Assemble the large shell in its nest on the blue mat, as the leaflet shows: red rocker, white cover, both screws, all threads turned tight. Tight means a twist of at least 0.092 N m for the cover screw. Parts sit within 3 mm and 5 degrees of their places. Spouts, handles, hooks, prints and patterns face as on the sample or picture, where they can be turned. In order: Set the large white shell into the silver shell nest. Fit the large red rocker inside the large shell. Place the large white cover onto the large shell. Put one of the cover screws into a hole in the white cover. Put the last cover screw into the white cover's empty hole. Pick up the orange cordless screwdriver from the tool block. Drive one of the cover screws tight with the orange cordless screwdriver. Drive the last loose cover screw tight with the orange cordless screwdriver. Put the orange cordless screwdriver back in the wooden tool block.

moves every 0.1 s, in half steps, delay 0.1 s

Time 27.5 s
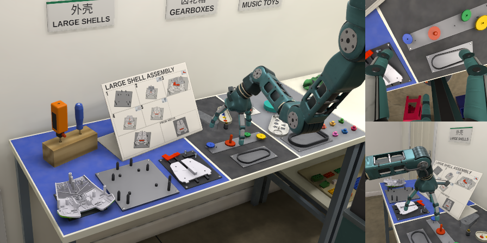C529 R567718637500600500596500471148t500416653i573542653m427542653e608664570

hold
R500496500
R500484500e500484500
R500476500e500474500
R500480500e500476500
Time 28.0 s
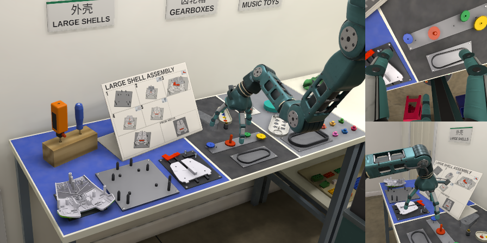C529 R567715637500600500596500471148t500416653i573542653m427542653e608663570

hold
hold
hold
hold
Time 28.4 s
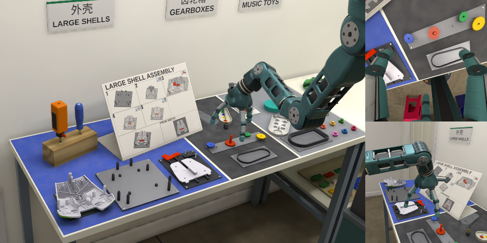C529 R567714637500600500596500471148t500416653i573542653m427542653e608660570

R505498490506496501500t500502500i499499500m501499500
R512496478512494504500t500504501i495497502m505497502
R516496469516492507500t500516504i479488505m521488505
R518496465517490508500t500503500i497498500m503498500
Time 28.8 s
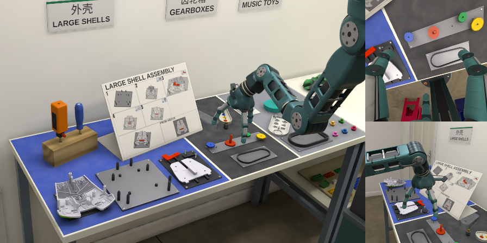C529 R569713634498600506596503474146t500419653i570540653m430540653e610662566

R519496462519488507500t500501499i501500498m499500498
R520496464518490506500t500499497i505503496m495503496
R518496465516490507500t500506499
R518496465515490505500t500505499i496498499m504498499
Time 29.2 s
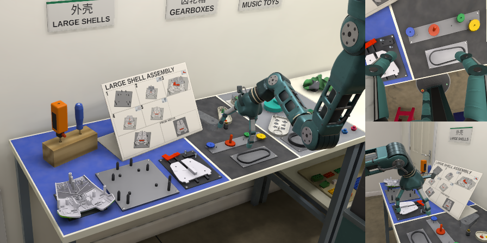C529 R573712627492598519598511482135t500424653i565538653m435538653e615667553

R518496465515490505500t500505500i496498500m504498500
R518496465512488504500t500506500i494496500m506496500
R518498465511488503500t500508500
R518498465511490503500t500508500i494497500m506497500
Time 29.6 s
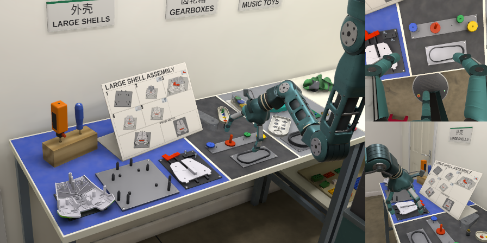C529 R577711620486595527598516492122t500432653i560535652m440535652e620668541

R518496465511490503500t500506500i495497500m504497500
R518496465508490502500t500505500i494496500m506496500
R518496465507490500500t500505500
R518498465507490500500t500506500i494496500m506496500
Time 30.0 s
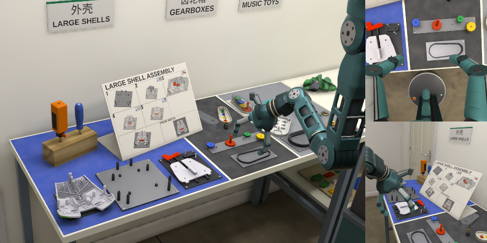C529 R580710613483593533598518500109t500439653i555532652m445532652e623668531

R518498465506490499500t500506500
R517496466506490499500t500506500i494496500m506496500
R516496469505490497500t500506500
R515496472503492498500t500505500i495497500m505497500
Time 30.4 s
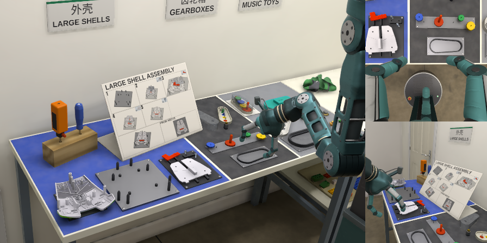C529 R584710605480591537598517509093t500447653i548528652m452528652e624667522

R511498479502494499500i495497500m505497500
R506498487t500502500
R503500493t500507499i492495499m508495499
Rt500501500i498499500m502499500
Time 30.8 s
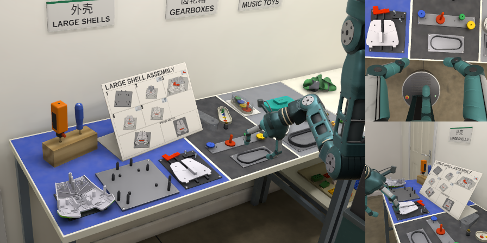C529 R586709601480591537598517513082t500451653i543525652m457525652e624666517

hold
hold
B500500501
Rt500499500 B501500508
B502500522
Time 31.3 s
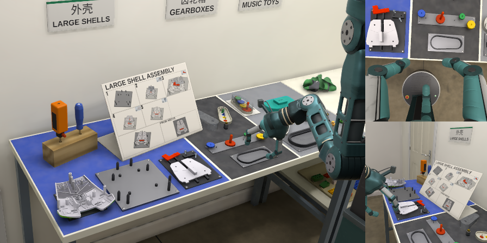C529 R586709601480591537598516513079t500452653i541524652m459524652e624666517

R500500500500498500500 B503500539
B504500554
R497500499 B506500564
B506500570
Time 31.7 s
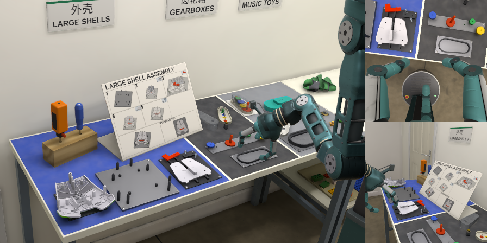C529 R578709597476591535596517523079t500452652i541524652m459524652e623666517

B506500572
B506500570
B506500564
B505500554
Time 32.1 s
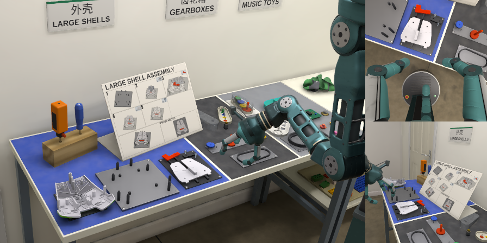C529 R561709585469591529589516543079t500452652i541524652m459524652e623666517

B504500541
B502500525
R502500502 B502500511
B508500511
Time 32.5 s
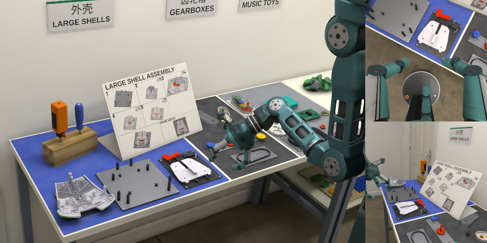C529 R552709577466591525583516554079t500452652i541524652m459524652e622666517

B520500525
B534501544
B545502559
B551503567
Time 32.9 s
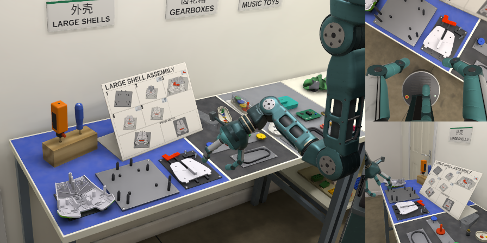C529 R546708575464590523580517558079t500452652i541524652m459524652e616666520

R492504500 B553504569
R498500496 B551503566
B545503557
B536502546
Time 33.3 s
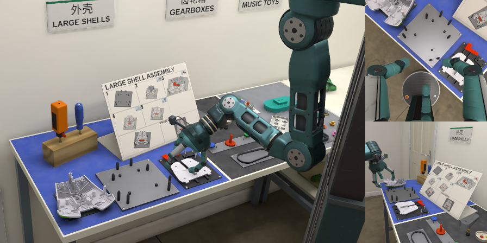C529 R516709567461591516567516572079t500452652i541524652m459524652e596666526

B524501530
R506498501 B511501510
B511501491
R508496502 B523500471
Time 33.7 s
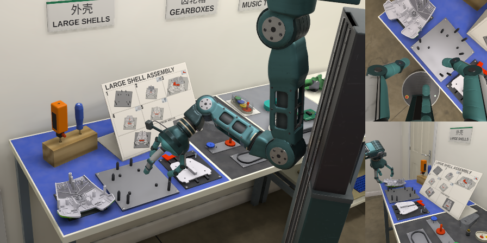C529 R499710559460591511558516580079t500452652i541524652m459524652e586666528

B539499454
R487506505500502498500 B547498446
B546498449
B536499460
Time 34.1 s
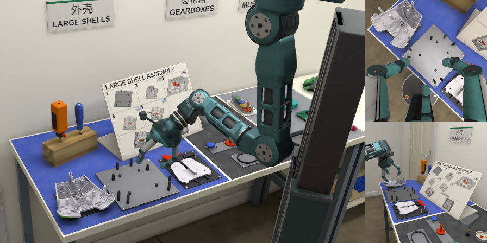C529 R490709572460590516567516573079t500452652i541524652m459524652e572666531

R508496499 B519500479
hold
hold
hold
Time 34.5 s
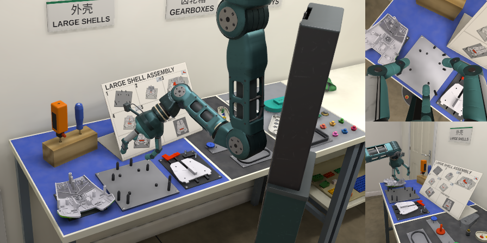C529 R481710582463591519573516567079t500452652i541524652m459524652e561666534

hold
hold
R492504503
hold
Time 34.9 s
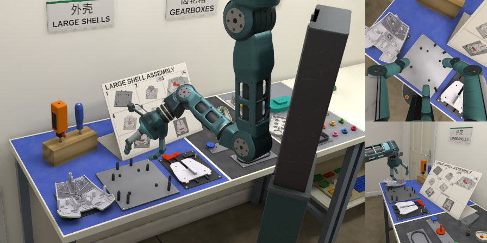C529 R482709581462591519572516567079t500452652i541524652m459524652e562666534

hold
hold
R491502491500498498500
R477508486498494498500t500503500i498499500m502499500
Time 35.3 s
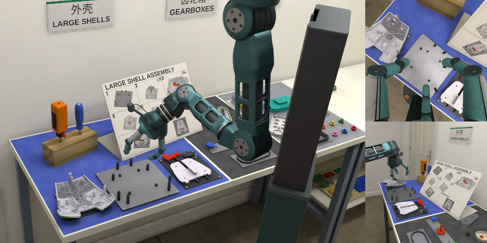C529 R483709581462591519572516567079t500452652i541524652m459524652e562666534

R465512478496490496500t500504500i495497500m505497500
R460512469496488496500t500513498i484491497m516491497
R456512463496486494500t500504500i497498500m503498500
R455516461495486492500t500505499i494497499m506497499
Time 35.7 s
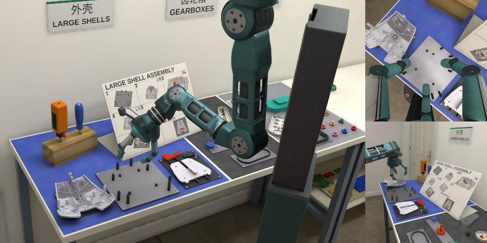C529 R476711576464592515568515571068t500457652i536521652m464521652e561667539

R452516463495486490500t500514497i485491496m515491496
R452518465495488488500t500504501i498499501m503499501
R456518467495488488500t500499501i500500501m500500501
R458518467497488488500t500503500i497498500m503498500
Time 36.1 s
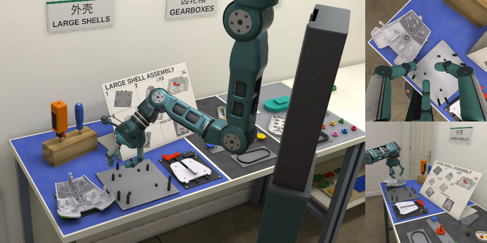C529 R467715568470595509562512577041t500469650i524514650m476514650e553668546

R460516467497488486500t500501500i501501501m499501501
R462516469497488484500t500504499i496498499m504497499
R460518471495488484500t500512496i485491494m515491494
R460520471495488484500t500503501i498499501m502499501
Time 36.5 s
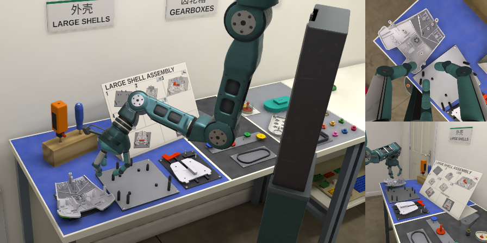C529 R458719561480598505556508582044t500468651i526515652m474515651e542668551

R460520471497488482500
R464520472497490482500t500497502i502501502m498501502
R470516476497492486500t500510496i487492494m513492494
R477512480499492488500t500501500i500500501m500500501
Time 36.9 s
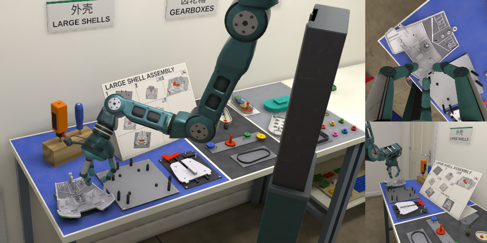C529 R450723555493600501550502587036t500472652i522513652m478513652e527666554

R485508487499494492500t500507498i492495497m508495497
R491504491498496496500t500497503i508504504m492505504
Rt500498502
R498500500500500500500
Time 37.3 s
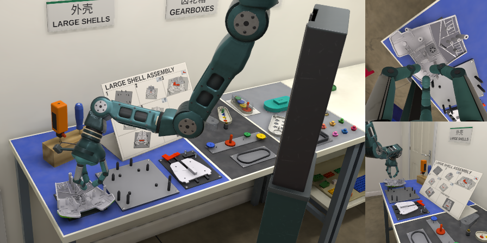C529 R446725551500600500546500589021t500478650i515509650m485509650e520663554

hold
R500500500
hold
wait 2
R500510500
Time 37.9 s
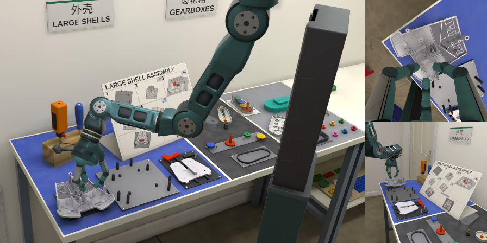C529 R446725551500600500546500589034t500475653i522512653m478513653e519663554

R500520500t500503500i497498500m503498500
R498532500t500503499i496498499m504498499
R498540500t500510496i488493494m512493494
R498542500t500502499i498499499m502499499
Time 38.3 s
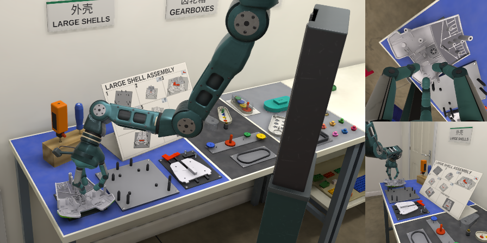C529 R446728551500600500546500589031t500476653i521512653m479512653e519663554

R498540500500502500500t500507497i491495496m509495496
R500534500t500497502i504502503m496502503
R500526500t500501500i497499500m503499500
R500516500t500504499i494497498m505497498
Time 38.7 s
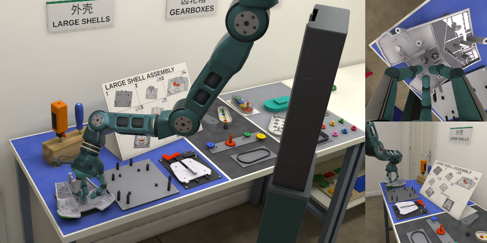C529 R446738551500600500547500588015t500483650i513507649m487507649e517662555

R500510500t500499502i501501502m499501502
R500506500t500501502i504502502m496502502
Rt500499501i500500501m500500501
Rt500510495i487492493m513492493
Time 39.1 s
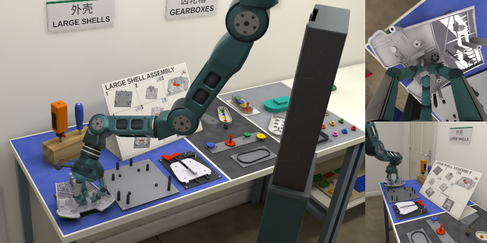C529 R446740551500600500547500588015t500483651i513507651m487508651e516662555

Rt500517491i477487486m523487486
Rt500517491i478487485m522487485
hold
Rt500516491
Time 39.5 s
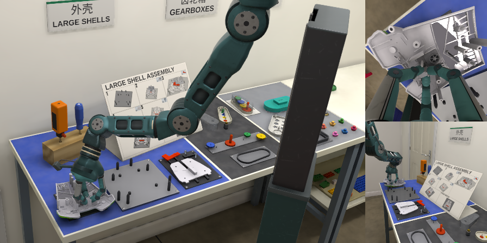C529 R446741551500600500547500588008t500486650i509505650m490506650e516662555

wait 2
R500488500
R500472500
R500454500
R504442502
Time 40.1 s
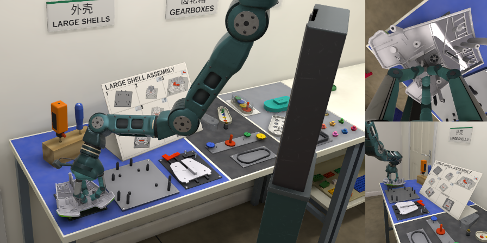C529 R446738551500600500547500588008t500486650i509505650m490506650e517662555

R525440516
R548450531
R569474545
R583494554
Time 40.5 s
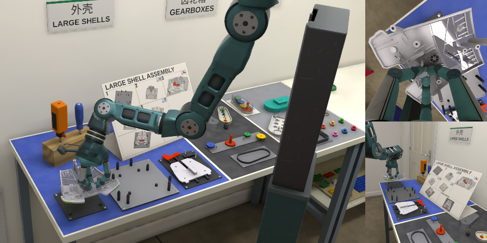C529 R451726555500600500547500588008t500486650i509505650m490506650e523665555

R590504558
R588506558
R586506556
R583506554
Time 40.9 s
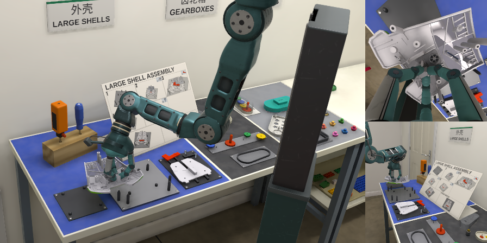C529 R469726567499600500547501588008t500486650i509505650m490506650e537668554

R569504547i481488486m520487486
R556504538
R542502529i481488486m520487486
R529502522i481488486m520487486
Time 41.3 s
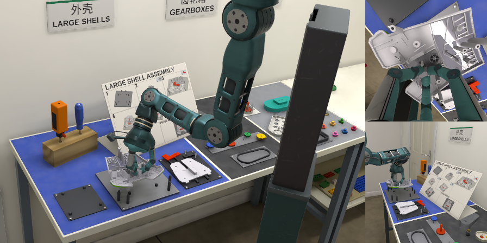C529 R484727576500600499547501588008t500486650i509505650m490506650e545668552

R519500513i481488486m520487486
R514500507t500517491i481488486m519487486
R506500504i481488486m519487486
Ri481488486m519487486
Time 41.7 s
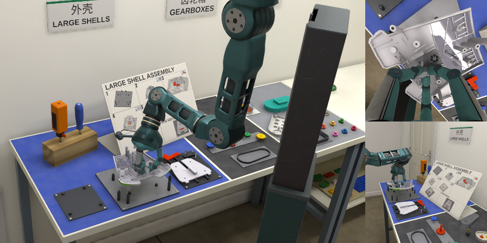C529 R489727580500600500547500588008t500486650i509505650m490506650e546668551

Ri481488486m519487486
Ri481488486m519487486
Ri481488486m519487486
Ri481488486m519487486
R500500500i481488486m519486486
R502508502502498506500i481488486m519486486
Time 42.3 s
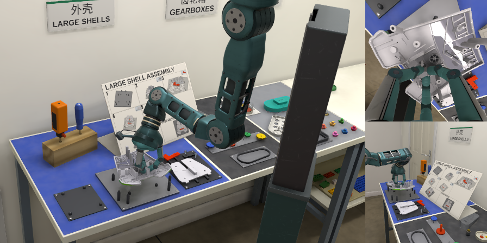C529 R489728580500600500547500588008t500486650i509505650m490506650e546668551

R502518504501496510500i481488486m519486486
R502526504499498510500i481488486m519486486
R502528504499498508500i481488486m519486486
R502528502i481488486m519486486
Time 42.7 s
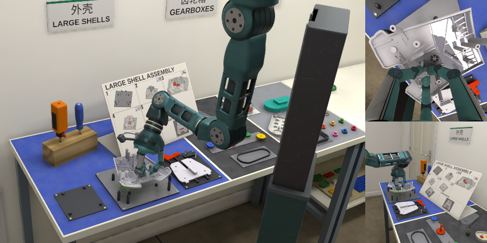C529 R489732581494600500545503589008t500486651i509505650m490506650e547669550

R500526500i481488486m519486486
R500524500t500517490i481488486m519486486
R500520500i481488486m519486486
R500516500i481488486m519486486
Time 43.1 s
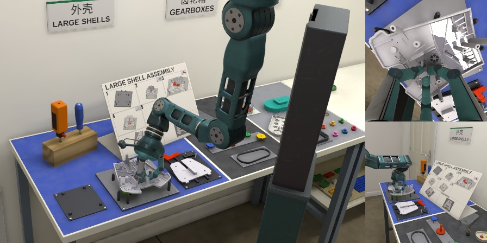C529 R490737581493600500545503589008t500486650i509505650m490506650e547669550

R500512500i481487486m519486486
Ri481487486m519486486
Ri482487486m519486486
Ri482487486m519486486
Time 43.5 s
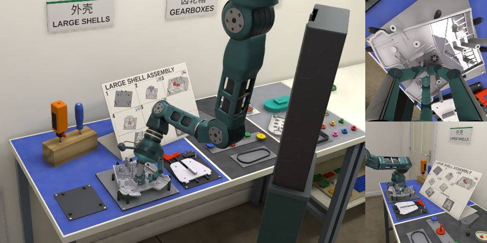C529 R489740581493600500545503589008t500486650i509505650m490506650e546668551

Ri482487486m519486486
Ri482487486m519486486
Ri482487486m519486486
R502500500t500513493i486490490m514489490
Rt500504498i495496497m505496497
R502498500t500499500i501500500m499500500
Rt500499500
R500496500t500499500i501501500m499501500
R500486500t500499500i501501500m498501500
R502474498502502502500t500499499
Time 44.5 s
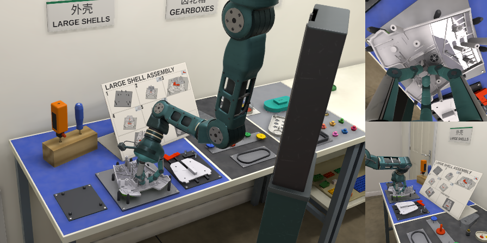C529 R489740581493600500545503589012t500483651i511506650m488507650e546668551

R502462498504508504500t500495500i506503501m495503501
R500454500504512506500t500496500
R502452502506516506500t500493502i509505502m492505502
R506456506506516506500t500497501m495503501
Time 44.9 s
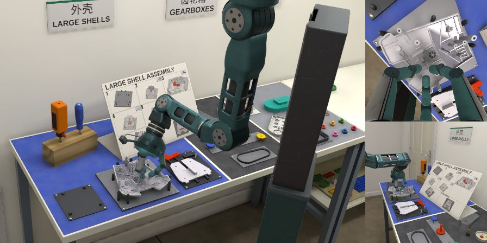C529 R490733581491600502548502588019t500480651i514508651m485509651e549669548

R511466513506516506500t500493501i508505501m493504501
R514476523506516506500t500497500i504502500m497502500
R520486531508518507500t500493500i506504500m494504500
R524492538508518507500t500498500i502501500m497502500
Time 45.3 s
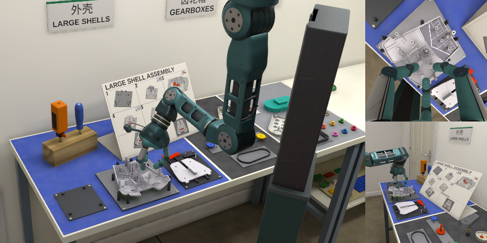C529 R492724584486599508559502581036t500473652i523513652m477513652e553668543

R527496540506516504500t500493500i506504500m494504500
R527496540506516504500t500497500i503502500m497502500
R527498542504518502500t500493500i506504500m494504500
R527502542500520498500t500498500i503501500m497501500
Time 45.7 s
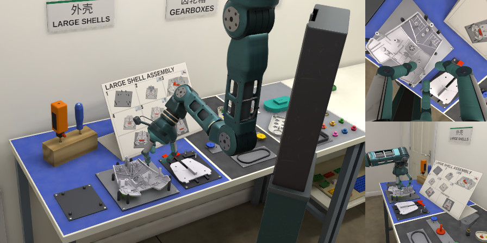C529 R497723592484598514569501573048t500467652i528516652m472516652e553668541

R527506544496520494500t500493500i506504500m494504500
R527508546493522489500t500497500i503502500m498501500
R527512546487522485500t500493500i506504500m494504500
R525516544483522483500t500498500i502501500m498501500
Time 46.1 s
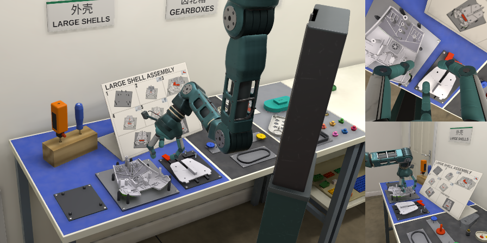C529 R503724602489598514579500561060t500461652i533519652m467519652e550668544

R523518542481522481500t500493500i506503500m494504500
R523518540481522479500t500498500i502501500m497502500
R523518540481522479500t500493500i506504500m494504500
R521518540481520479500t500498500i502501500m498501500
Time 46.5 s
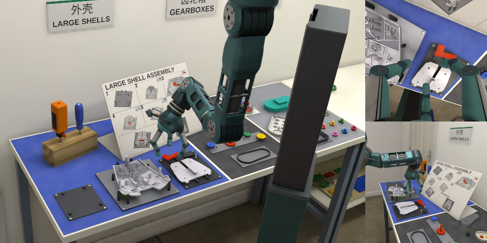C529 R509728610504600501588496548071t500456652i537522652m463522652e546668557

R522518538481520479500t500494500i506504500m494503500
R520518535481520481500t500498500i502501500m498501500
R516514531485516485500t500494500i506503500m495503500
R512510523491512489500m496502500
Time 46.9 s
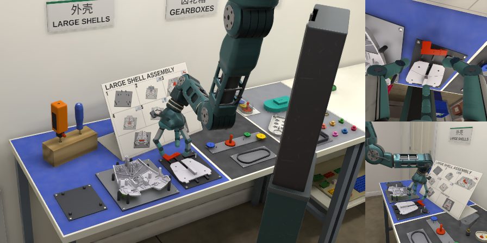C529 R514732618518597485593488535081t500451652i542524653m458524652e541665571

R509506515494508494500
R505504508496504496500
R504502504498502498500
hold
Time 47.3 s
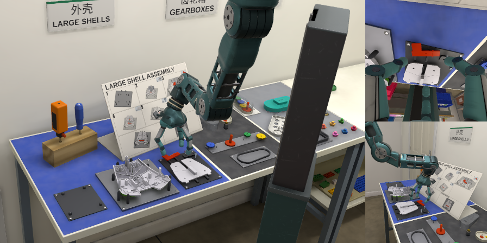C529 R516733621523595478594484530089t500447652i546526653m455526652e539663578

hold
hold
hold
R498512500
R496524500
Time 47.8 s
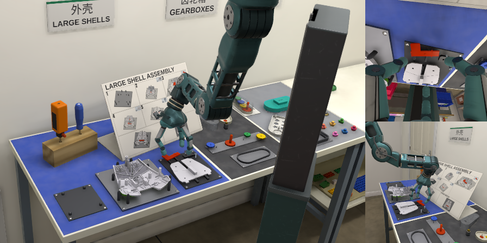C529 R516733622523595477594484529089t500447652i546526652m454526652e539663578

R496530500
R496530500
R498522500
R500514500t500503500i498499500m503498500
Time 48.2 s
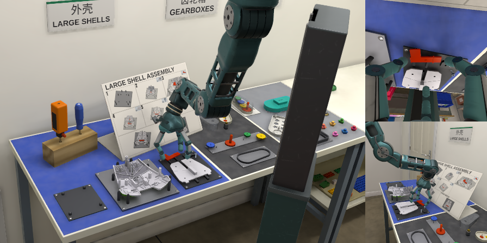C529 R516739622523595477594484529089t500447652i546526652m454526652e538662580

Rt500505500i496498500m505497500
R500504500t500505500
R500502500t500505500i496498500m504498500
Rt500501500i499499500m501500500
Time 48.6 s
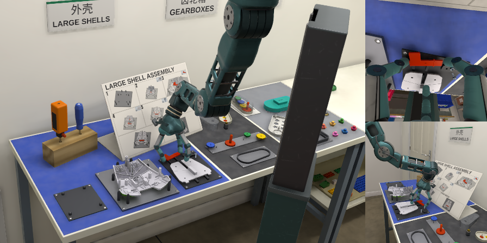C529 R516741622523595478594484529082t500451652i543525652m458524652e538662581

Rt500504500i494497500m505497500
Rt500507499i490494499m509495499
Rt500510499i487493498m512493498
hold
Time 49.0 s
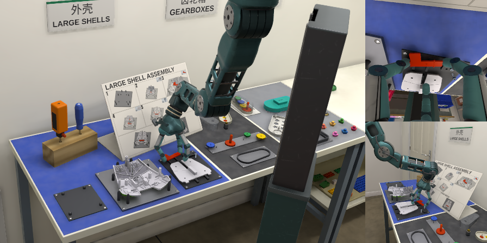C529 R515741622523595478594484529073t500454652i541524653m465520652e538662581

R500498500t500508499i491495499m504498500
R500488500t500506499i493496499m498501501
R498474500t500505499i494497499m496503501
R490456493500502500500t500504500i495497500m495503501
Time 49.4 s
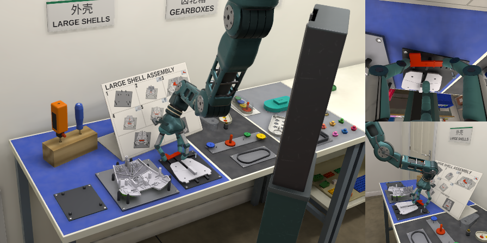C529 R515740622523595478594484529069t500454652i541524653m470518651e538662580

R479442485500506498500t500503500i496498500
R464440464500510498500m497502501
R454446443500512500500i496498499m497502500
R453468419500512500500t500503499i497498499
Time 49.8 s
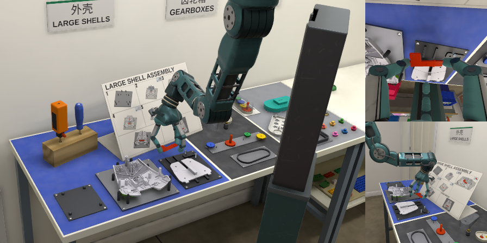C529 R510728616522595477596483524073t500454653i541524653m465520652e539664574

R456488403500512500500t500502500
R459500397498514500500
R461502399498514500500t500505499i493496499m503498499
R461500401500512500500t500508499i491495499m506497499
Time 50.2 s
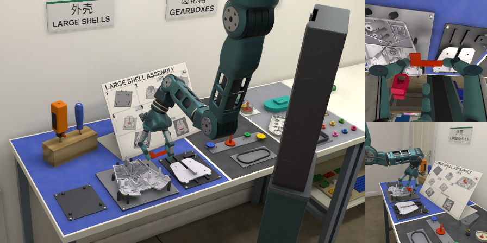C529 R502725599521595476597483516075t500453653i541524652m463521652e542668560

R462502405500512502500i491494499
R465508421500510502500t500506499i492495499m503498500
R470516440500508500500t500505499i494496499m499500500
R476522462t500504500i495497500m497502501
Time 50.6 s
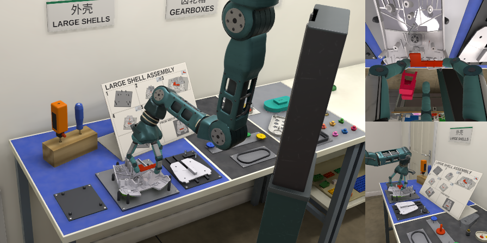C529 R494726579519595474598483508070t500454653i541524652m468518651e548669549

R481524479498502502500t500503500i496497500m496502501
R489518491i496498500
R492512495t500502499m498501500
Rm498501500
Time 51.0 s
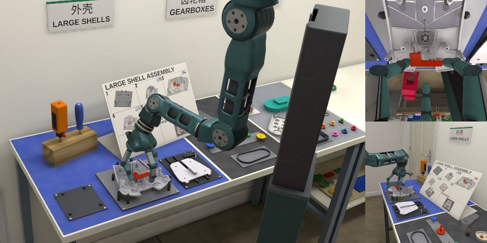C529 R489731573518595474598483506073t500454653i542524653m465520652e548669549

Ri497498499
R500500500t500504500i496497500m501500500
Rt500507499i492495499m504498499
Rt500508499i490494499m506497499
Ri491495499
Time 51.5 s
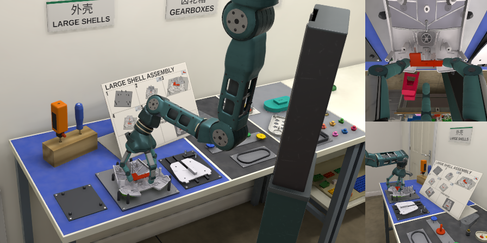C529 R489731573518595474598484506073t500454652i541524653m465520652e548669549

Rt500505499i493496499m501500500
Ri495497499m498501500
R500502500t500503500i496497500m496502501
R500508502500502500500i497498500m496502501
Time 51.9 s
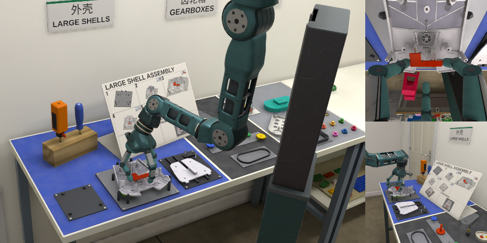C529 R489731573518595474598484506070t500454652i541524653m468518651e548669549

R498514504500504500500t500502500m496502501
R498516504
R498514502
R500512500502500502500t500503500
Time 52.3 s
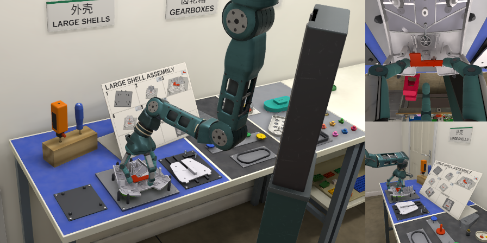C529 R489734574517595473599483504074t500454653i542524653m464521652e548669549

R500510500t500505499i494496499m502499499
R500508500i493496499m503498499
hold
Ri494496499m501499500
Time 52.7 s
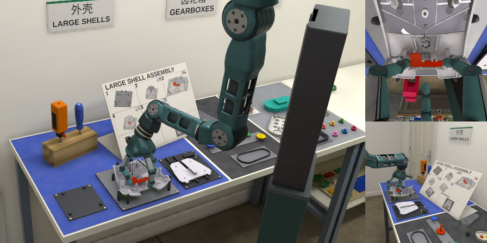C529 R489736574516595474599484504072t500454652i541524653m465520652e548669549

Rt500503500i495497500m499501501
Ri496498500
Rm498501501
Rt500503500i497498500
Rt500501500i498499500
R500498500t500499500i499500500m501500500
Ri501500500m500500499
R500498500t500498500i502501500m499501500
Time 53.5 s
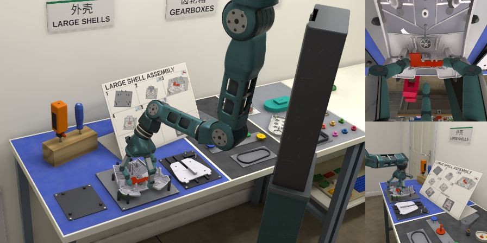C529 R488736574516595474599484504075t500453653i542524653m464521653e548669549

R500490500t500498500i502501500m497501500
R500480500t500499500i501500500m499501500
R502466500506500504500t500499500i502501500m496503500
R502450498513498511500t500501500i499500500m497502500
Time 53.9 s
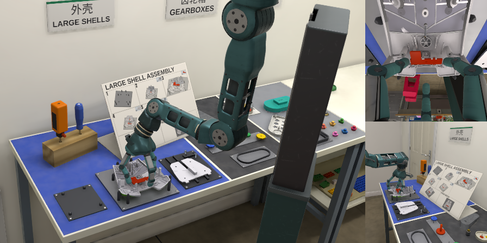C529 R488734574516595474599484504078t500451653i543525653m463521652e548669549

R512448505519498515500m499501500
R527460520523498518500t500505499i493496499m508496499
R540474533525498518500t500503500i498499500m502499500
R545486541525498518500t500505500i495497500m502499500
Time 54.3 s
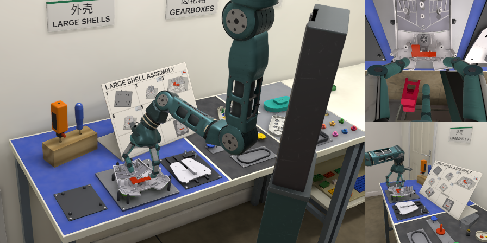C529 R491724576506599487600494504077t500452653i542524653m462522652e556668543

R549494543523498518500t500505500i496497500m501499500
R549498541521498515500t500505500m502499500
R550500537517498511500t500505500i495497500m504498500
R550504533514498507500t500505500i495497500m504498500
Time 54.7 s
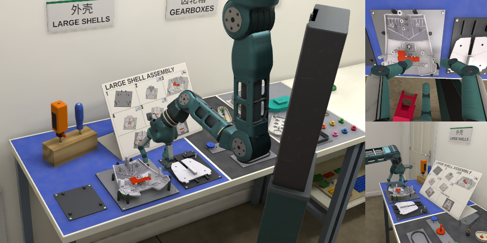C529 R501722585493600503600507505066t500458652i537521653m465520652e561666531

R548506529508498503500t500505500m504498500
R548510525504498500500t500505500i495497500m504498500
R547512523500498498500t500505500i495497500m504498500
R549516521496498496500t500505500i495497500m504498500
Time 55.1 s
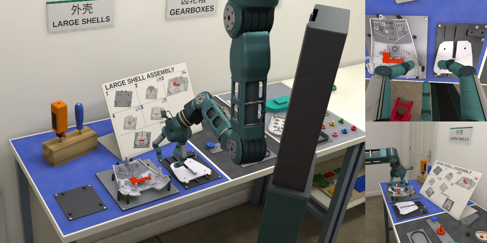C529 R510723591489599510599510507057t500464652i532519653m469518652e557665525

R549516519495498492500t500505500i495497500m504498500
R549518515493498489500t500504500i496498500m504498500
R547518515493498489500t500505500i496497500m504498500
R547518515493498491500i496498500m504498500
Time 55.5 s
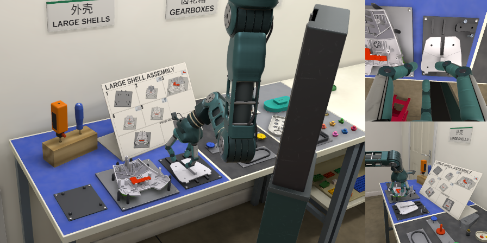C529 R520726595493599507599507509045t500470652i526515653m473516652e551666528

R541514515494498494500t500504500i496498500m503498500
R533512512494500494500t500501500i498499499m501500500
R524508508496500494500t500504499i494497498m505497499
R516506505t500501500i499500500m502499500
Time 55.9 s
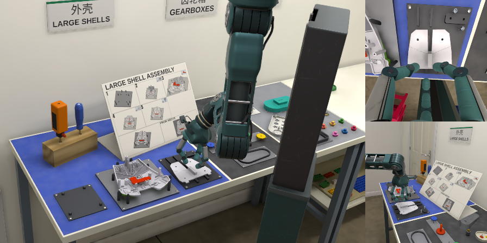C529 R530730598498600501600502510035t500475652i522513653m477513652e548667533

R508504503498498498500t500502499i498499499m502499499
Rt500505498i494497498m505497498
Rt500499501i501501501m500500501
Rt500498501
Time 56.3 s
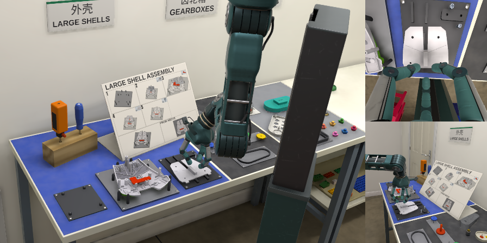C529 R533731599500600500599500510028t500478651i519511651m480511651e548668535

hold
hold
R500510500
R498520500t500503500i497498500m503499500
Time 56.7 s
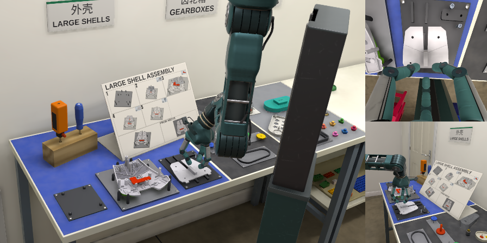C529 R533731599500600500599500510031t500476652i520512653m480512653e548667535

R496528502t500502500i497498499m503498499
R496532502t500508497i489494495m511494495
R498532500t500501500i499499500m501499500
R500526500t500506498i492496497m507496497
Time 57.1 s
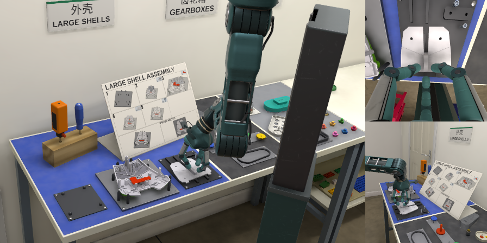C529 R532736599500600500599500510023t500479652i517510651m483510651e548668536

R500516500t500498502i504502503m496502503
R500510500t500502499i497498499m503498499
Rt500507497i491495495m509495495
R500504502t500516492i481489488m519489488
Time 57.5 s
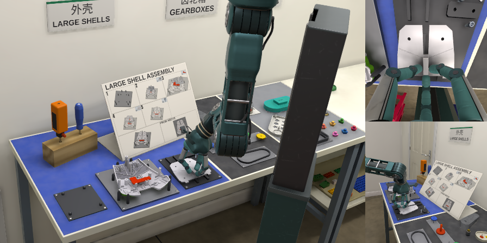C529 R532740599500600500599500510018t500481652i514508651m485508651e548668537

Rt500516492i481489487m519489487
R500500500i482490489m517490489
hold
hold
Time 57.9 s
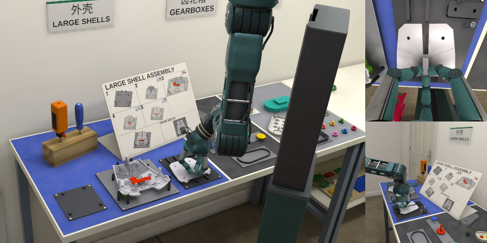C529 R532741599500600500599500510009t500485650i510506649m490506649e548668537

Rm516491490
hold
hold
R500490500506502504500
R498476498512502507500
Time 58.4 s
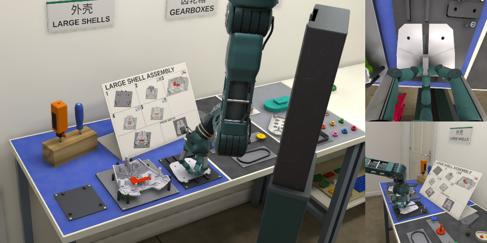C529 R532741599500600500599500510009t500485650i510506649m490506649e548668537

R494458496513500509500
R485444491512500507500
R469432486506502504500
R449432483502502502500
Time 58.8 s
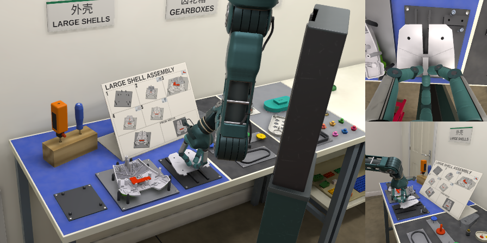C529 R530731598494599509599505509009t500485650i510506650m490506649e548667530

R428452475500504500500
R410478468
R402492465500504500500
R402500465
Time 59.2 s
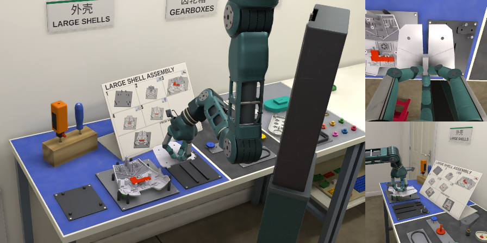C529 R513722593495599509600504507009t500485650i510506650m490506649e555665526

R406502468500502502500
R410502470500502502500
R422502475500504502500
R437502478
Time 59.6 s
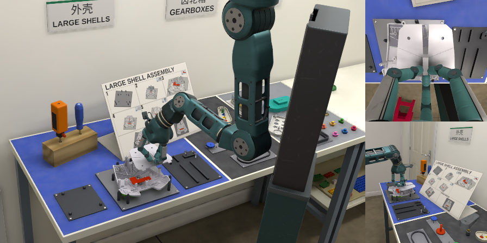C529 R494722586495599510600504505009t500485650i510506650m490506649e562666534

R455502483
R467500490
R480500493
R486500495
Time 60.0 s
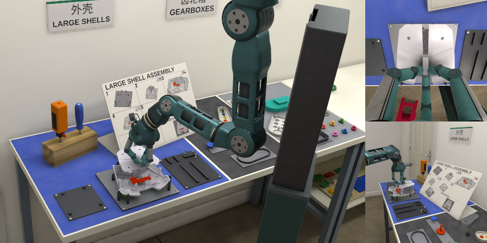C529 R485723583495599510600505504009t500485650i510506650m490506649e560667541

hold
hold
hold
R502508502496502498500i483489488
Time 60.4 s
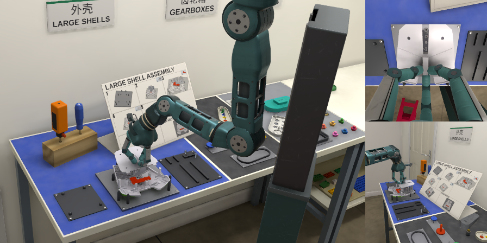C529 R483723582495599510600505504009t500485650i510506650m490506649e559668541

R502516504492502497500i483489488
R500524504492500497500i483489488
R500528502494500498500i483489488
R500528500i483489488m515491490
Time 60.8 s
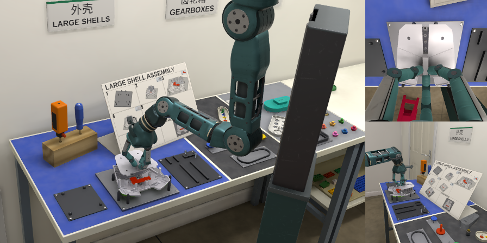C529 R484727583497600505600503503009t500485650i510506649m490506649e558668542

R500526500i483489488
R500524498i483489488
R500520500i484489488
R500516500i484489488
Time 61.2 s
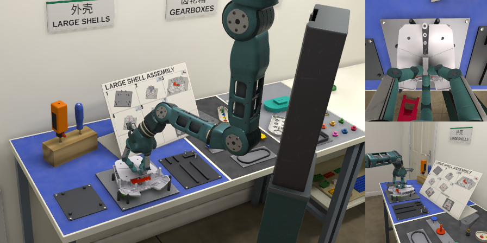C529 R484732582497600504600503503009t500485650i510506649m490506649e557668543

R500512500i484489488
R500506500i484489488
Ri484489488
Ri484489489
Ri484489489m515491491
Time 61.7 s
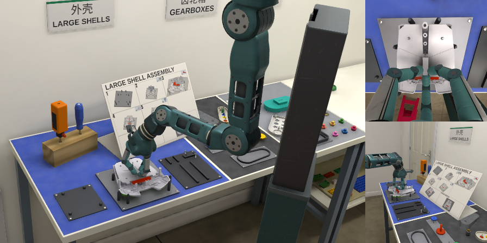C529 R484734583497600504600503503009t500485650i510506649m490506649e556668543

Ri484488489
Ri484488489
Rt500511494i488491492m511493493
Rt500504498i496497497m504498498
R500500500t500499500i501500500m499500500
R500498500t500499500
R500496500
R500488500m500500499
R500480500t500497500i503502500m497502500
R500476500t500496500m496502500
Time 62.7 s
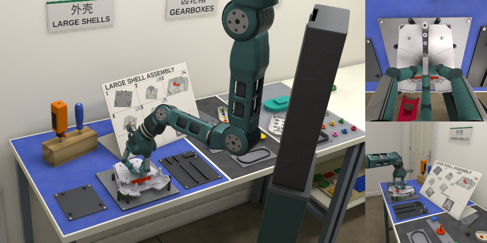C529 R484733583497600504600503503013t500483650i512507650m489506649e557668543

R500476500t500496499i504502499
R500480500t500497501i505503501m495503502
R500486500t500497501i505503502m494503502
Rt500497502i505503502m494503502
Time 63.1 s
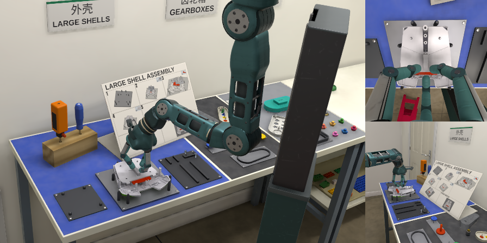C529 R484728583497600504600503503021t500479650i516509650m485509650e557668543

Ri503502502m496502502
Ri502501501
hold
Rt500499500i501501500m499501500
Rt500491503i508505503m492505503
Rt500473505i525514505m476514505
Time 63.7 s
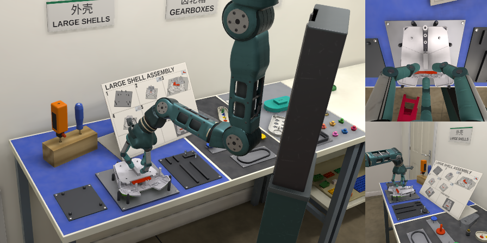C529 R484727583497600504600503503032t500476652i521512652m479512653e557668543

Rt500454504i541524503m459524503
Rt500454499i544525498m456525498
Rt500466495i531518495m468518495
Rt500482495
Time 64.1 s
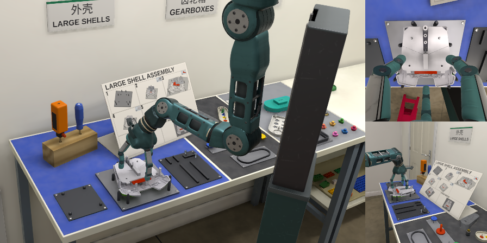C529 R484727583497600504600503503099t500441658i550529658m450529658e557668543

hold
hold
hold
hold
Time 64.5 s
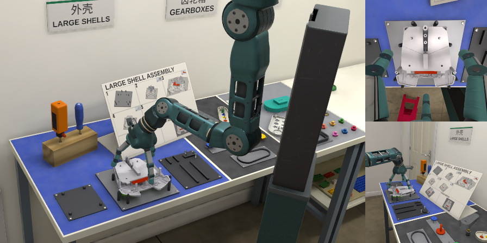C529 R484727583497600504600503503148t500416652i572542653m427542653e557668543

R507496509502500502500t500507500i496498499m504498499
R517494519504500504500t500509500i494496499m507496499
R522492526506500506500t500507501i497498501m503498501
R526490528508500507500t500505501i493496502m507496502
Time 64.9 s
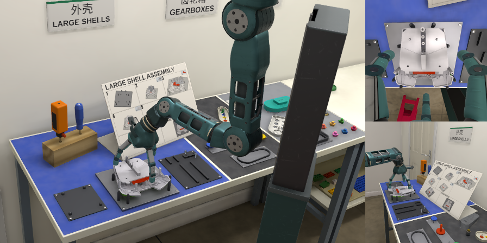C529 R485727585495600506600504503142t500421653i569540652m431540653e558668541

R526490530510500507500t500499500i497499500m502499500
R526494532508502507500t500504499i494497499m507496499
R526494532508502507500t500508499i493496499m506496498
R526496530506500504500t500510499i491495499m508495499
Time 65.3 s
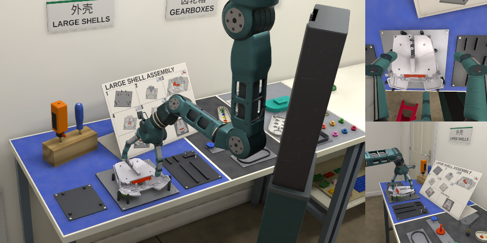C529 R490725591490599511599510503132t500424653i563537653m436537653e559667537

R526496530504500504500t500509500i496498500m503498500
R526498532504502504500t500507500i496498500m504498500
R526500532504502502500t500506500i495497500m504497500
R526500532t500506500i493496500m506496500
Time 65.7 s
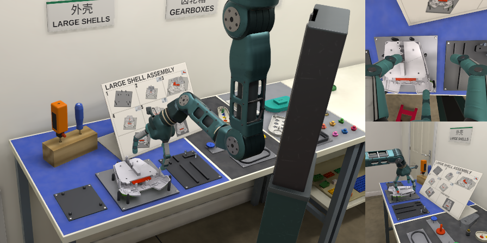C529 R496724598486598514599513503114t500436652i557533652m443533653e558667535

R524500532502500500500t500507500i496497500m509495500
R524504532t500507500i494497500m506497500
R526506530t500506500m504498500
R526506532500502500500t500506500i494496500m504498500
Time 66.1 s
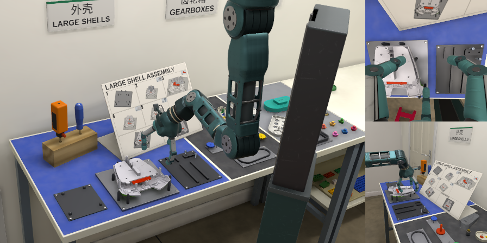C529 R501724604486598516599514503097t500444652i550529652m451528652e554667536

R524506530498502500500t500506500m504497500
R524508530498500498500t500507500i494496500m506496500
R524508530498500496500t500504500m509495498
R522510530496502496500t500505500i494496500m506497500
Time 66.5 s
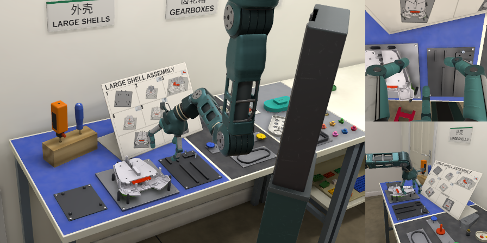C529 R506725610486598515599514502086t500451652i545526652m455526652e551668539

R522510530496502496500t500505497m504498499
R520512527494500496500t500505496i494497495m506497494
R520512525494500496500t500505493
R520512525494502494500t500504493i496497493m504497493
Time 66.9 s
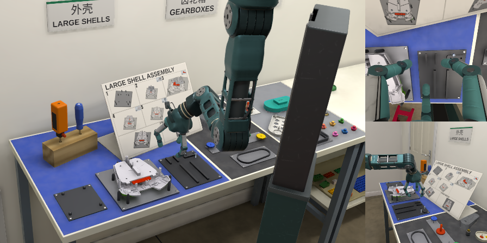C529 R511728617489599512599511501069t500458650i538522652m463521651e549668546

R520512523494502494500t500504494i496498493m504498493
R518512523494500496500t500504494i496498493m504498493
R518512525496500496500t500503496i496498493m504498493
R518512523496500496500t500504495i496498494m504498495
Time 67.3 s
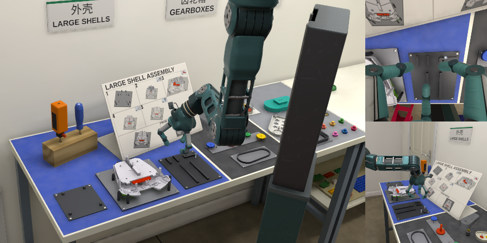C529 R516731622492599508600508500056t500464642i532518643m469518641e548668553

R516510523494500496500t500507496i496498496m504498497
R516510523494500496500t500509497i496498498m504498499
R518512523496502494500i496498499m504497500
R519512521496502494500t500506500i495497500m504498500
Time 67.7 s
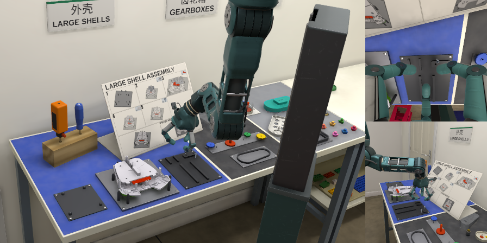C529 R520733627496600504600504500044t500471637i527516637m474515636e547668560

R519510521494500496500t500505500i495497500m504498500
R517508521494500496500i496497500m504498500
R513508517i495497500m504498500
R509506511498500498500t500500499i496498498m503498498
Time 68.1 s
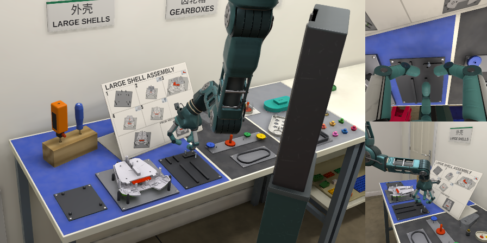C529 R523735631499600501600501499033t500477636i522513637m478513636e547667566

R504502506t500499500i498499500m501499500
Rt500501499i496498498m504498498
R500500500t500506497i492495495m508495496
Rt500501500i499499500m501499500
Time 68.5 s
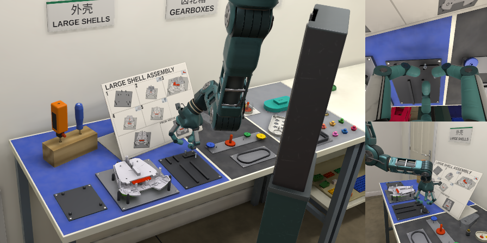C529 R525736633500600499600500499027t500478636i518511636m481511636e547666568

Ri502501502m498501502
Rt500497502i505503503
hold
hold
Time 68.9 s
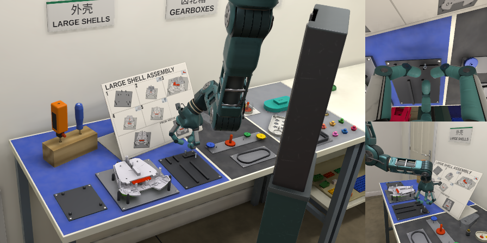C529 R525736633500600500600500499024t500479636i517510636m483510636e547666568

R498506500t500502500i498499500m501499500
R498514498t500503499i496498498m504498498
R498520498t500505500i496498500m504498500
R496520500t500501499i499499499m501499499
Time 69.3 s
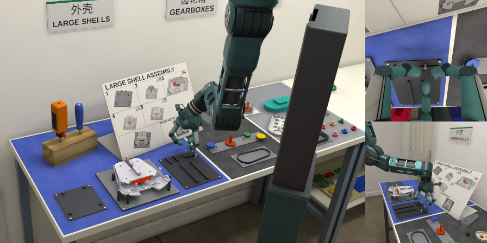C529 R525738633500600500600500499023t500480636i517510636m483510636e547666569

R498522500t500503499i497498499m503498499
R498520500t500499501i500500501m500500501
R500516500t500501500i498499499m502499499
R500510500t500500501i500500501m500500501
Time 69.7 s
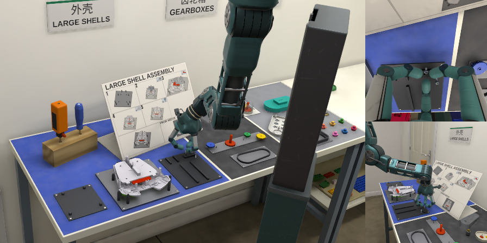C529 R524742633500600500600500499016t500483635i514508635m486508635e547666570

R500506500t500504501i497498501m503498501
R500504500500502500500t500504501
Rt500505501i496498501m504498501
Rt500505500i496498500m504497500
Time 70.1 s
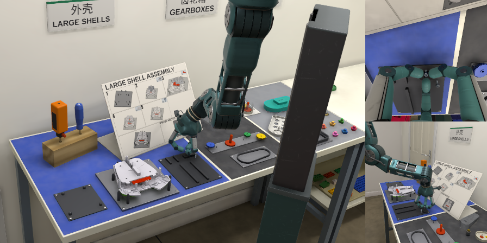C529 R524744633500600500600500499012t500486637i513507636m488507636e547666570

Rt500505500i495497500m505497500
Rt500505500i495497500m505497500
Rt500500499i499500499m501500499
Rt500502498i497498497m503498497
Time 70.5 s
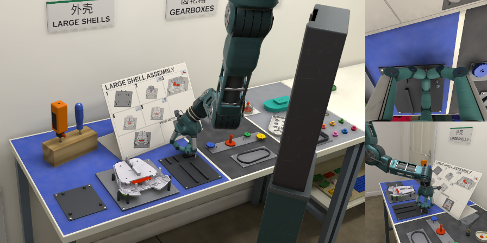C529 R524744633500600500600500498004t500490637i509505637m491505637e547666570

Rt500503496i496497495m505497495
hold
Rt500503498m504498497
hold
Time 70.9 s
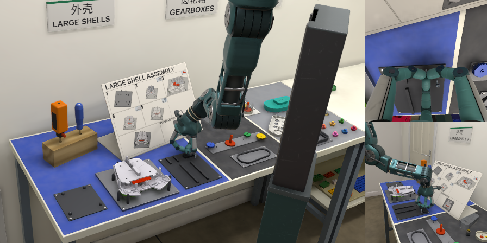C529 R524744633500600500600500498003t500490636i509505636m492505637e547666570

R500498498
R500488498
R498476498
R493458491t500502499i497498498m503498498
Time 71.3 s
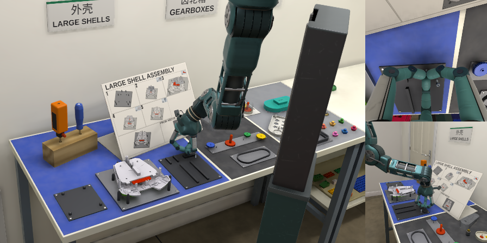C529 R524743633500600500600500498003t500490636i509505636m492505637e547666570

R485444479
R474436462
R462438445m504498497
R451458429t500503498i496498497
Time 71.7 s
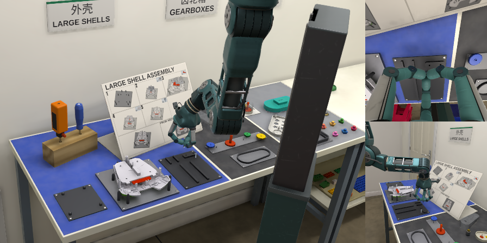C529 R522734630500600500600500498003t500490636i509505636m492505637e547667563

R443482418
R440496414m504497496
R438500414
R442500416
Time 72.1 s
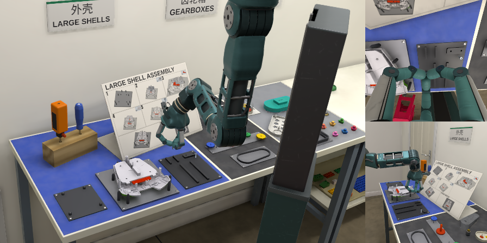C529 R510726612501600500600499498003t500490636i509505636m492505637e548669549

R445502418
R454506433
R463512447
R472516464
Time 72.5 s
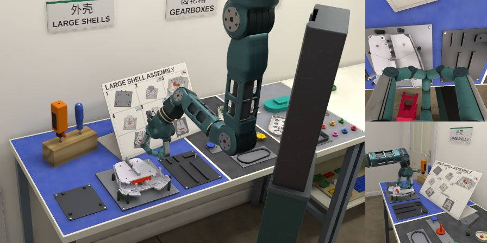C529 R498727595501600500600499498003t500490636i509505636m492505636e554668541

R482518475
R489516483
R495510490
R498504496
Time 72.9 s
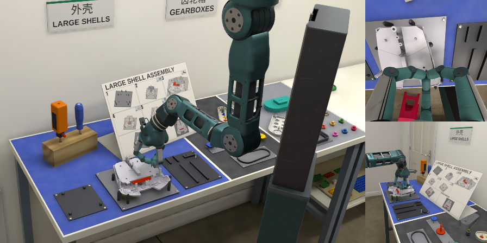C529 R494730589501600500600499498003t500490636i509505636m492505636e556668540

hold
R500500500
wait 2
R498504500
R496510498
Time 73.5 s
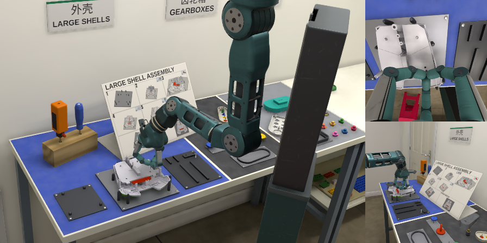C529 R493731588500600500600500498003t500490636i509505636m492505636e556668540

R496512498
R498510500
R498508500
R500508500
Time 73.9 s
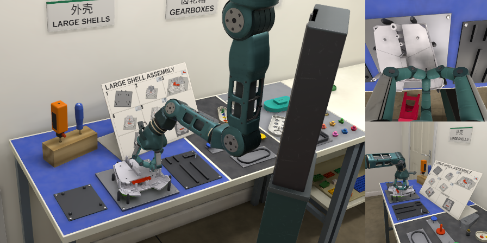C529 R493733588500600500600500498003t500490636i509505636m492505636e556668541

R500510500
R500508500
R500504500
R500502500
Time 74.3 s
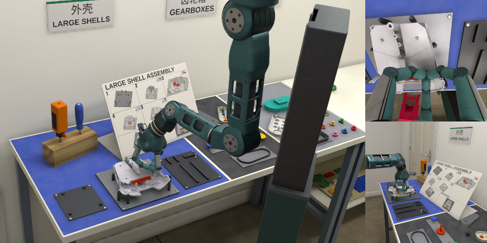C529 R493735588500600500600500498003t500490636i509505636m492505636e556668541

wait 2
Rt500501499i498498498m502499498
R500498500t500500499i499500500m501500500
Rt500499500i501501500m499501500
R500494500t500498500i502501500m498501500
R502486500t500497501i503502500m497502500
R506478504502500502500t500493500i505503500m494503500
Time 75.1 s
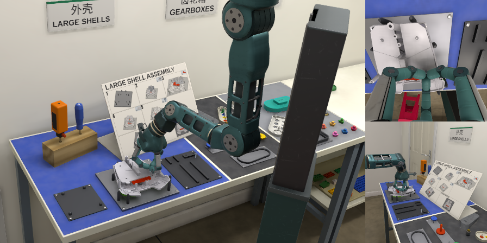C529 R493734588500600500600500498005t500489636i510506636m491505636e556668541

R519472517510500507500
R536468532515500511500t500496500
R553466550521500513500
R564466560525500516500t500498500i502501500m498501500
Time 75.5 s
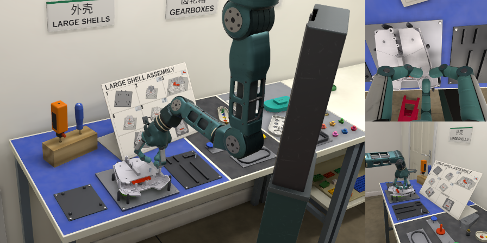C529 R497729592496600506600505498017t500483636i514508636m486508636e558667537

R572478567521500513500i502501500m498501500
R575494573512500507500i502501500
R573512577500500498500
R571528575489500489500
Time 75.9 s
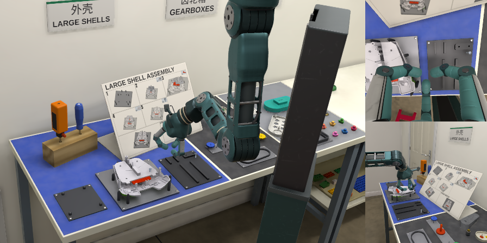C529 R511724606486597519599515500021t500481636i516509636m484509636e553667531

R567536573483500485500
R564538566481500485500
R555532554485500489500
R543526543487500489500
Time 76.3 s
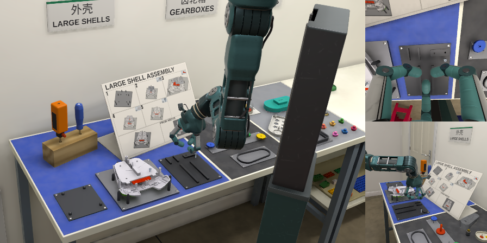C529 R526731621493599509600507499022t500481636i516510636m483510636e549669550

R530520532491500491500
R522514524494500494500
R515508515496500496500
R509504509
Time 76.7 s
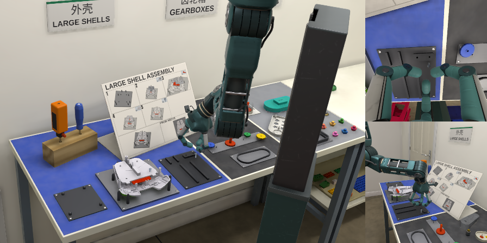C529 R533736628499600501600501499022t500481636i516510636m483510636e549667562

R504502504
R502500502500500500500
R500500500
hold
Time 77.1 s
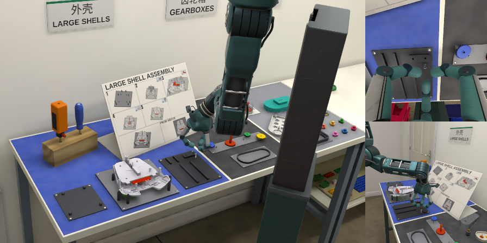C529 R535736630500600500600500499022t500481636i516510636m483510636e549667564

hold
hold
R498510500t500503500i498499500m502499500
R496522498t500502500i498499499m502499499
R496528498t500502500i498499500m502499500
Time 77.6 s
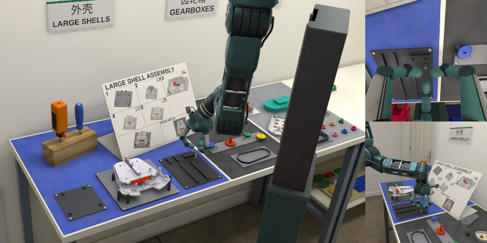C529 R534738629500600500600500499020t500482636i516509636m484509636e549667564

R498528500t500501499i498499499m502499499
R500522500t500503499i496498498m504498498
R500514500t500501500i499500500m501500500
R500508500t500502499i497498498m503498498
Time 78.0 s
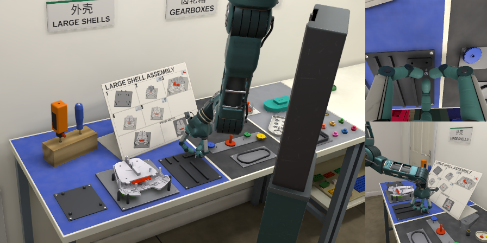C529 R534743629500600500600500499014t500485635i513507635m487508635e549667566

Rt500503501i498499502m502499502
Rt500504501i497498501m503498501
hold
Rt500504500i496498500m504498500
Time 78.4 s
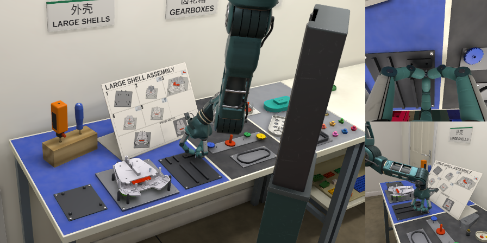C529 R534744629500600500600500499009t500487636i511506636m489506636e549667566

Rt500505500i496498500m504498500
Rt500505500i496498500m504498500
Rt500500499i499499499m501499499
Rt500502497i496498496m504498496
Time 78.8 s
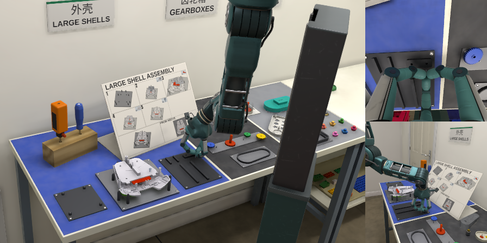C529 R534744629500600500600500499003t500491637i509505638m491505637e549667566

Ri495497495m505497495
hold
hold
R500488500
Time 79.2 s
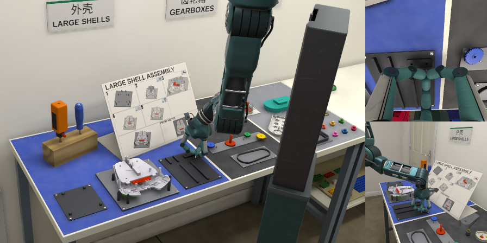C529 R534744629500600500600500499003t500490636i509505637m491505637e549667566

R496474498
R487460489
R475450478
R458442463
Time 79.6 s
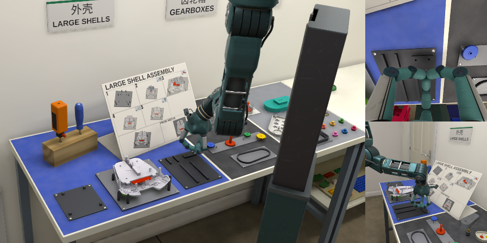C529 R532737628500600500600500499003t500490636i509505637m491505637e549667563

R445442450
R432456439
R424476433
R420490431
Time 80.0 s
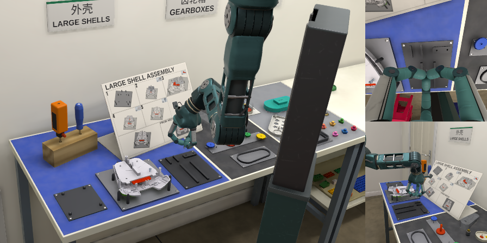C529 R520727617501600500600499499003t500490636i509505637m491505637e548668553

R420498431
R419500428
R421502429
R420500431
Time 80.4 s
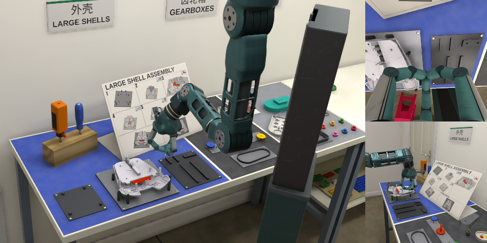C529 R502726602501600501600499499003t500490636i509505637m491505637e551668544

R420500431
R420502431498500502500
R426504435
R437508446
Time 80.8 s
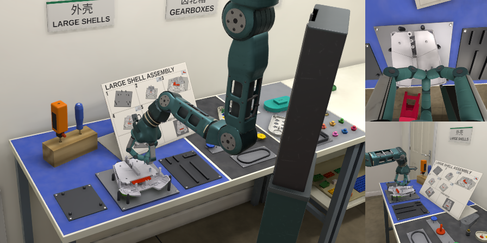C529 R486726587501600500600499499003t500490636i509505637m491505637e554668544

R451516457
R464518470
R475516478
R485510487
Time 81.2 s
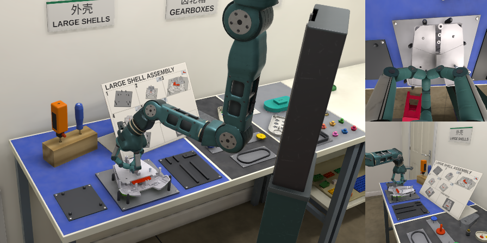C529 R476730578500600500600500499003t500490636i509505637m491505637e552668547

R491506491
R496504496
hold
hold
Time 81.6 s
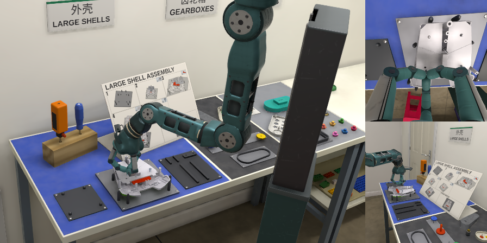C529 R474731577500600500600500499003t500490636i509505637m491505637e551669547

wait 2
R498504498
R496510498
R496510498
R500510500
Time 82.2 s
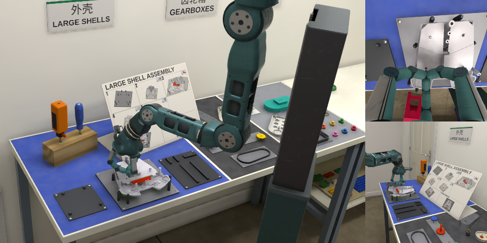C529 R474732576500600500600500499003t500490636i509505637m491505637e551669547

R500510500
R500510500
R500508500
R500508500
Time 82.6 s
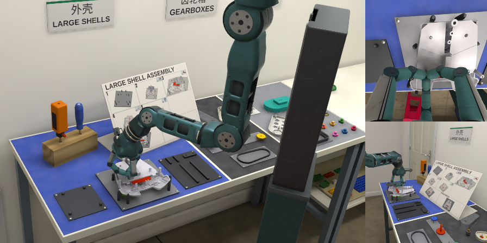C529 R474734576500600500600500499003t500490636i509505637m491505637e550669548

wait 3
R500498500t500501499i498499498m502499498
Rt500501500i499500500m501500500
R500496500t500499500i501501500m499501500
R500494500
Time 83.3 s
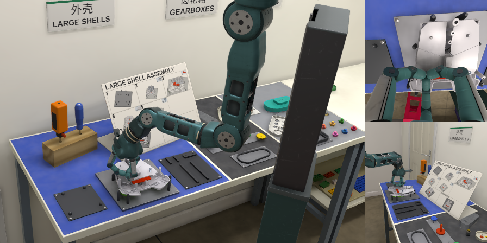C529 R474735576500600500600500499003t500490636i509505637m491505637e550669548

R500486500t500498500
R500478500t500497500i502501500m498501500
R498470502502500502500t500492500i507504500m493504500
R494466502504500506500t500498500i502501500m498501500
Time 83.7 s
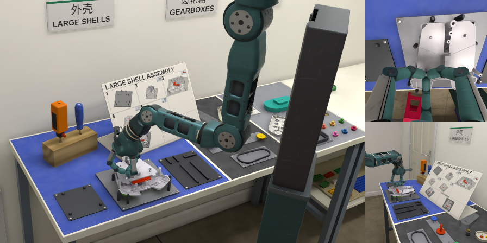C529 R474732576500600500600500499006t500488637i510506637m490506637e550669548

R492466503503500508500t500494500i506503500m494503500
R490466503503500508500t500498500i502501500m498501500
R490466503503500508500t500492500i507504500m493504500
R490466503501500508500t500499500i502501500m498501500
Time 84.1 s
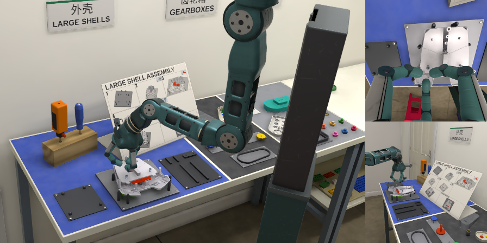C529 R472725577494600502600506499019t500482637i515509636m485509636e552668547

R492468503501500508500t500494500i506503500m495503500
R492470503504500506500t500491501i508505500m492505500
R494478502502500504500
R494484502502500504500t500494500
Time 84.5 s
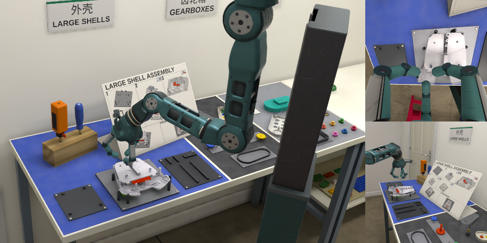C529 R470718578489599504599511499031t500476637i521512637m480512637e553668546

Rt500498499
hold
hold
B505500496
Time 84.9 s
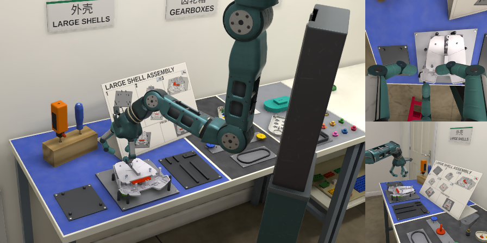C529 R469716578487599505599513499043t500470637i526515637m474515637e553668546

B517500484
B530499469
R494504506 B537498458
B532498462
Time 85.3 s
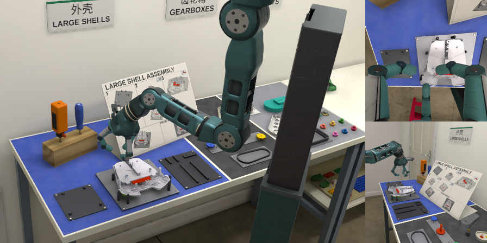C529 R465715583487599506599514496044t500470636i526515637m474515637e547668549

R496502504 B518499478
hold
R516492489
hold
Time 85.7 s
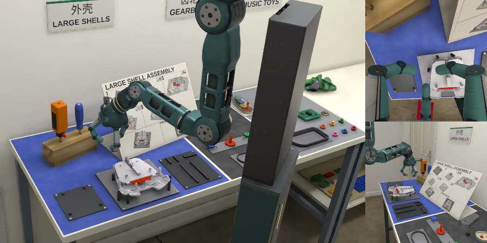C529 R457717595489599506599512489044t500470636i526515637m474515637e539668553

hold
hold
hold
hold
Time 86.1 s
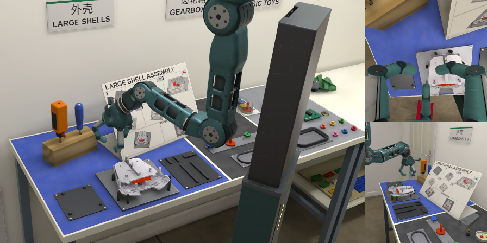C529 R460715593487599507599513489044t500470636i526515637m474515637e540668553

hold
R506496498
hold
R490494504502496502500
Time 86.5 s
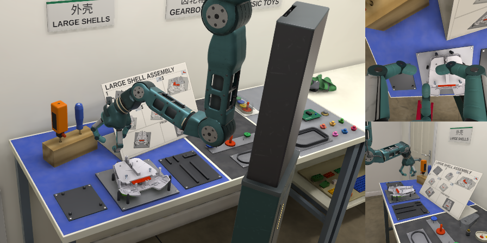C529 R459716593488599506599513489044t500470636i526515637m474515637e539668553

R482486507504492504500t500497501i503501501m498501501
R472474511506486506500
R464460515510478510500t500498501m498501501
R457450521512472512500t500497503i503502503m497502503
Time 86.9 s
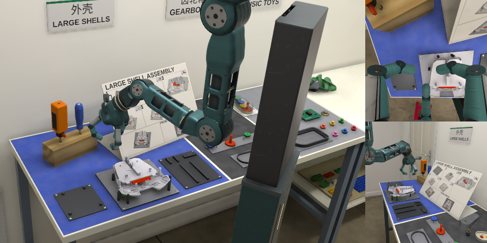C529 R457714594486599508599515494046t500468637i527516637m473515637e538668554

R451446524512470512500t500498502i502501502m498501502
R443442526508468506500t500496505i504502506m496503506
R441440528506466498500t500498503i501500501m499501501
R441442528502468490500t500496505i504502506m496502506
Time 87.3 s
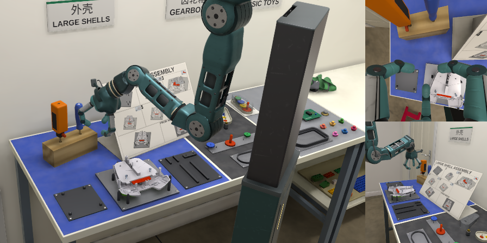C529 R445701599476596512596522518054t500465640i530518640m470517640e529668560

R447446526497470484500t500499502i500500501m499500500
R451450522493472478500t500497505i504503507m496503507
R451454522493474476500t500499502i500500501m500500501
R443460526493478476500t500497505i504503506m496503507
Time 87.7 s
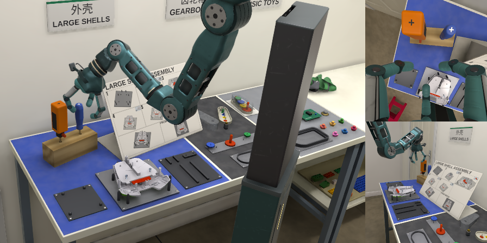C529 R434690604484599506591512540060t500462645i533519645m467519644e509662574

R433466530493480478500t500497504
R433478528496484486500t500497504
R439492526498492494500t500498502
R455502521i500500501
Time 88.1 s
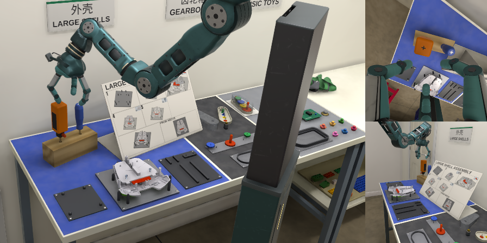C529 R421683610499600501585501553069t500458651i538522650m462522651e489648586

R466504515500500500500t500499500
R478504509
R486502506
R492502504
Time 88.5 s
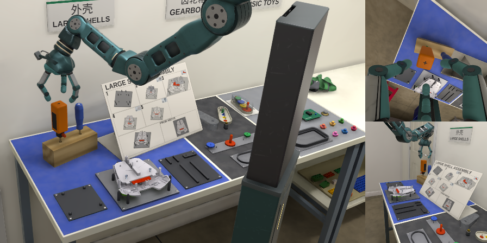C529 R413683614500600500584500554070t500457651i538522651m462522651e482641589

hold
hold
hold
hold
R498510500
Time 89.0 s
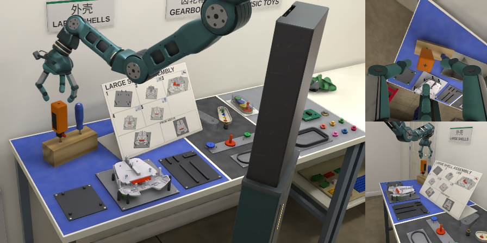C529 R412684614500600500584500554070t500456651i538522651m462522651e482640589

R494524500500502500500
R494542498
R496556498500502500500
R498572500
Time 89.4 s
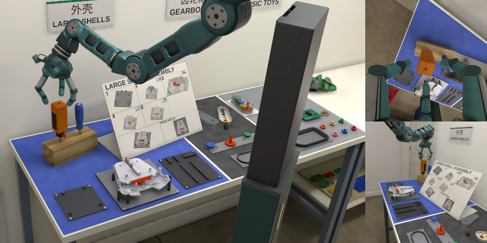C529 R411688614500600500585500553070t500456651i538522651m462522651e482641589

R500578500t500502497i498499497m502499497
R502572500t500504499i496497499m505497499
R500560500t500502497i499499497m502499497
R498544500t500502500i498499500m502499500
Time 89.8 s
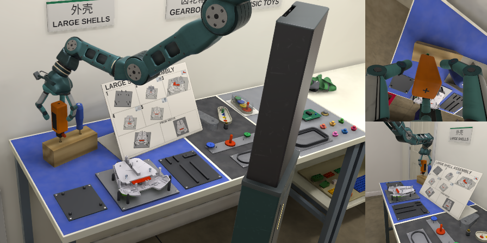C529 R411702614500600500585500553068t500458650i536521650m464521650e482641589

R498532500t500504499i494497499m505497499
R500520500t500500501i499500500m499500500
R500512500t500503499i496498498m504498498
Rt500499498i503501498m498501498
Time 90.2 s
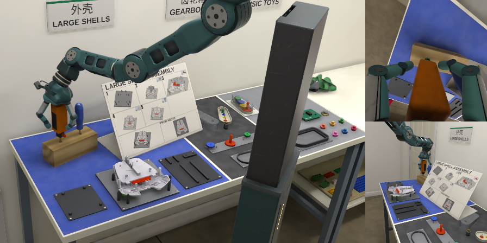C529 R411712614500600500585500553058t500462649i532518649m468518649e481640589

R500502500t500502494i500500494m501500494
Rt500501494i500500494m500500494
Rt500503493i498499493m502499493
Ri497498493m503498493
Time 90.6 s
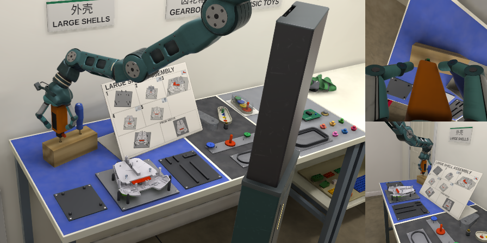C529 R411712614500600500585500553057t500463644i532518644m469518644e481640590

Rt500502497i496498495m504498495
Rt500502498i496497497m504498497
R500500500t500502497i501500501m504498499
Rt500503498
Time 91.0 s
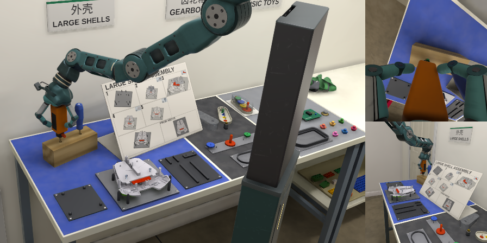C529 R411712614500600500585500553049t500466639i528516638m472516637e481640590

Rt500504498m500500499
hold
Rt500503500
Rt500499501i497498499m503498499
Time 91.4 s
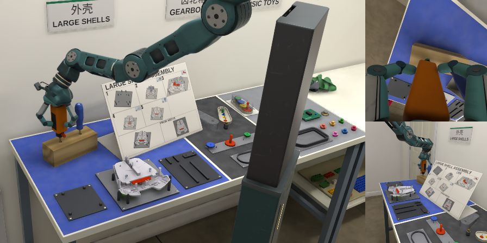C529 R411712614500600500585500553047t500470637i530517639m473515636e481640590

Rt500502499i493496497m507496497
Rt500504498i490494496m510494496
Rt500505498
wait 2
R500494500t500510495i484490491m515491491
R500486500t500517490i475485483m522487483
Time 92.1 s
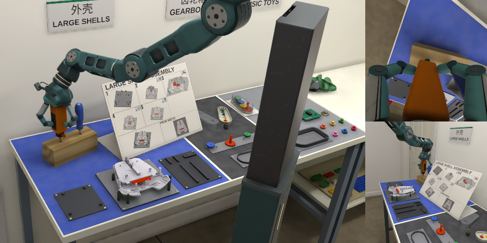C529 R411713614500600500585500553044t500470637i528516638m476514636e481640590

R500474500t500518490i474484482m524486482
R500464502t500518489
R500450502
R500434500
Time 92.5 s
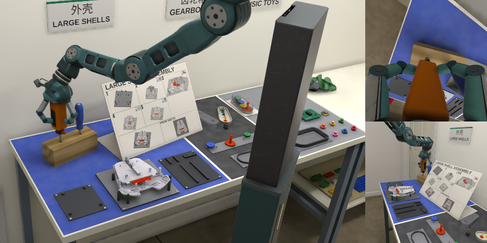C529 R411708614500600500585500553043t500471637i527516638m476514636e482641589

R508424496
R518422491500502500500
R541444479500506500500
R571474462500510498500
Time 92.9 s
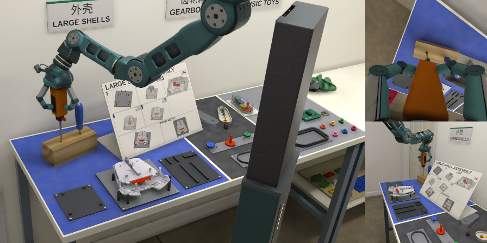C529 R412694613499600500585501552043t500471637i527516638m476514636e484643588

R590496451500512498500
R596502449500514500500i475484483m524485481
R596504449500514500500
R596504449500512498500i475484483m524485481
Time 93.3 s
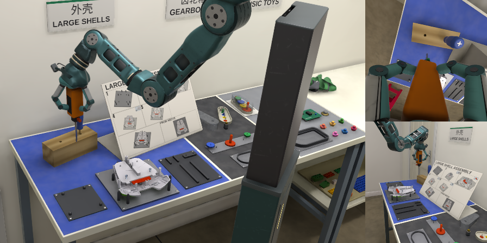C529 R429691604499600500590501545043t500471637i527516638m476514636e498656579

R594502449500512498500i475484483m524485481
R594502451498514498500i475484483m523485481
R594504451498514498500i475484483m523485481
R591506453500512500500i475484483m523485481
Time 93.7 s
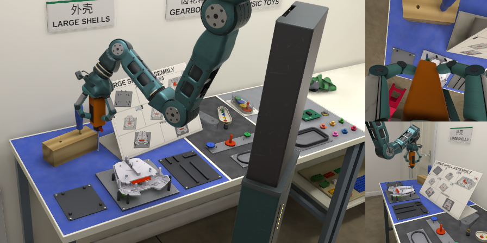C529 R450691594500600500593500536043t500471637i527516638m476514636e515665568

R579510457500508500500i475484483m523485481
R565512464500504498500i475484483m523485481
R549514474500502498500i475484483m523484481
R533512483i475484483m523484481
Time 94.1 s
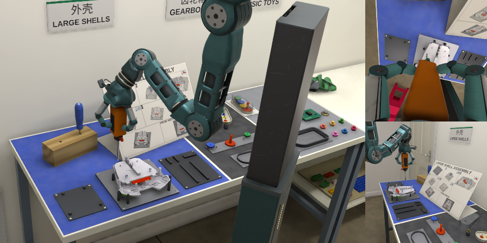C529 R467693585500600500596500530043t500471637i527516638m476514636e532668558

R522508489i475484484m523484481
R514504492i476484484m523484481
R510502494i476484484m523484481
R504500498i476483484m523484481
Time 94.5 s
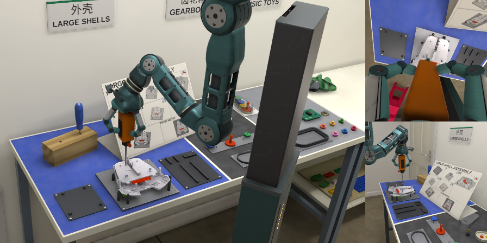C529 R472696582500600500596500529043t500471637i527516638m476514636e538668554

Ri476483484m523484481
Ri476483484m523484481
Ri476483484m523484481
Ri476483484m523484481
Ri476483484m523484481
Ri476483484m523484481
Ri476483484m523484481
R502500494498500500500i476483484m523484481
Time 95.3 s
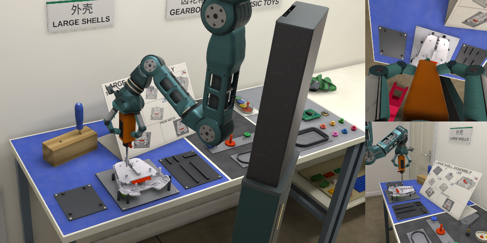C529 R473696581500600500596500529043t500471637i527516638m476514636e538668554

R504502488496500502500i476483484m523484481
R505504482494500502500i476483484m523483481
R505508480494500502500t500519488i476483484m523483481
R503510484496500502500i476483484m523483481
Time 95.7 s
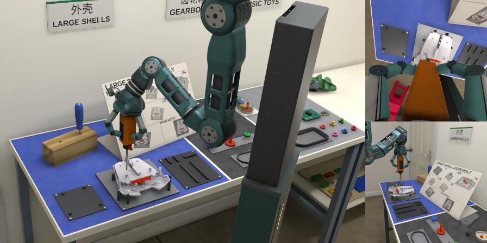C529 R473697579499600497596502529043t500471637i527516638m476514636e540668553

R502512492i476483484m523483481
R502514496i476483484m523483481
R500512500i476483485m523483481
R500506500i476483485m523483481
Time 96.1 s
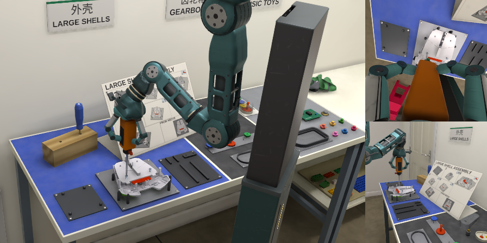C529 R474700577498600496596503529043t500471637i527516638m476514636e543668551

Ri477483485m523483481
Ri477483485m523483481
Ri477483485m523483481
Ri477483485m523483481
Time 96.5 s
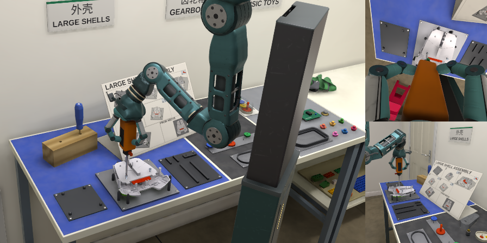C529 R474701577498600496596503529043t500471637i528516638m476514636e543668551

R500502500i477483485m523483481
R500506500i477483485m522483481
R500508500i477483485m522483481
Ri477483485m522483481
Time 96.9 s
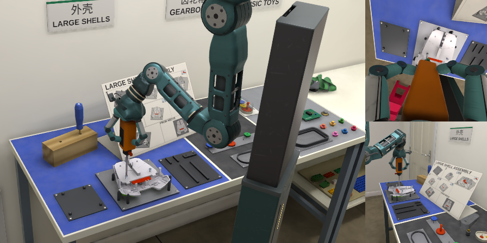C529 R474701577498600496596503529043t500471637i528516638m476514636e543668551

R500508500i477483485m522483481
R500510500i477483485m522483481
Ri477483485m522483481
Ri477483486m522483482
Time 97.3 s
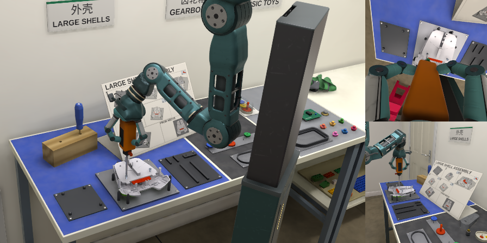C529 R474701577498600496596503529043t500471637i528516638m476514635e543668551

Ri477483486m522483482
Ri477483486m522483482
R500510500t500519487i477483485m522483481
Ri477483485m522483481
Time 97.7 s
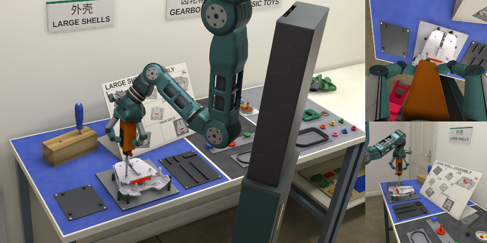C529 R474701577498600496596503529043t500471637i528516638m476514635e543668551

Ri477483486m522483482
Ri477483486m522483482
R500510500i477483486m522483482
Ri477483486m522483482
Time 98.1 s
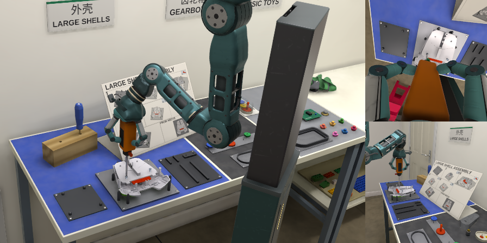C529 R474701577498600496596503529043t500471636i528516638m476514635e543668551

Ri477483486m522483482
Ri477482486m522483482
R502510500i477482486m522483482
Ri478482486m522483482
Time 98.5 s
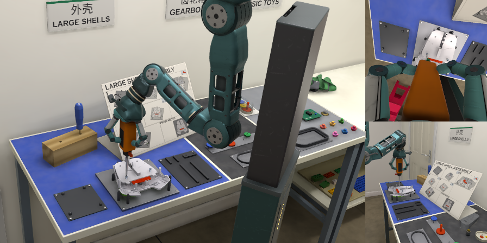C529 R474702577498600496596503529043t500471636i528516638m476514635e543668551

Ri478482486m522483482
R500510498t500520487i478482486m522483482
Ri478482486m522483482
Ri478482486m522483482
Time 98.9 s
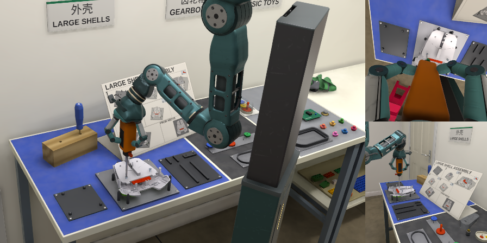C529 R474702577498600496596503529043t500471636i528516638m476514635e543668550

R500510500i478482486m522483482
Ri478482486m522483482
R502510500i478482486m522483482
Ri478482486m522483482
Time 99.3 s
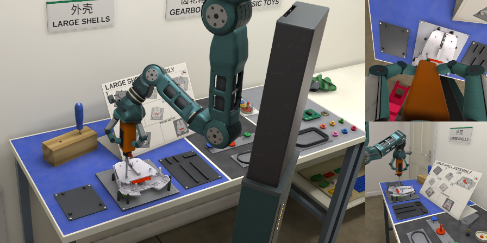C529 R474702577498600496596503529043t500471636i528516638m476514635e543668550

R502510498i478482486m522483482
R500510498i478482486m522483482
Ri478482486m522483482
Ri478482486m521483482
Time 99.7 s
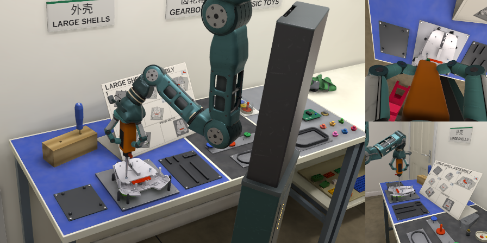C529 R474703577498600496596503529043t500471636i528516638m476514635e544668550

R502510500i478482486m521483482
Ri478482486m521483482
Ri478482486m521483482
R500510498i478482486m521483482
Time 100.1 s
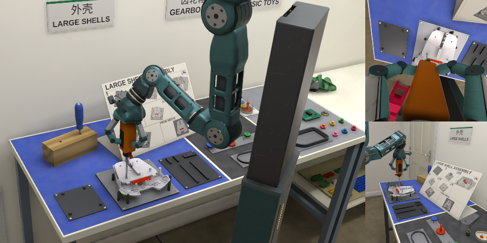C529 R474703577498600496596503529043t500471636i528516638m476514635e544668550

Ri478482486m521483482
R502510500i478482486m521483482
Rt500520486i478482486m521483482
R500510500i478482486m521483482
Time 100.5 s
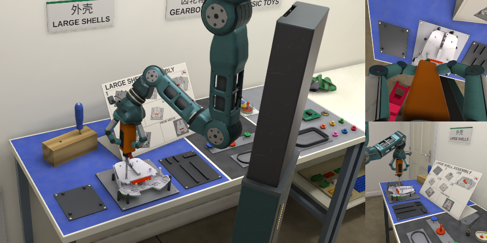C529 R474703577498600496596503529043t500471636i528516638m476514635e544668550

R500510498i478482486m521482482
Rt500519487i478482486m521483482
Rt500520487i478482487m521483483
R502512500i478482487m521483483
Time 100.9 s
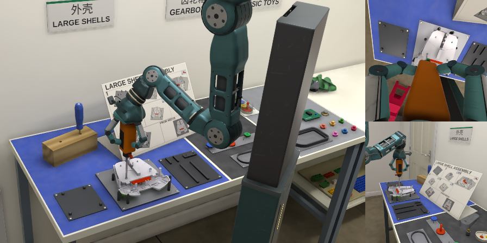C529 R474703577498600496595503530043t500471636i528516638m476514635e544668550

Rt500519487i478482486m521483482
Rt500518488i478482487m521483483
Rt500519488i478482487m521483483
R500510500t500519487i477481486m520483483
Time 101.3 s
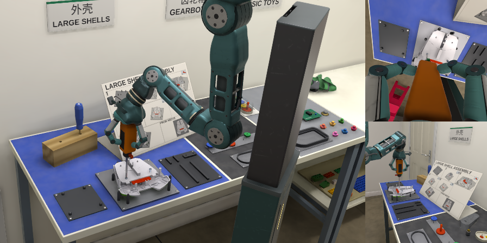C529 R474703577498600497595503531043t500472636i529517638m476514635e544668550

Ri477481486m520483483
Ri477481486m520483483
R500510500498502498500i477481486m520483483
R500506500498498498500i477481486m520483483
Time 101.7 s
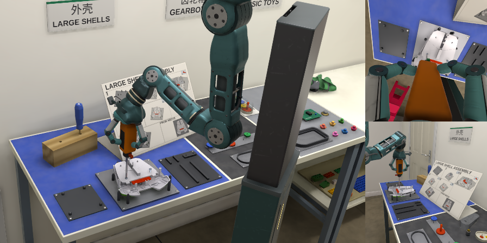C529 R474703577498600497595503531043t500472636i529517638m476514635e544668550

R500502500498494500500i477481486m520483483
R502494500500494500500i477481486m520483483
R504480500500496500500i477481486m520483483
R504464504t500519487i477481485m521483482
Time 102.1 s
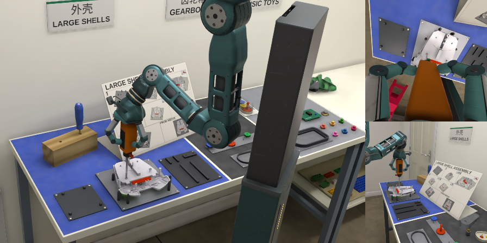C529 R474703577498600496594503534043t500472636i529517638m476514636e543668550

R517458515500502500500i477481485m521483482
R533464529500506500500i477481485m521483482
R545480537500506498500i477481486m521483483
R547494538500506498500i477481486m521483483
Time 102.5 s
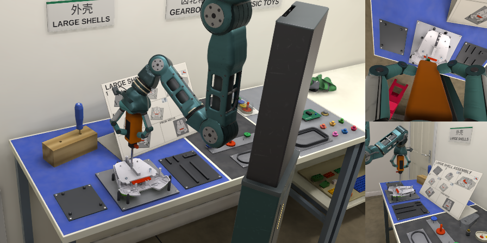C529 R479695581498600496594503533043t500472636i529517638m476514636e541668551

R539502533i477481485m521483482
R531502525500504500500i477481485m521483482
R521500517i477481485m521483482
R512500512i477481485m521483482
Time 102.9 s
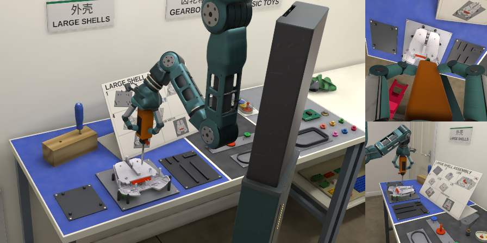C529 R486696587498600496595503530042t500472636i529517639m476514636e541668549

R506500506i477481485m521483482
Ri477481485m521483482
Ri477481485m521483482
R500498500i477480485m521483482
Ri477480485m521483482
Ri477480485m521483482
Ri477480485m521483482
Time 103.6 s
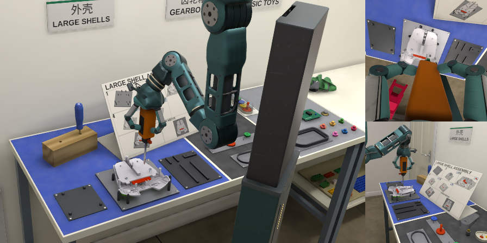C529 R488696589498600496595503530042t500472636i529517639m476514636e541668548

Ri477480485m521483482
Ri477480485m521483482
R506500500i477480485m520483482
R514502498502500500500i477480485m520483482
R522506495504502498500i477480485m520483482
R524508495i477480485m520483482
R518510497i477480485m520483482
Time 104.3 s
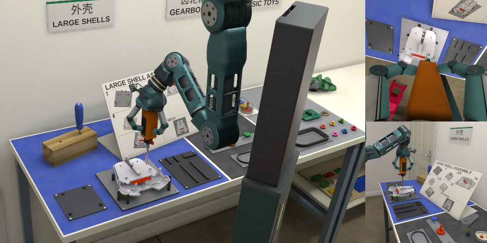C529 R490697588499600497596502529042t500472636i529517639m476514636e542668546

R510514500i477480485m520483482
R502514500i477480485m520483482
R500512500i477480485m520483482
R500506500i477480485m520483482
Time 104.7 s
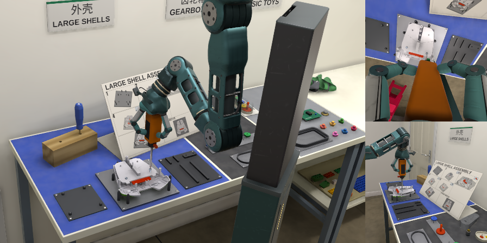C529 R493700588499600498596502529042t500472636i529517639m476514636e543667543

R500502500502500500500i477480485m520484482
Ri477480485m520484482
Ri477480485m520484483
Ri477480485m520484483
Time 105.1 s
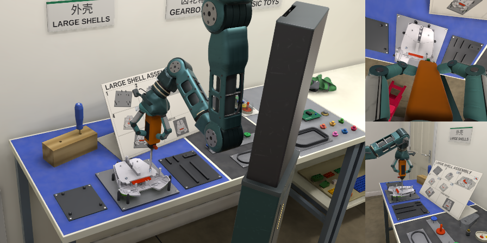C529 R493700588499600498596501529043t500472636i529517639m476514635e544667543

R500502500i477480485m520484483
R500506500i477480485m520484483
R500508500i477480485m520484483
Ri477480484m520484483
R502508500i477480484m520484483
R500508500i477480484m520484483
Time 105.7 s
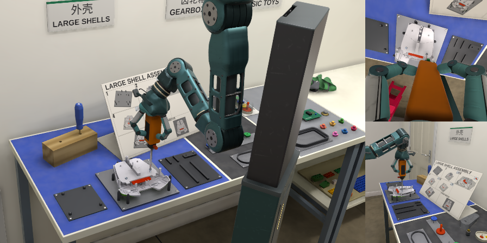C529 R493701588499600499596502529043t500472636i529517638m476514635e544667543

R500508500i477480485m520484484
R500508500t500519488i477480485m520484484
Ri477480485m520484484
R500510500i477480485m520484484
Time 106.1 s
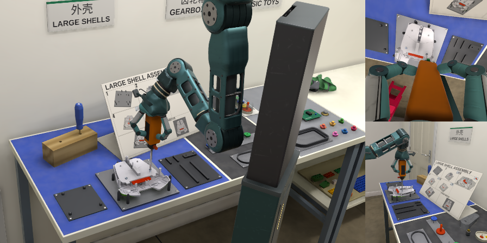C529 R493701588499600499596502529043t500472636i529517638m476514635e544667542

Ri477480484m520484483
Ri477480485m520484484
Ri477480485m520484484
Ri477480485m520484484
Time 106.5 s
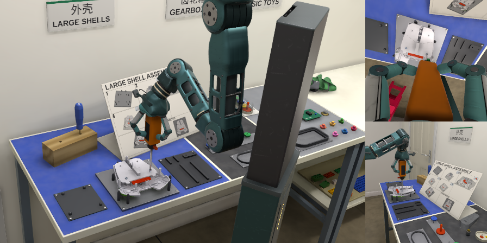C529 R493701588499600499596502529043t500472636i529517638m476514635e544667542

R500508500i477480485m520484484
Ri477480484m520484483
R500510500i477480484m520484483
Ri477479484m520484483
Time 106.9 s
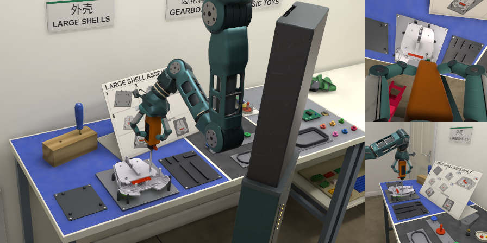C529 R493701588499600499596502529043t500472636i529517638m476514635e544667542

Ri477479485m520484484
Ri477479484m520484484
Ri477479484m520484484
R502510500i477479484m520484484
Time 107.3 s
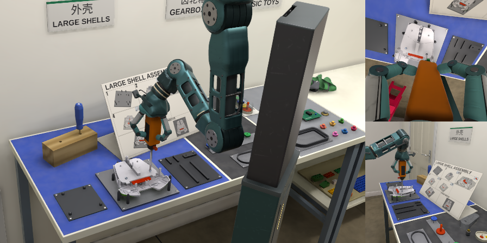C529 R493702588499600499596502529043t500472636i529517638m476514635e544667542

Ri477479484m520484484
Ri477479484m520484484
Ri477479484m520484484
R500508500i477479484m520484484
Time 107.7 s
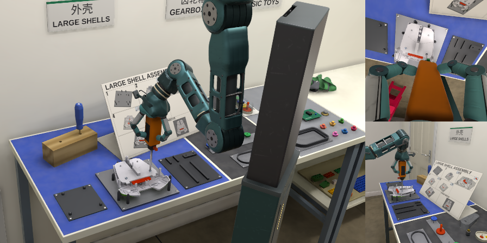C529 R493702588499600499596502529043t500472636i529517638m476514635e544667542

R500510500i477479484m520484484
Ri477479484m520484484
Ri477479484m520484484
Ri477479484m520484484
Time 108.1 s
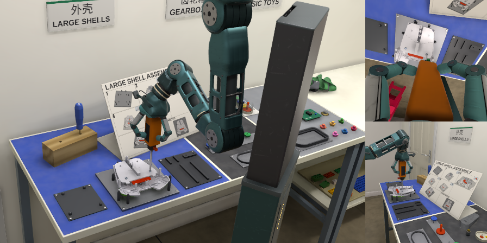C529 R493702588499600499596502529043t500472636i529517638m476514635e544667542

Ri477479484m520484484
R500510500i477479484m520484484
Ri477479484m520484484
Ri477479484m520484484
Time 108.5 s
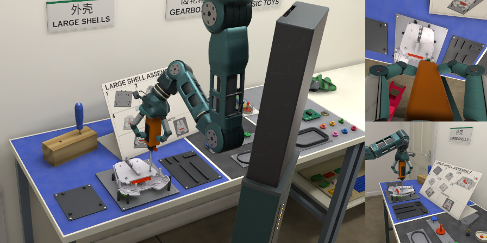C529 R493703588499600499596502529043t500472636i529517638m476514635e544667542

Ri477479484m520484484
Ri477479484m520484484
R500510500i477479484m520484484
Ri477479483m520485484
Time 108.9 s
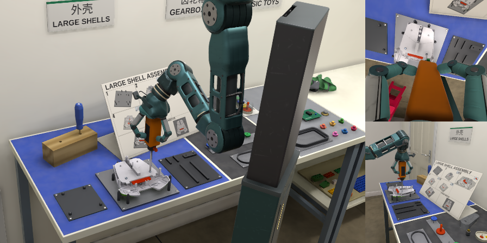C529 R493703588499600499596502529043t500472636i529517638m476514635e544667542

Ri477479483m520485484
Ri476479483m520485484
Ri477479483m520485484
R500508500i477479483m520485484
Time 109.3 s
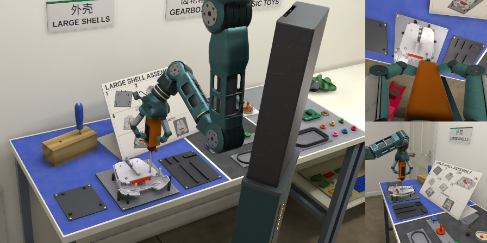C529 R493703588499600499596502529043t500472636i529517638m476514635e544667542

R500508500i477479483m520485484
R500510500i477479483m520485484
Ri476479483m520485484
Rt500518489i476479483m520485484
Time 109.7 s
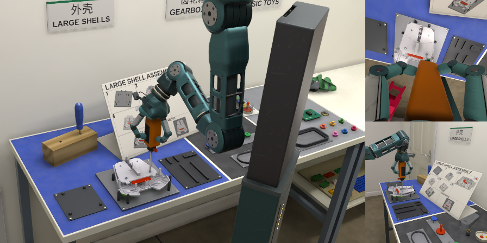C529 R493703588499600499596502529043t500472636i529517638m476514635e544667542

Rt500517490i476479484m520485485
Ri476479483m520485484
Ri476479483m520485484
Rt500519489i476479484m519485485
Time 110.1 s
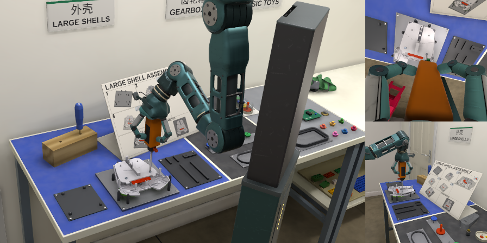C529 R493703588498600499595502531043t500472635i529517638m476514635e544667542

Ri476479484m519485485
Rt500518489i476479483m519485485
Ri476478483m519485485
Ri476478483m519485485
Ri476478483m519485485
Rt500519489i476478483m519485485
Ri476478483m519485485
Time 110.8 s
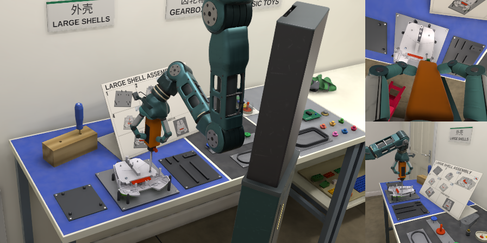C529 R493703588499600499595502530043t500472635i529517638m476514635e544667542

Ri476478483m519485485
Rt500518489i476478483m519485485
Ri476478483m519485485
R500510500498500498500t500519489i476478483m519485485
R500508500498496498500i476478483m519485485
R500504500500494500500i476478483m519485485
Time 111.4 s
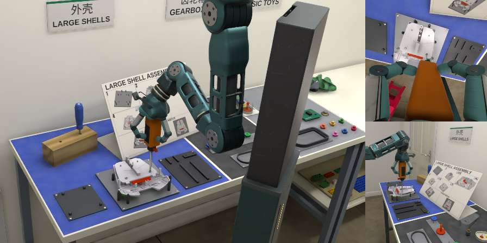C529 R493703588499600498595502530043t500472635i529517638m476514635e544667542

R502496500500494500500i476478483m519485485
R500486500500494498500i476478483m519485485
R490468504500494500500t500519488i476478482m520485484
R478456509i476478482m520485484
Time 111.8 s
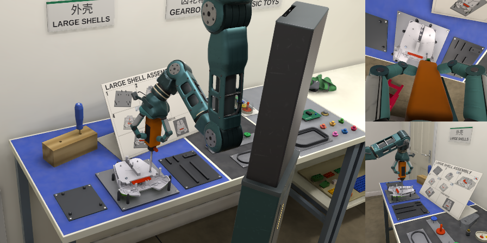C529 R493703588499600498594502534042t500472636i529517638m476514636e543667543

R460452515500496500500i476478482m520485484
R443458522500496500500i476478483m520485484
R423470529500494500500i476478483m520485484
R409484533500492500500i476478482m520486484
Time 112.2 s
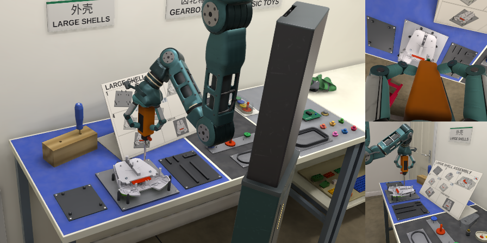C529 R485693591499600498593502538042t500473636i529517638m476514636e537669553

R401492535500492500500t500519487i476478482m520486484
R401494537500494500500i476478483m520486485
R401494537500494502500i476478483m520486485
R401496537500492502500i476478483m520486485
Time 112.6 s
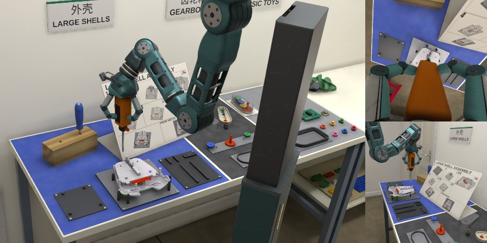C529 R465691599500600498591501543042t500473636i529517638m476514636e522667568

R403496537500492502500i476478482m520486484
R401496537500494502500i476478482m520486484
R401496537500494502500i476478482m519486484
R401496537502492502500i476478483m519486485
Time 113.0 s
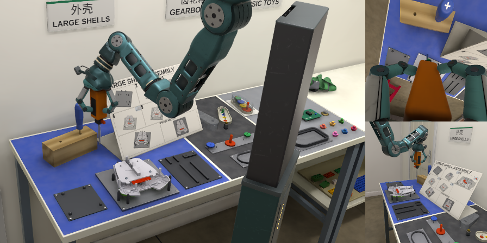C529 R446691605500600498588501547042t500473637i529517638m476514636e506660579

R405496537502494502500i476478483m519486485
R411498535500494502500i476478483m519486485
R425502530i476478482m519486485
R441504524i476478482m519486485
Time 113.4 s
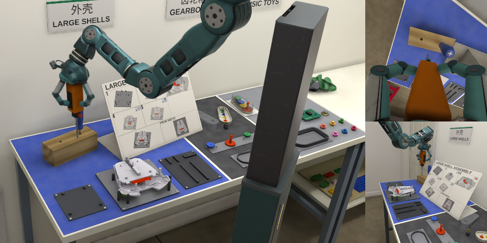C529 R425691613501600498586501551042t500473637i529517638m476514636e490649587

R459504517i476478483m519486485
R472502513i476478483m519486485
R482502509i476478483m519486485
R490500504i476478482m519486485
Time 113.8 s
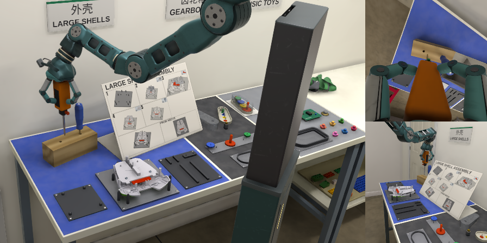C529 R413692617500600497585501552042t500473637i529517638m476514636e482640591

Ri476478482m519486485
R500498500i476478483m519486485
Ri476478483m519486485
Ri476478483m519486485
Ri476478482m519486485
R500498500i476478482m519486485
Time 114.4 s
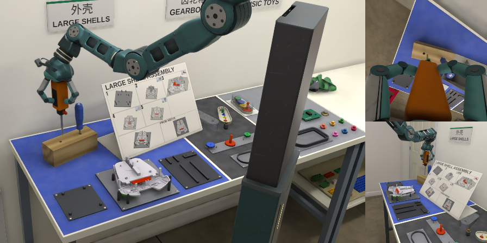C529 R411692618500600498585501552042t500473637i529517638m476514636e481639592

Ri476478483m519486485
Ri476478483m519486485
R500498498i476478483m519486485
R498504490500500502500i476478483m519486485
R497508482i476478483m519486485
R497514482500498502500i476478482m519486485
R498516488i476478482m519486485
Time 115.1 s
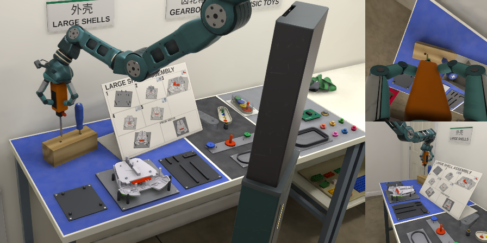C529 R411694616499600498585502552042t500473637i529517638m476514636e482640591

R500522494500500502500i476478482m519487485
R500526498i476478483m519487485
R502532500i476478483m519487485
R502536502i476478482m519487485
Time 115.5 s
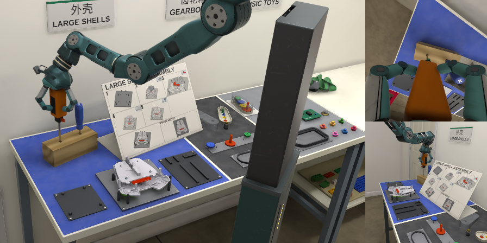C529 R410699615498600498585503553042t500473637i529517638m476514636e482641590

R504550500i477478483m519487486
R506564498t500516490i472484481m524486484
R496552502
R496528502
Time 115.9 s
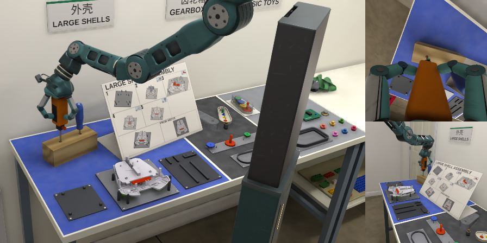C529 R411707614498600498585503553042t500473636i529517638m476514635e482640590

R500514502
R504506500
R502502500
Rt500516490m524486481
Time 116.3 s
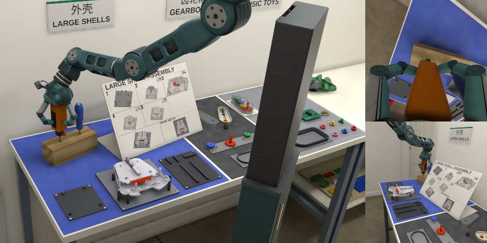C529 R410712615498600497585503553042t500472636i529517638m476514635e481639591

hold
hold
Rt500511494i481489490m517490489
Rt500503499i495497499m505497498
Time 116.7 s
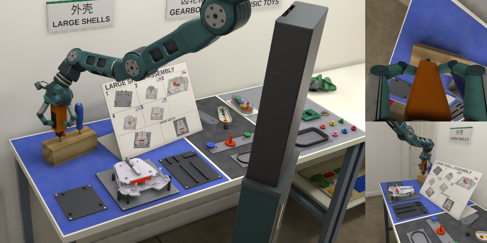C529 R410713615498600497585503553042t500472637i529517638m476514636e481639591

Rt500499500i500500501m499500500
R500494500t500498500i500500503m499501500
R500486500t500498499i501500503m498501499
R500472500t500497499i501501504m498501499
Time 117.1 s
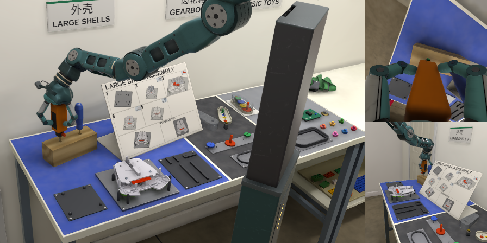C529 R410712615498600498585503553046t500471637i531518640m475514636e481639591

R502456498t500495503i505503509m493504507
R502440498t500491511i510506511m488507516
R502426500t500489514i508504508m490506514
R502420500500500500500i503502503
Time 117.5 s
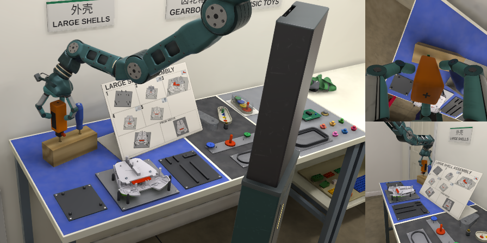C529 R410703615497600498585503553059t500465641i536521650m468518643e482641590

R508422498502500506500i498499500
R514432494506500514500i497498498
R522452489513500522500
R528468485515500526500
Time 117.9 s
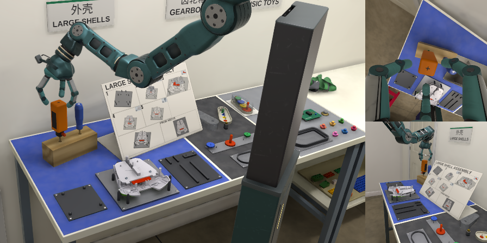C529 R412687614492600500585506553070t500457651i539522652m463522651e485644588

R531482483515500528500
R528488485515502528500
R522494489513502524500
R516496493511500518500
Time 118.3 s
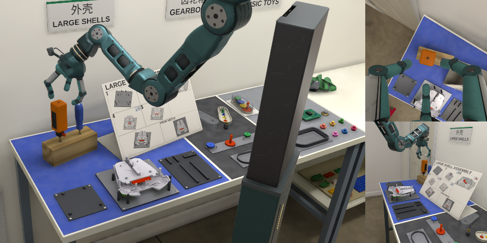C529 R417681612472595512583517553069t500457651i537521651m463522651e498656581

R510498496506500510500
R506498498504500506500
hold
hold
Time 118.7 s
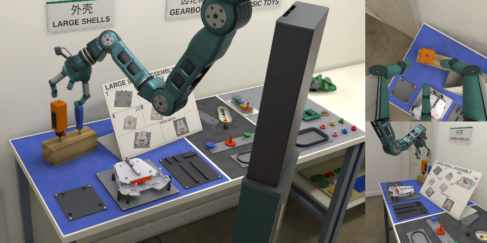C529 R419681611464592517581522554069t500457651i537521651m463522651e504660577

hold
hold
hold
hold
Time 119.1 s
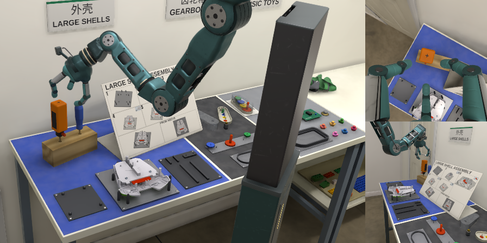C529 R420681611463591517581522554069t500457651i537521651m463522651e504660577

hold
hold
hold
hold
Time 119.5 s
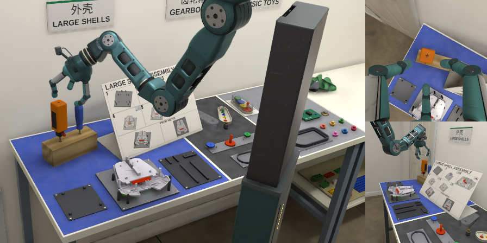C529 R420681611463591517581522554069t500457651i537521651m463522651e504660577

done
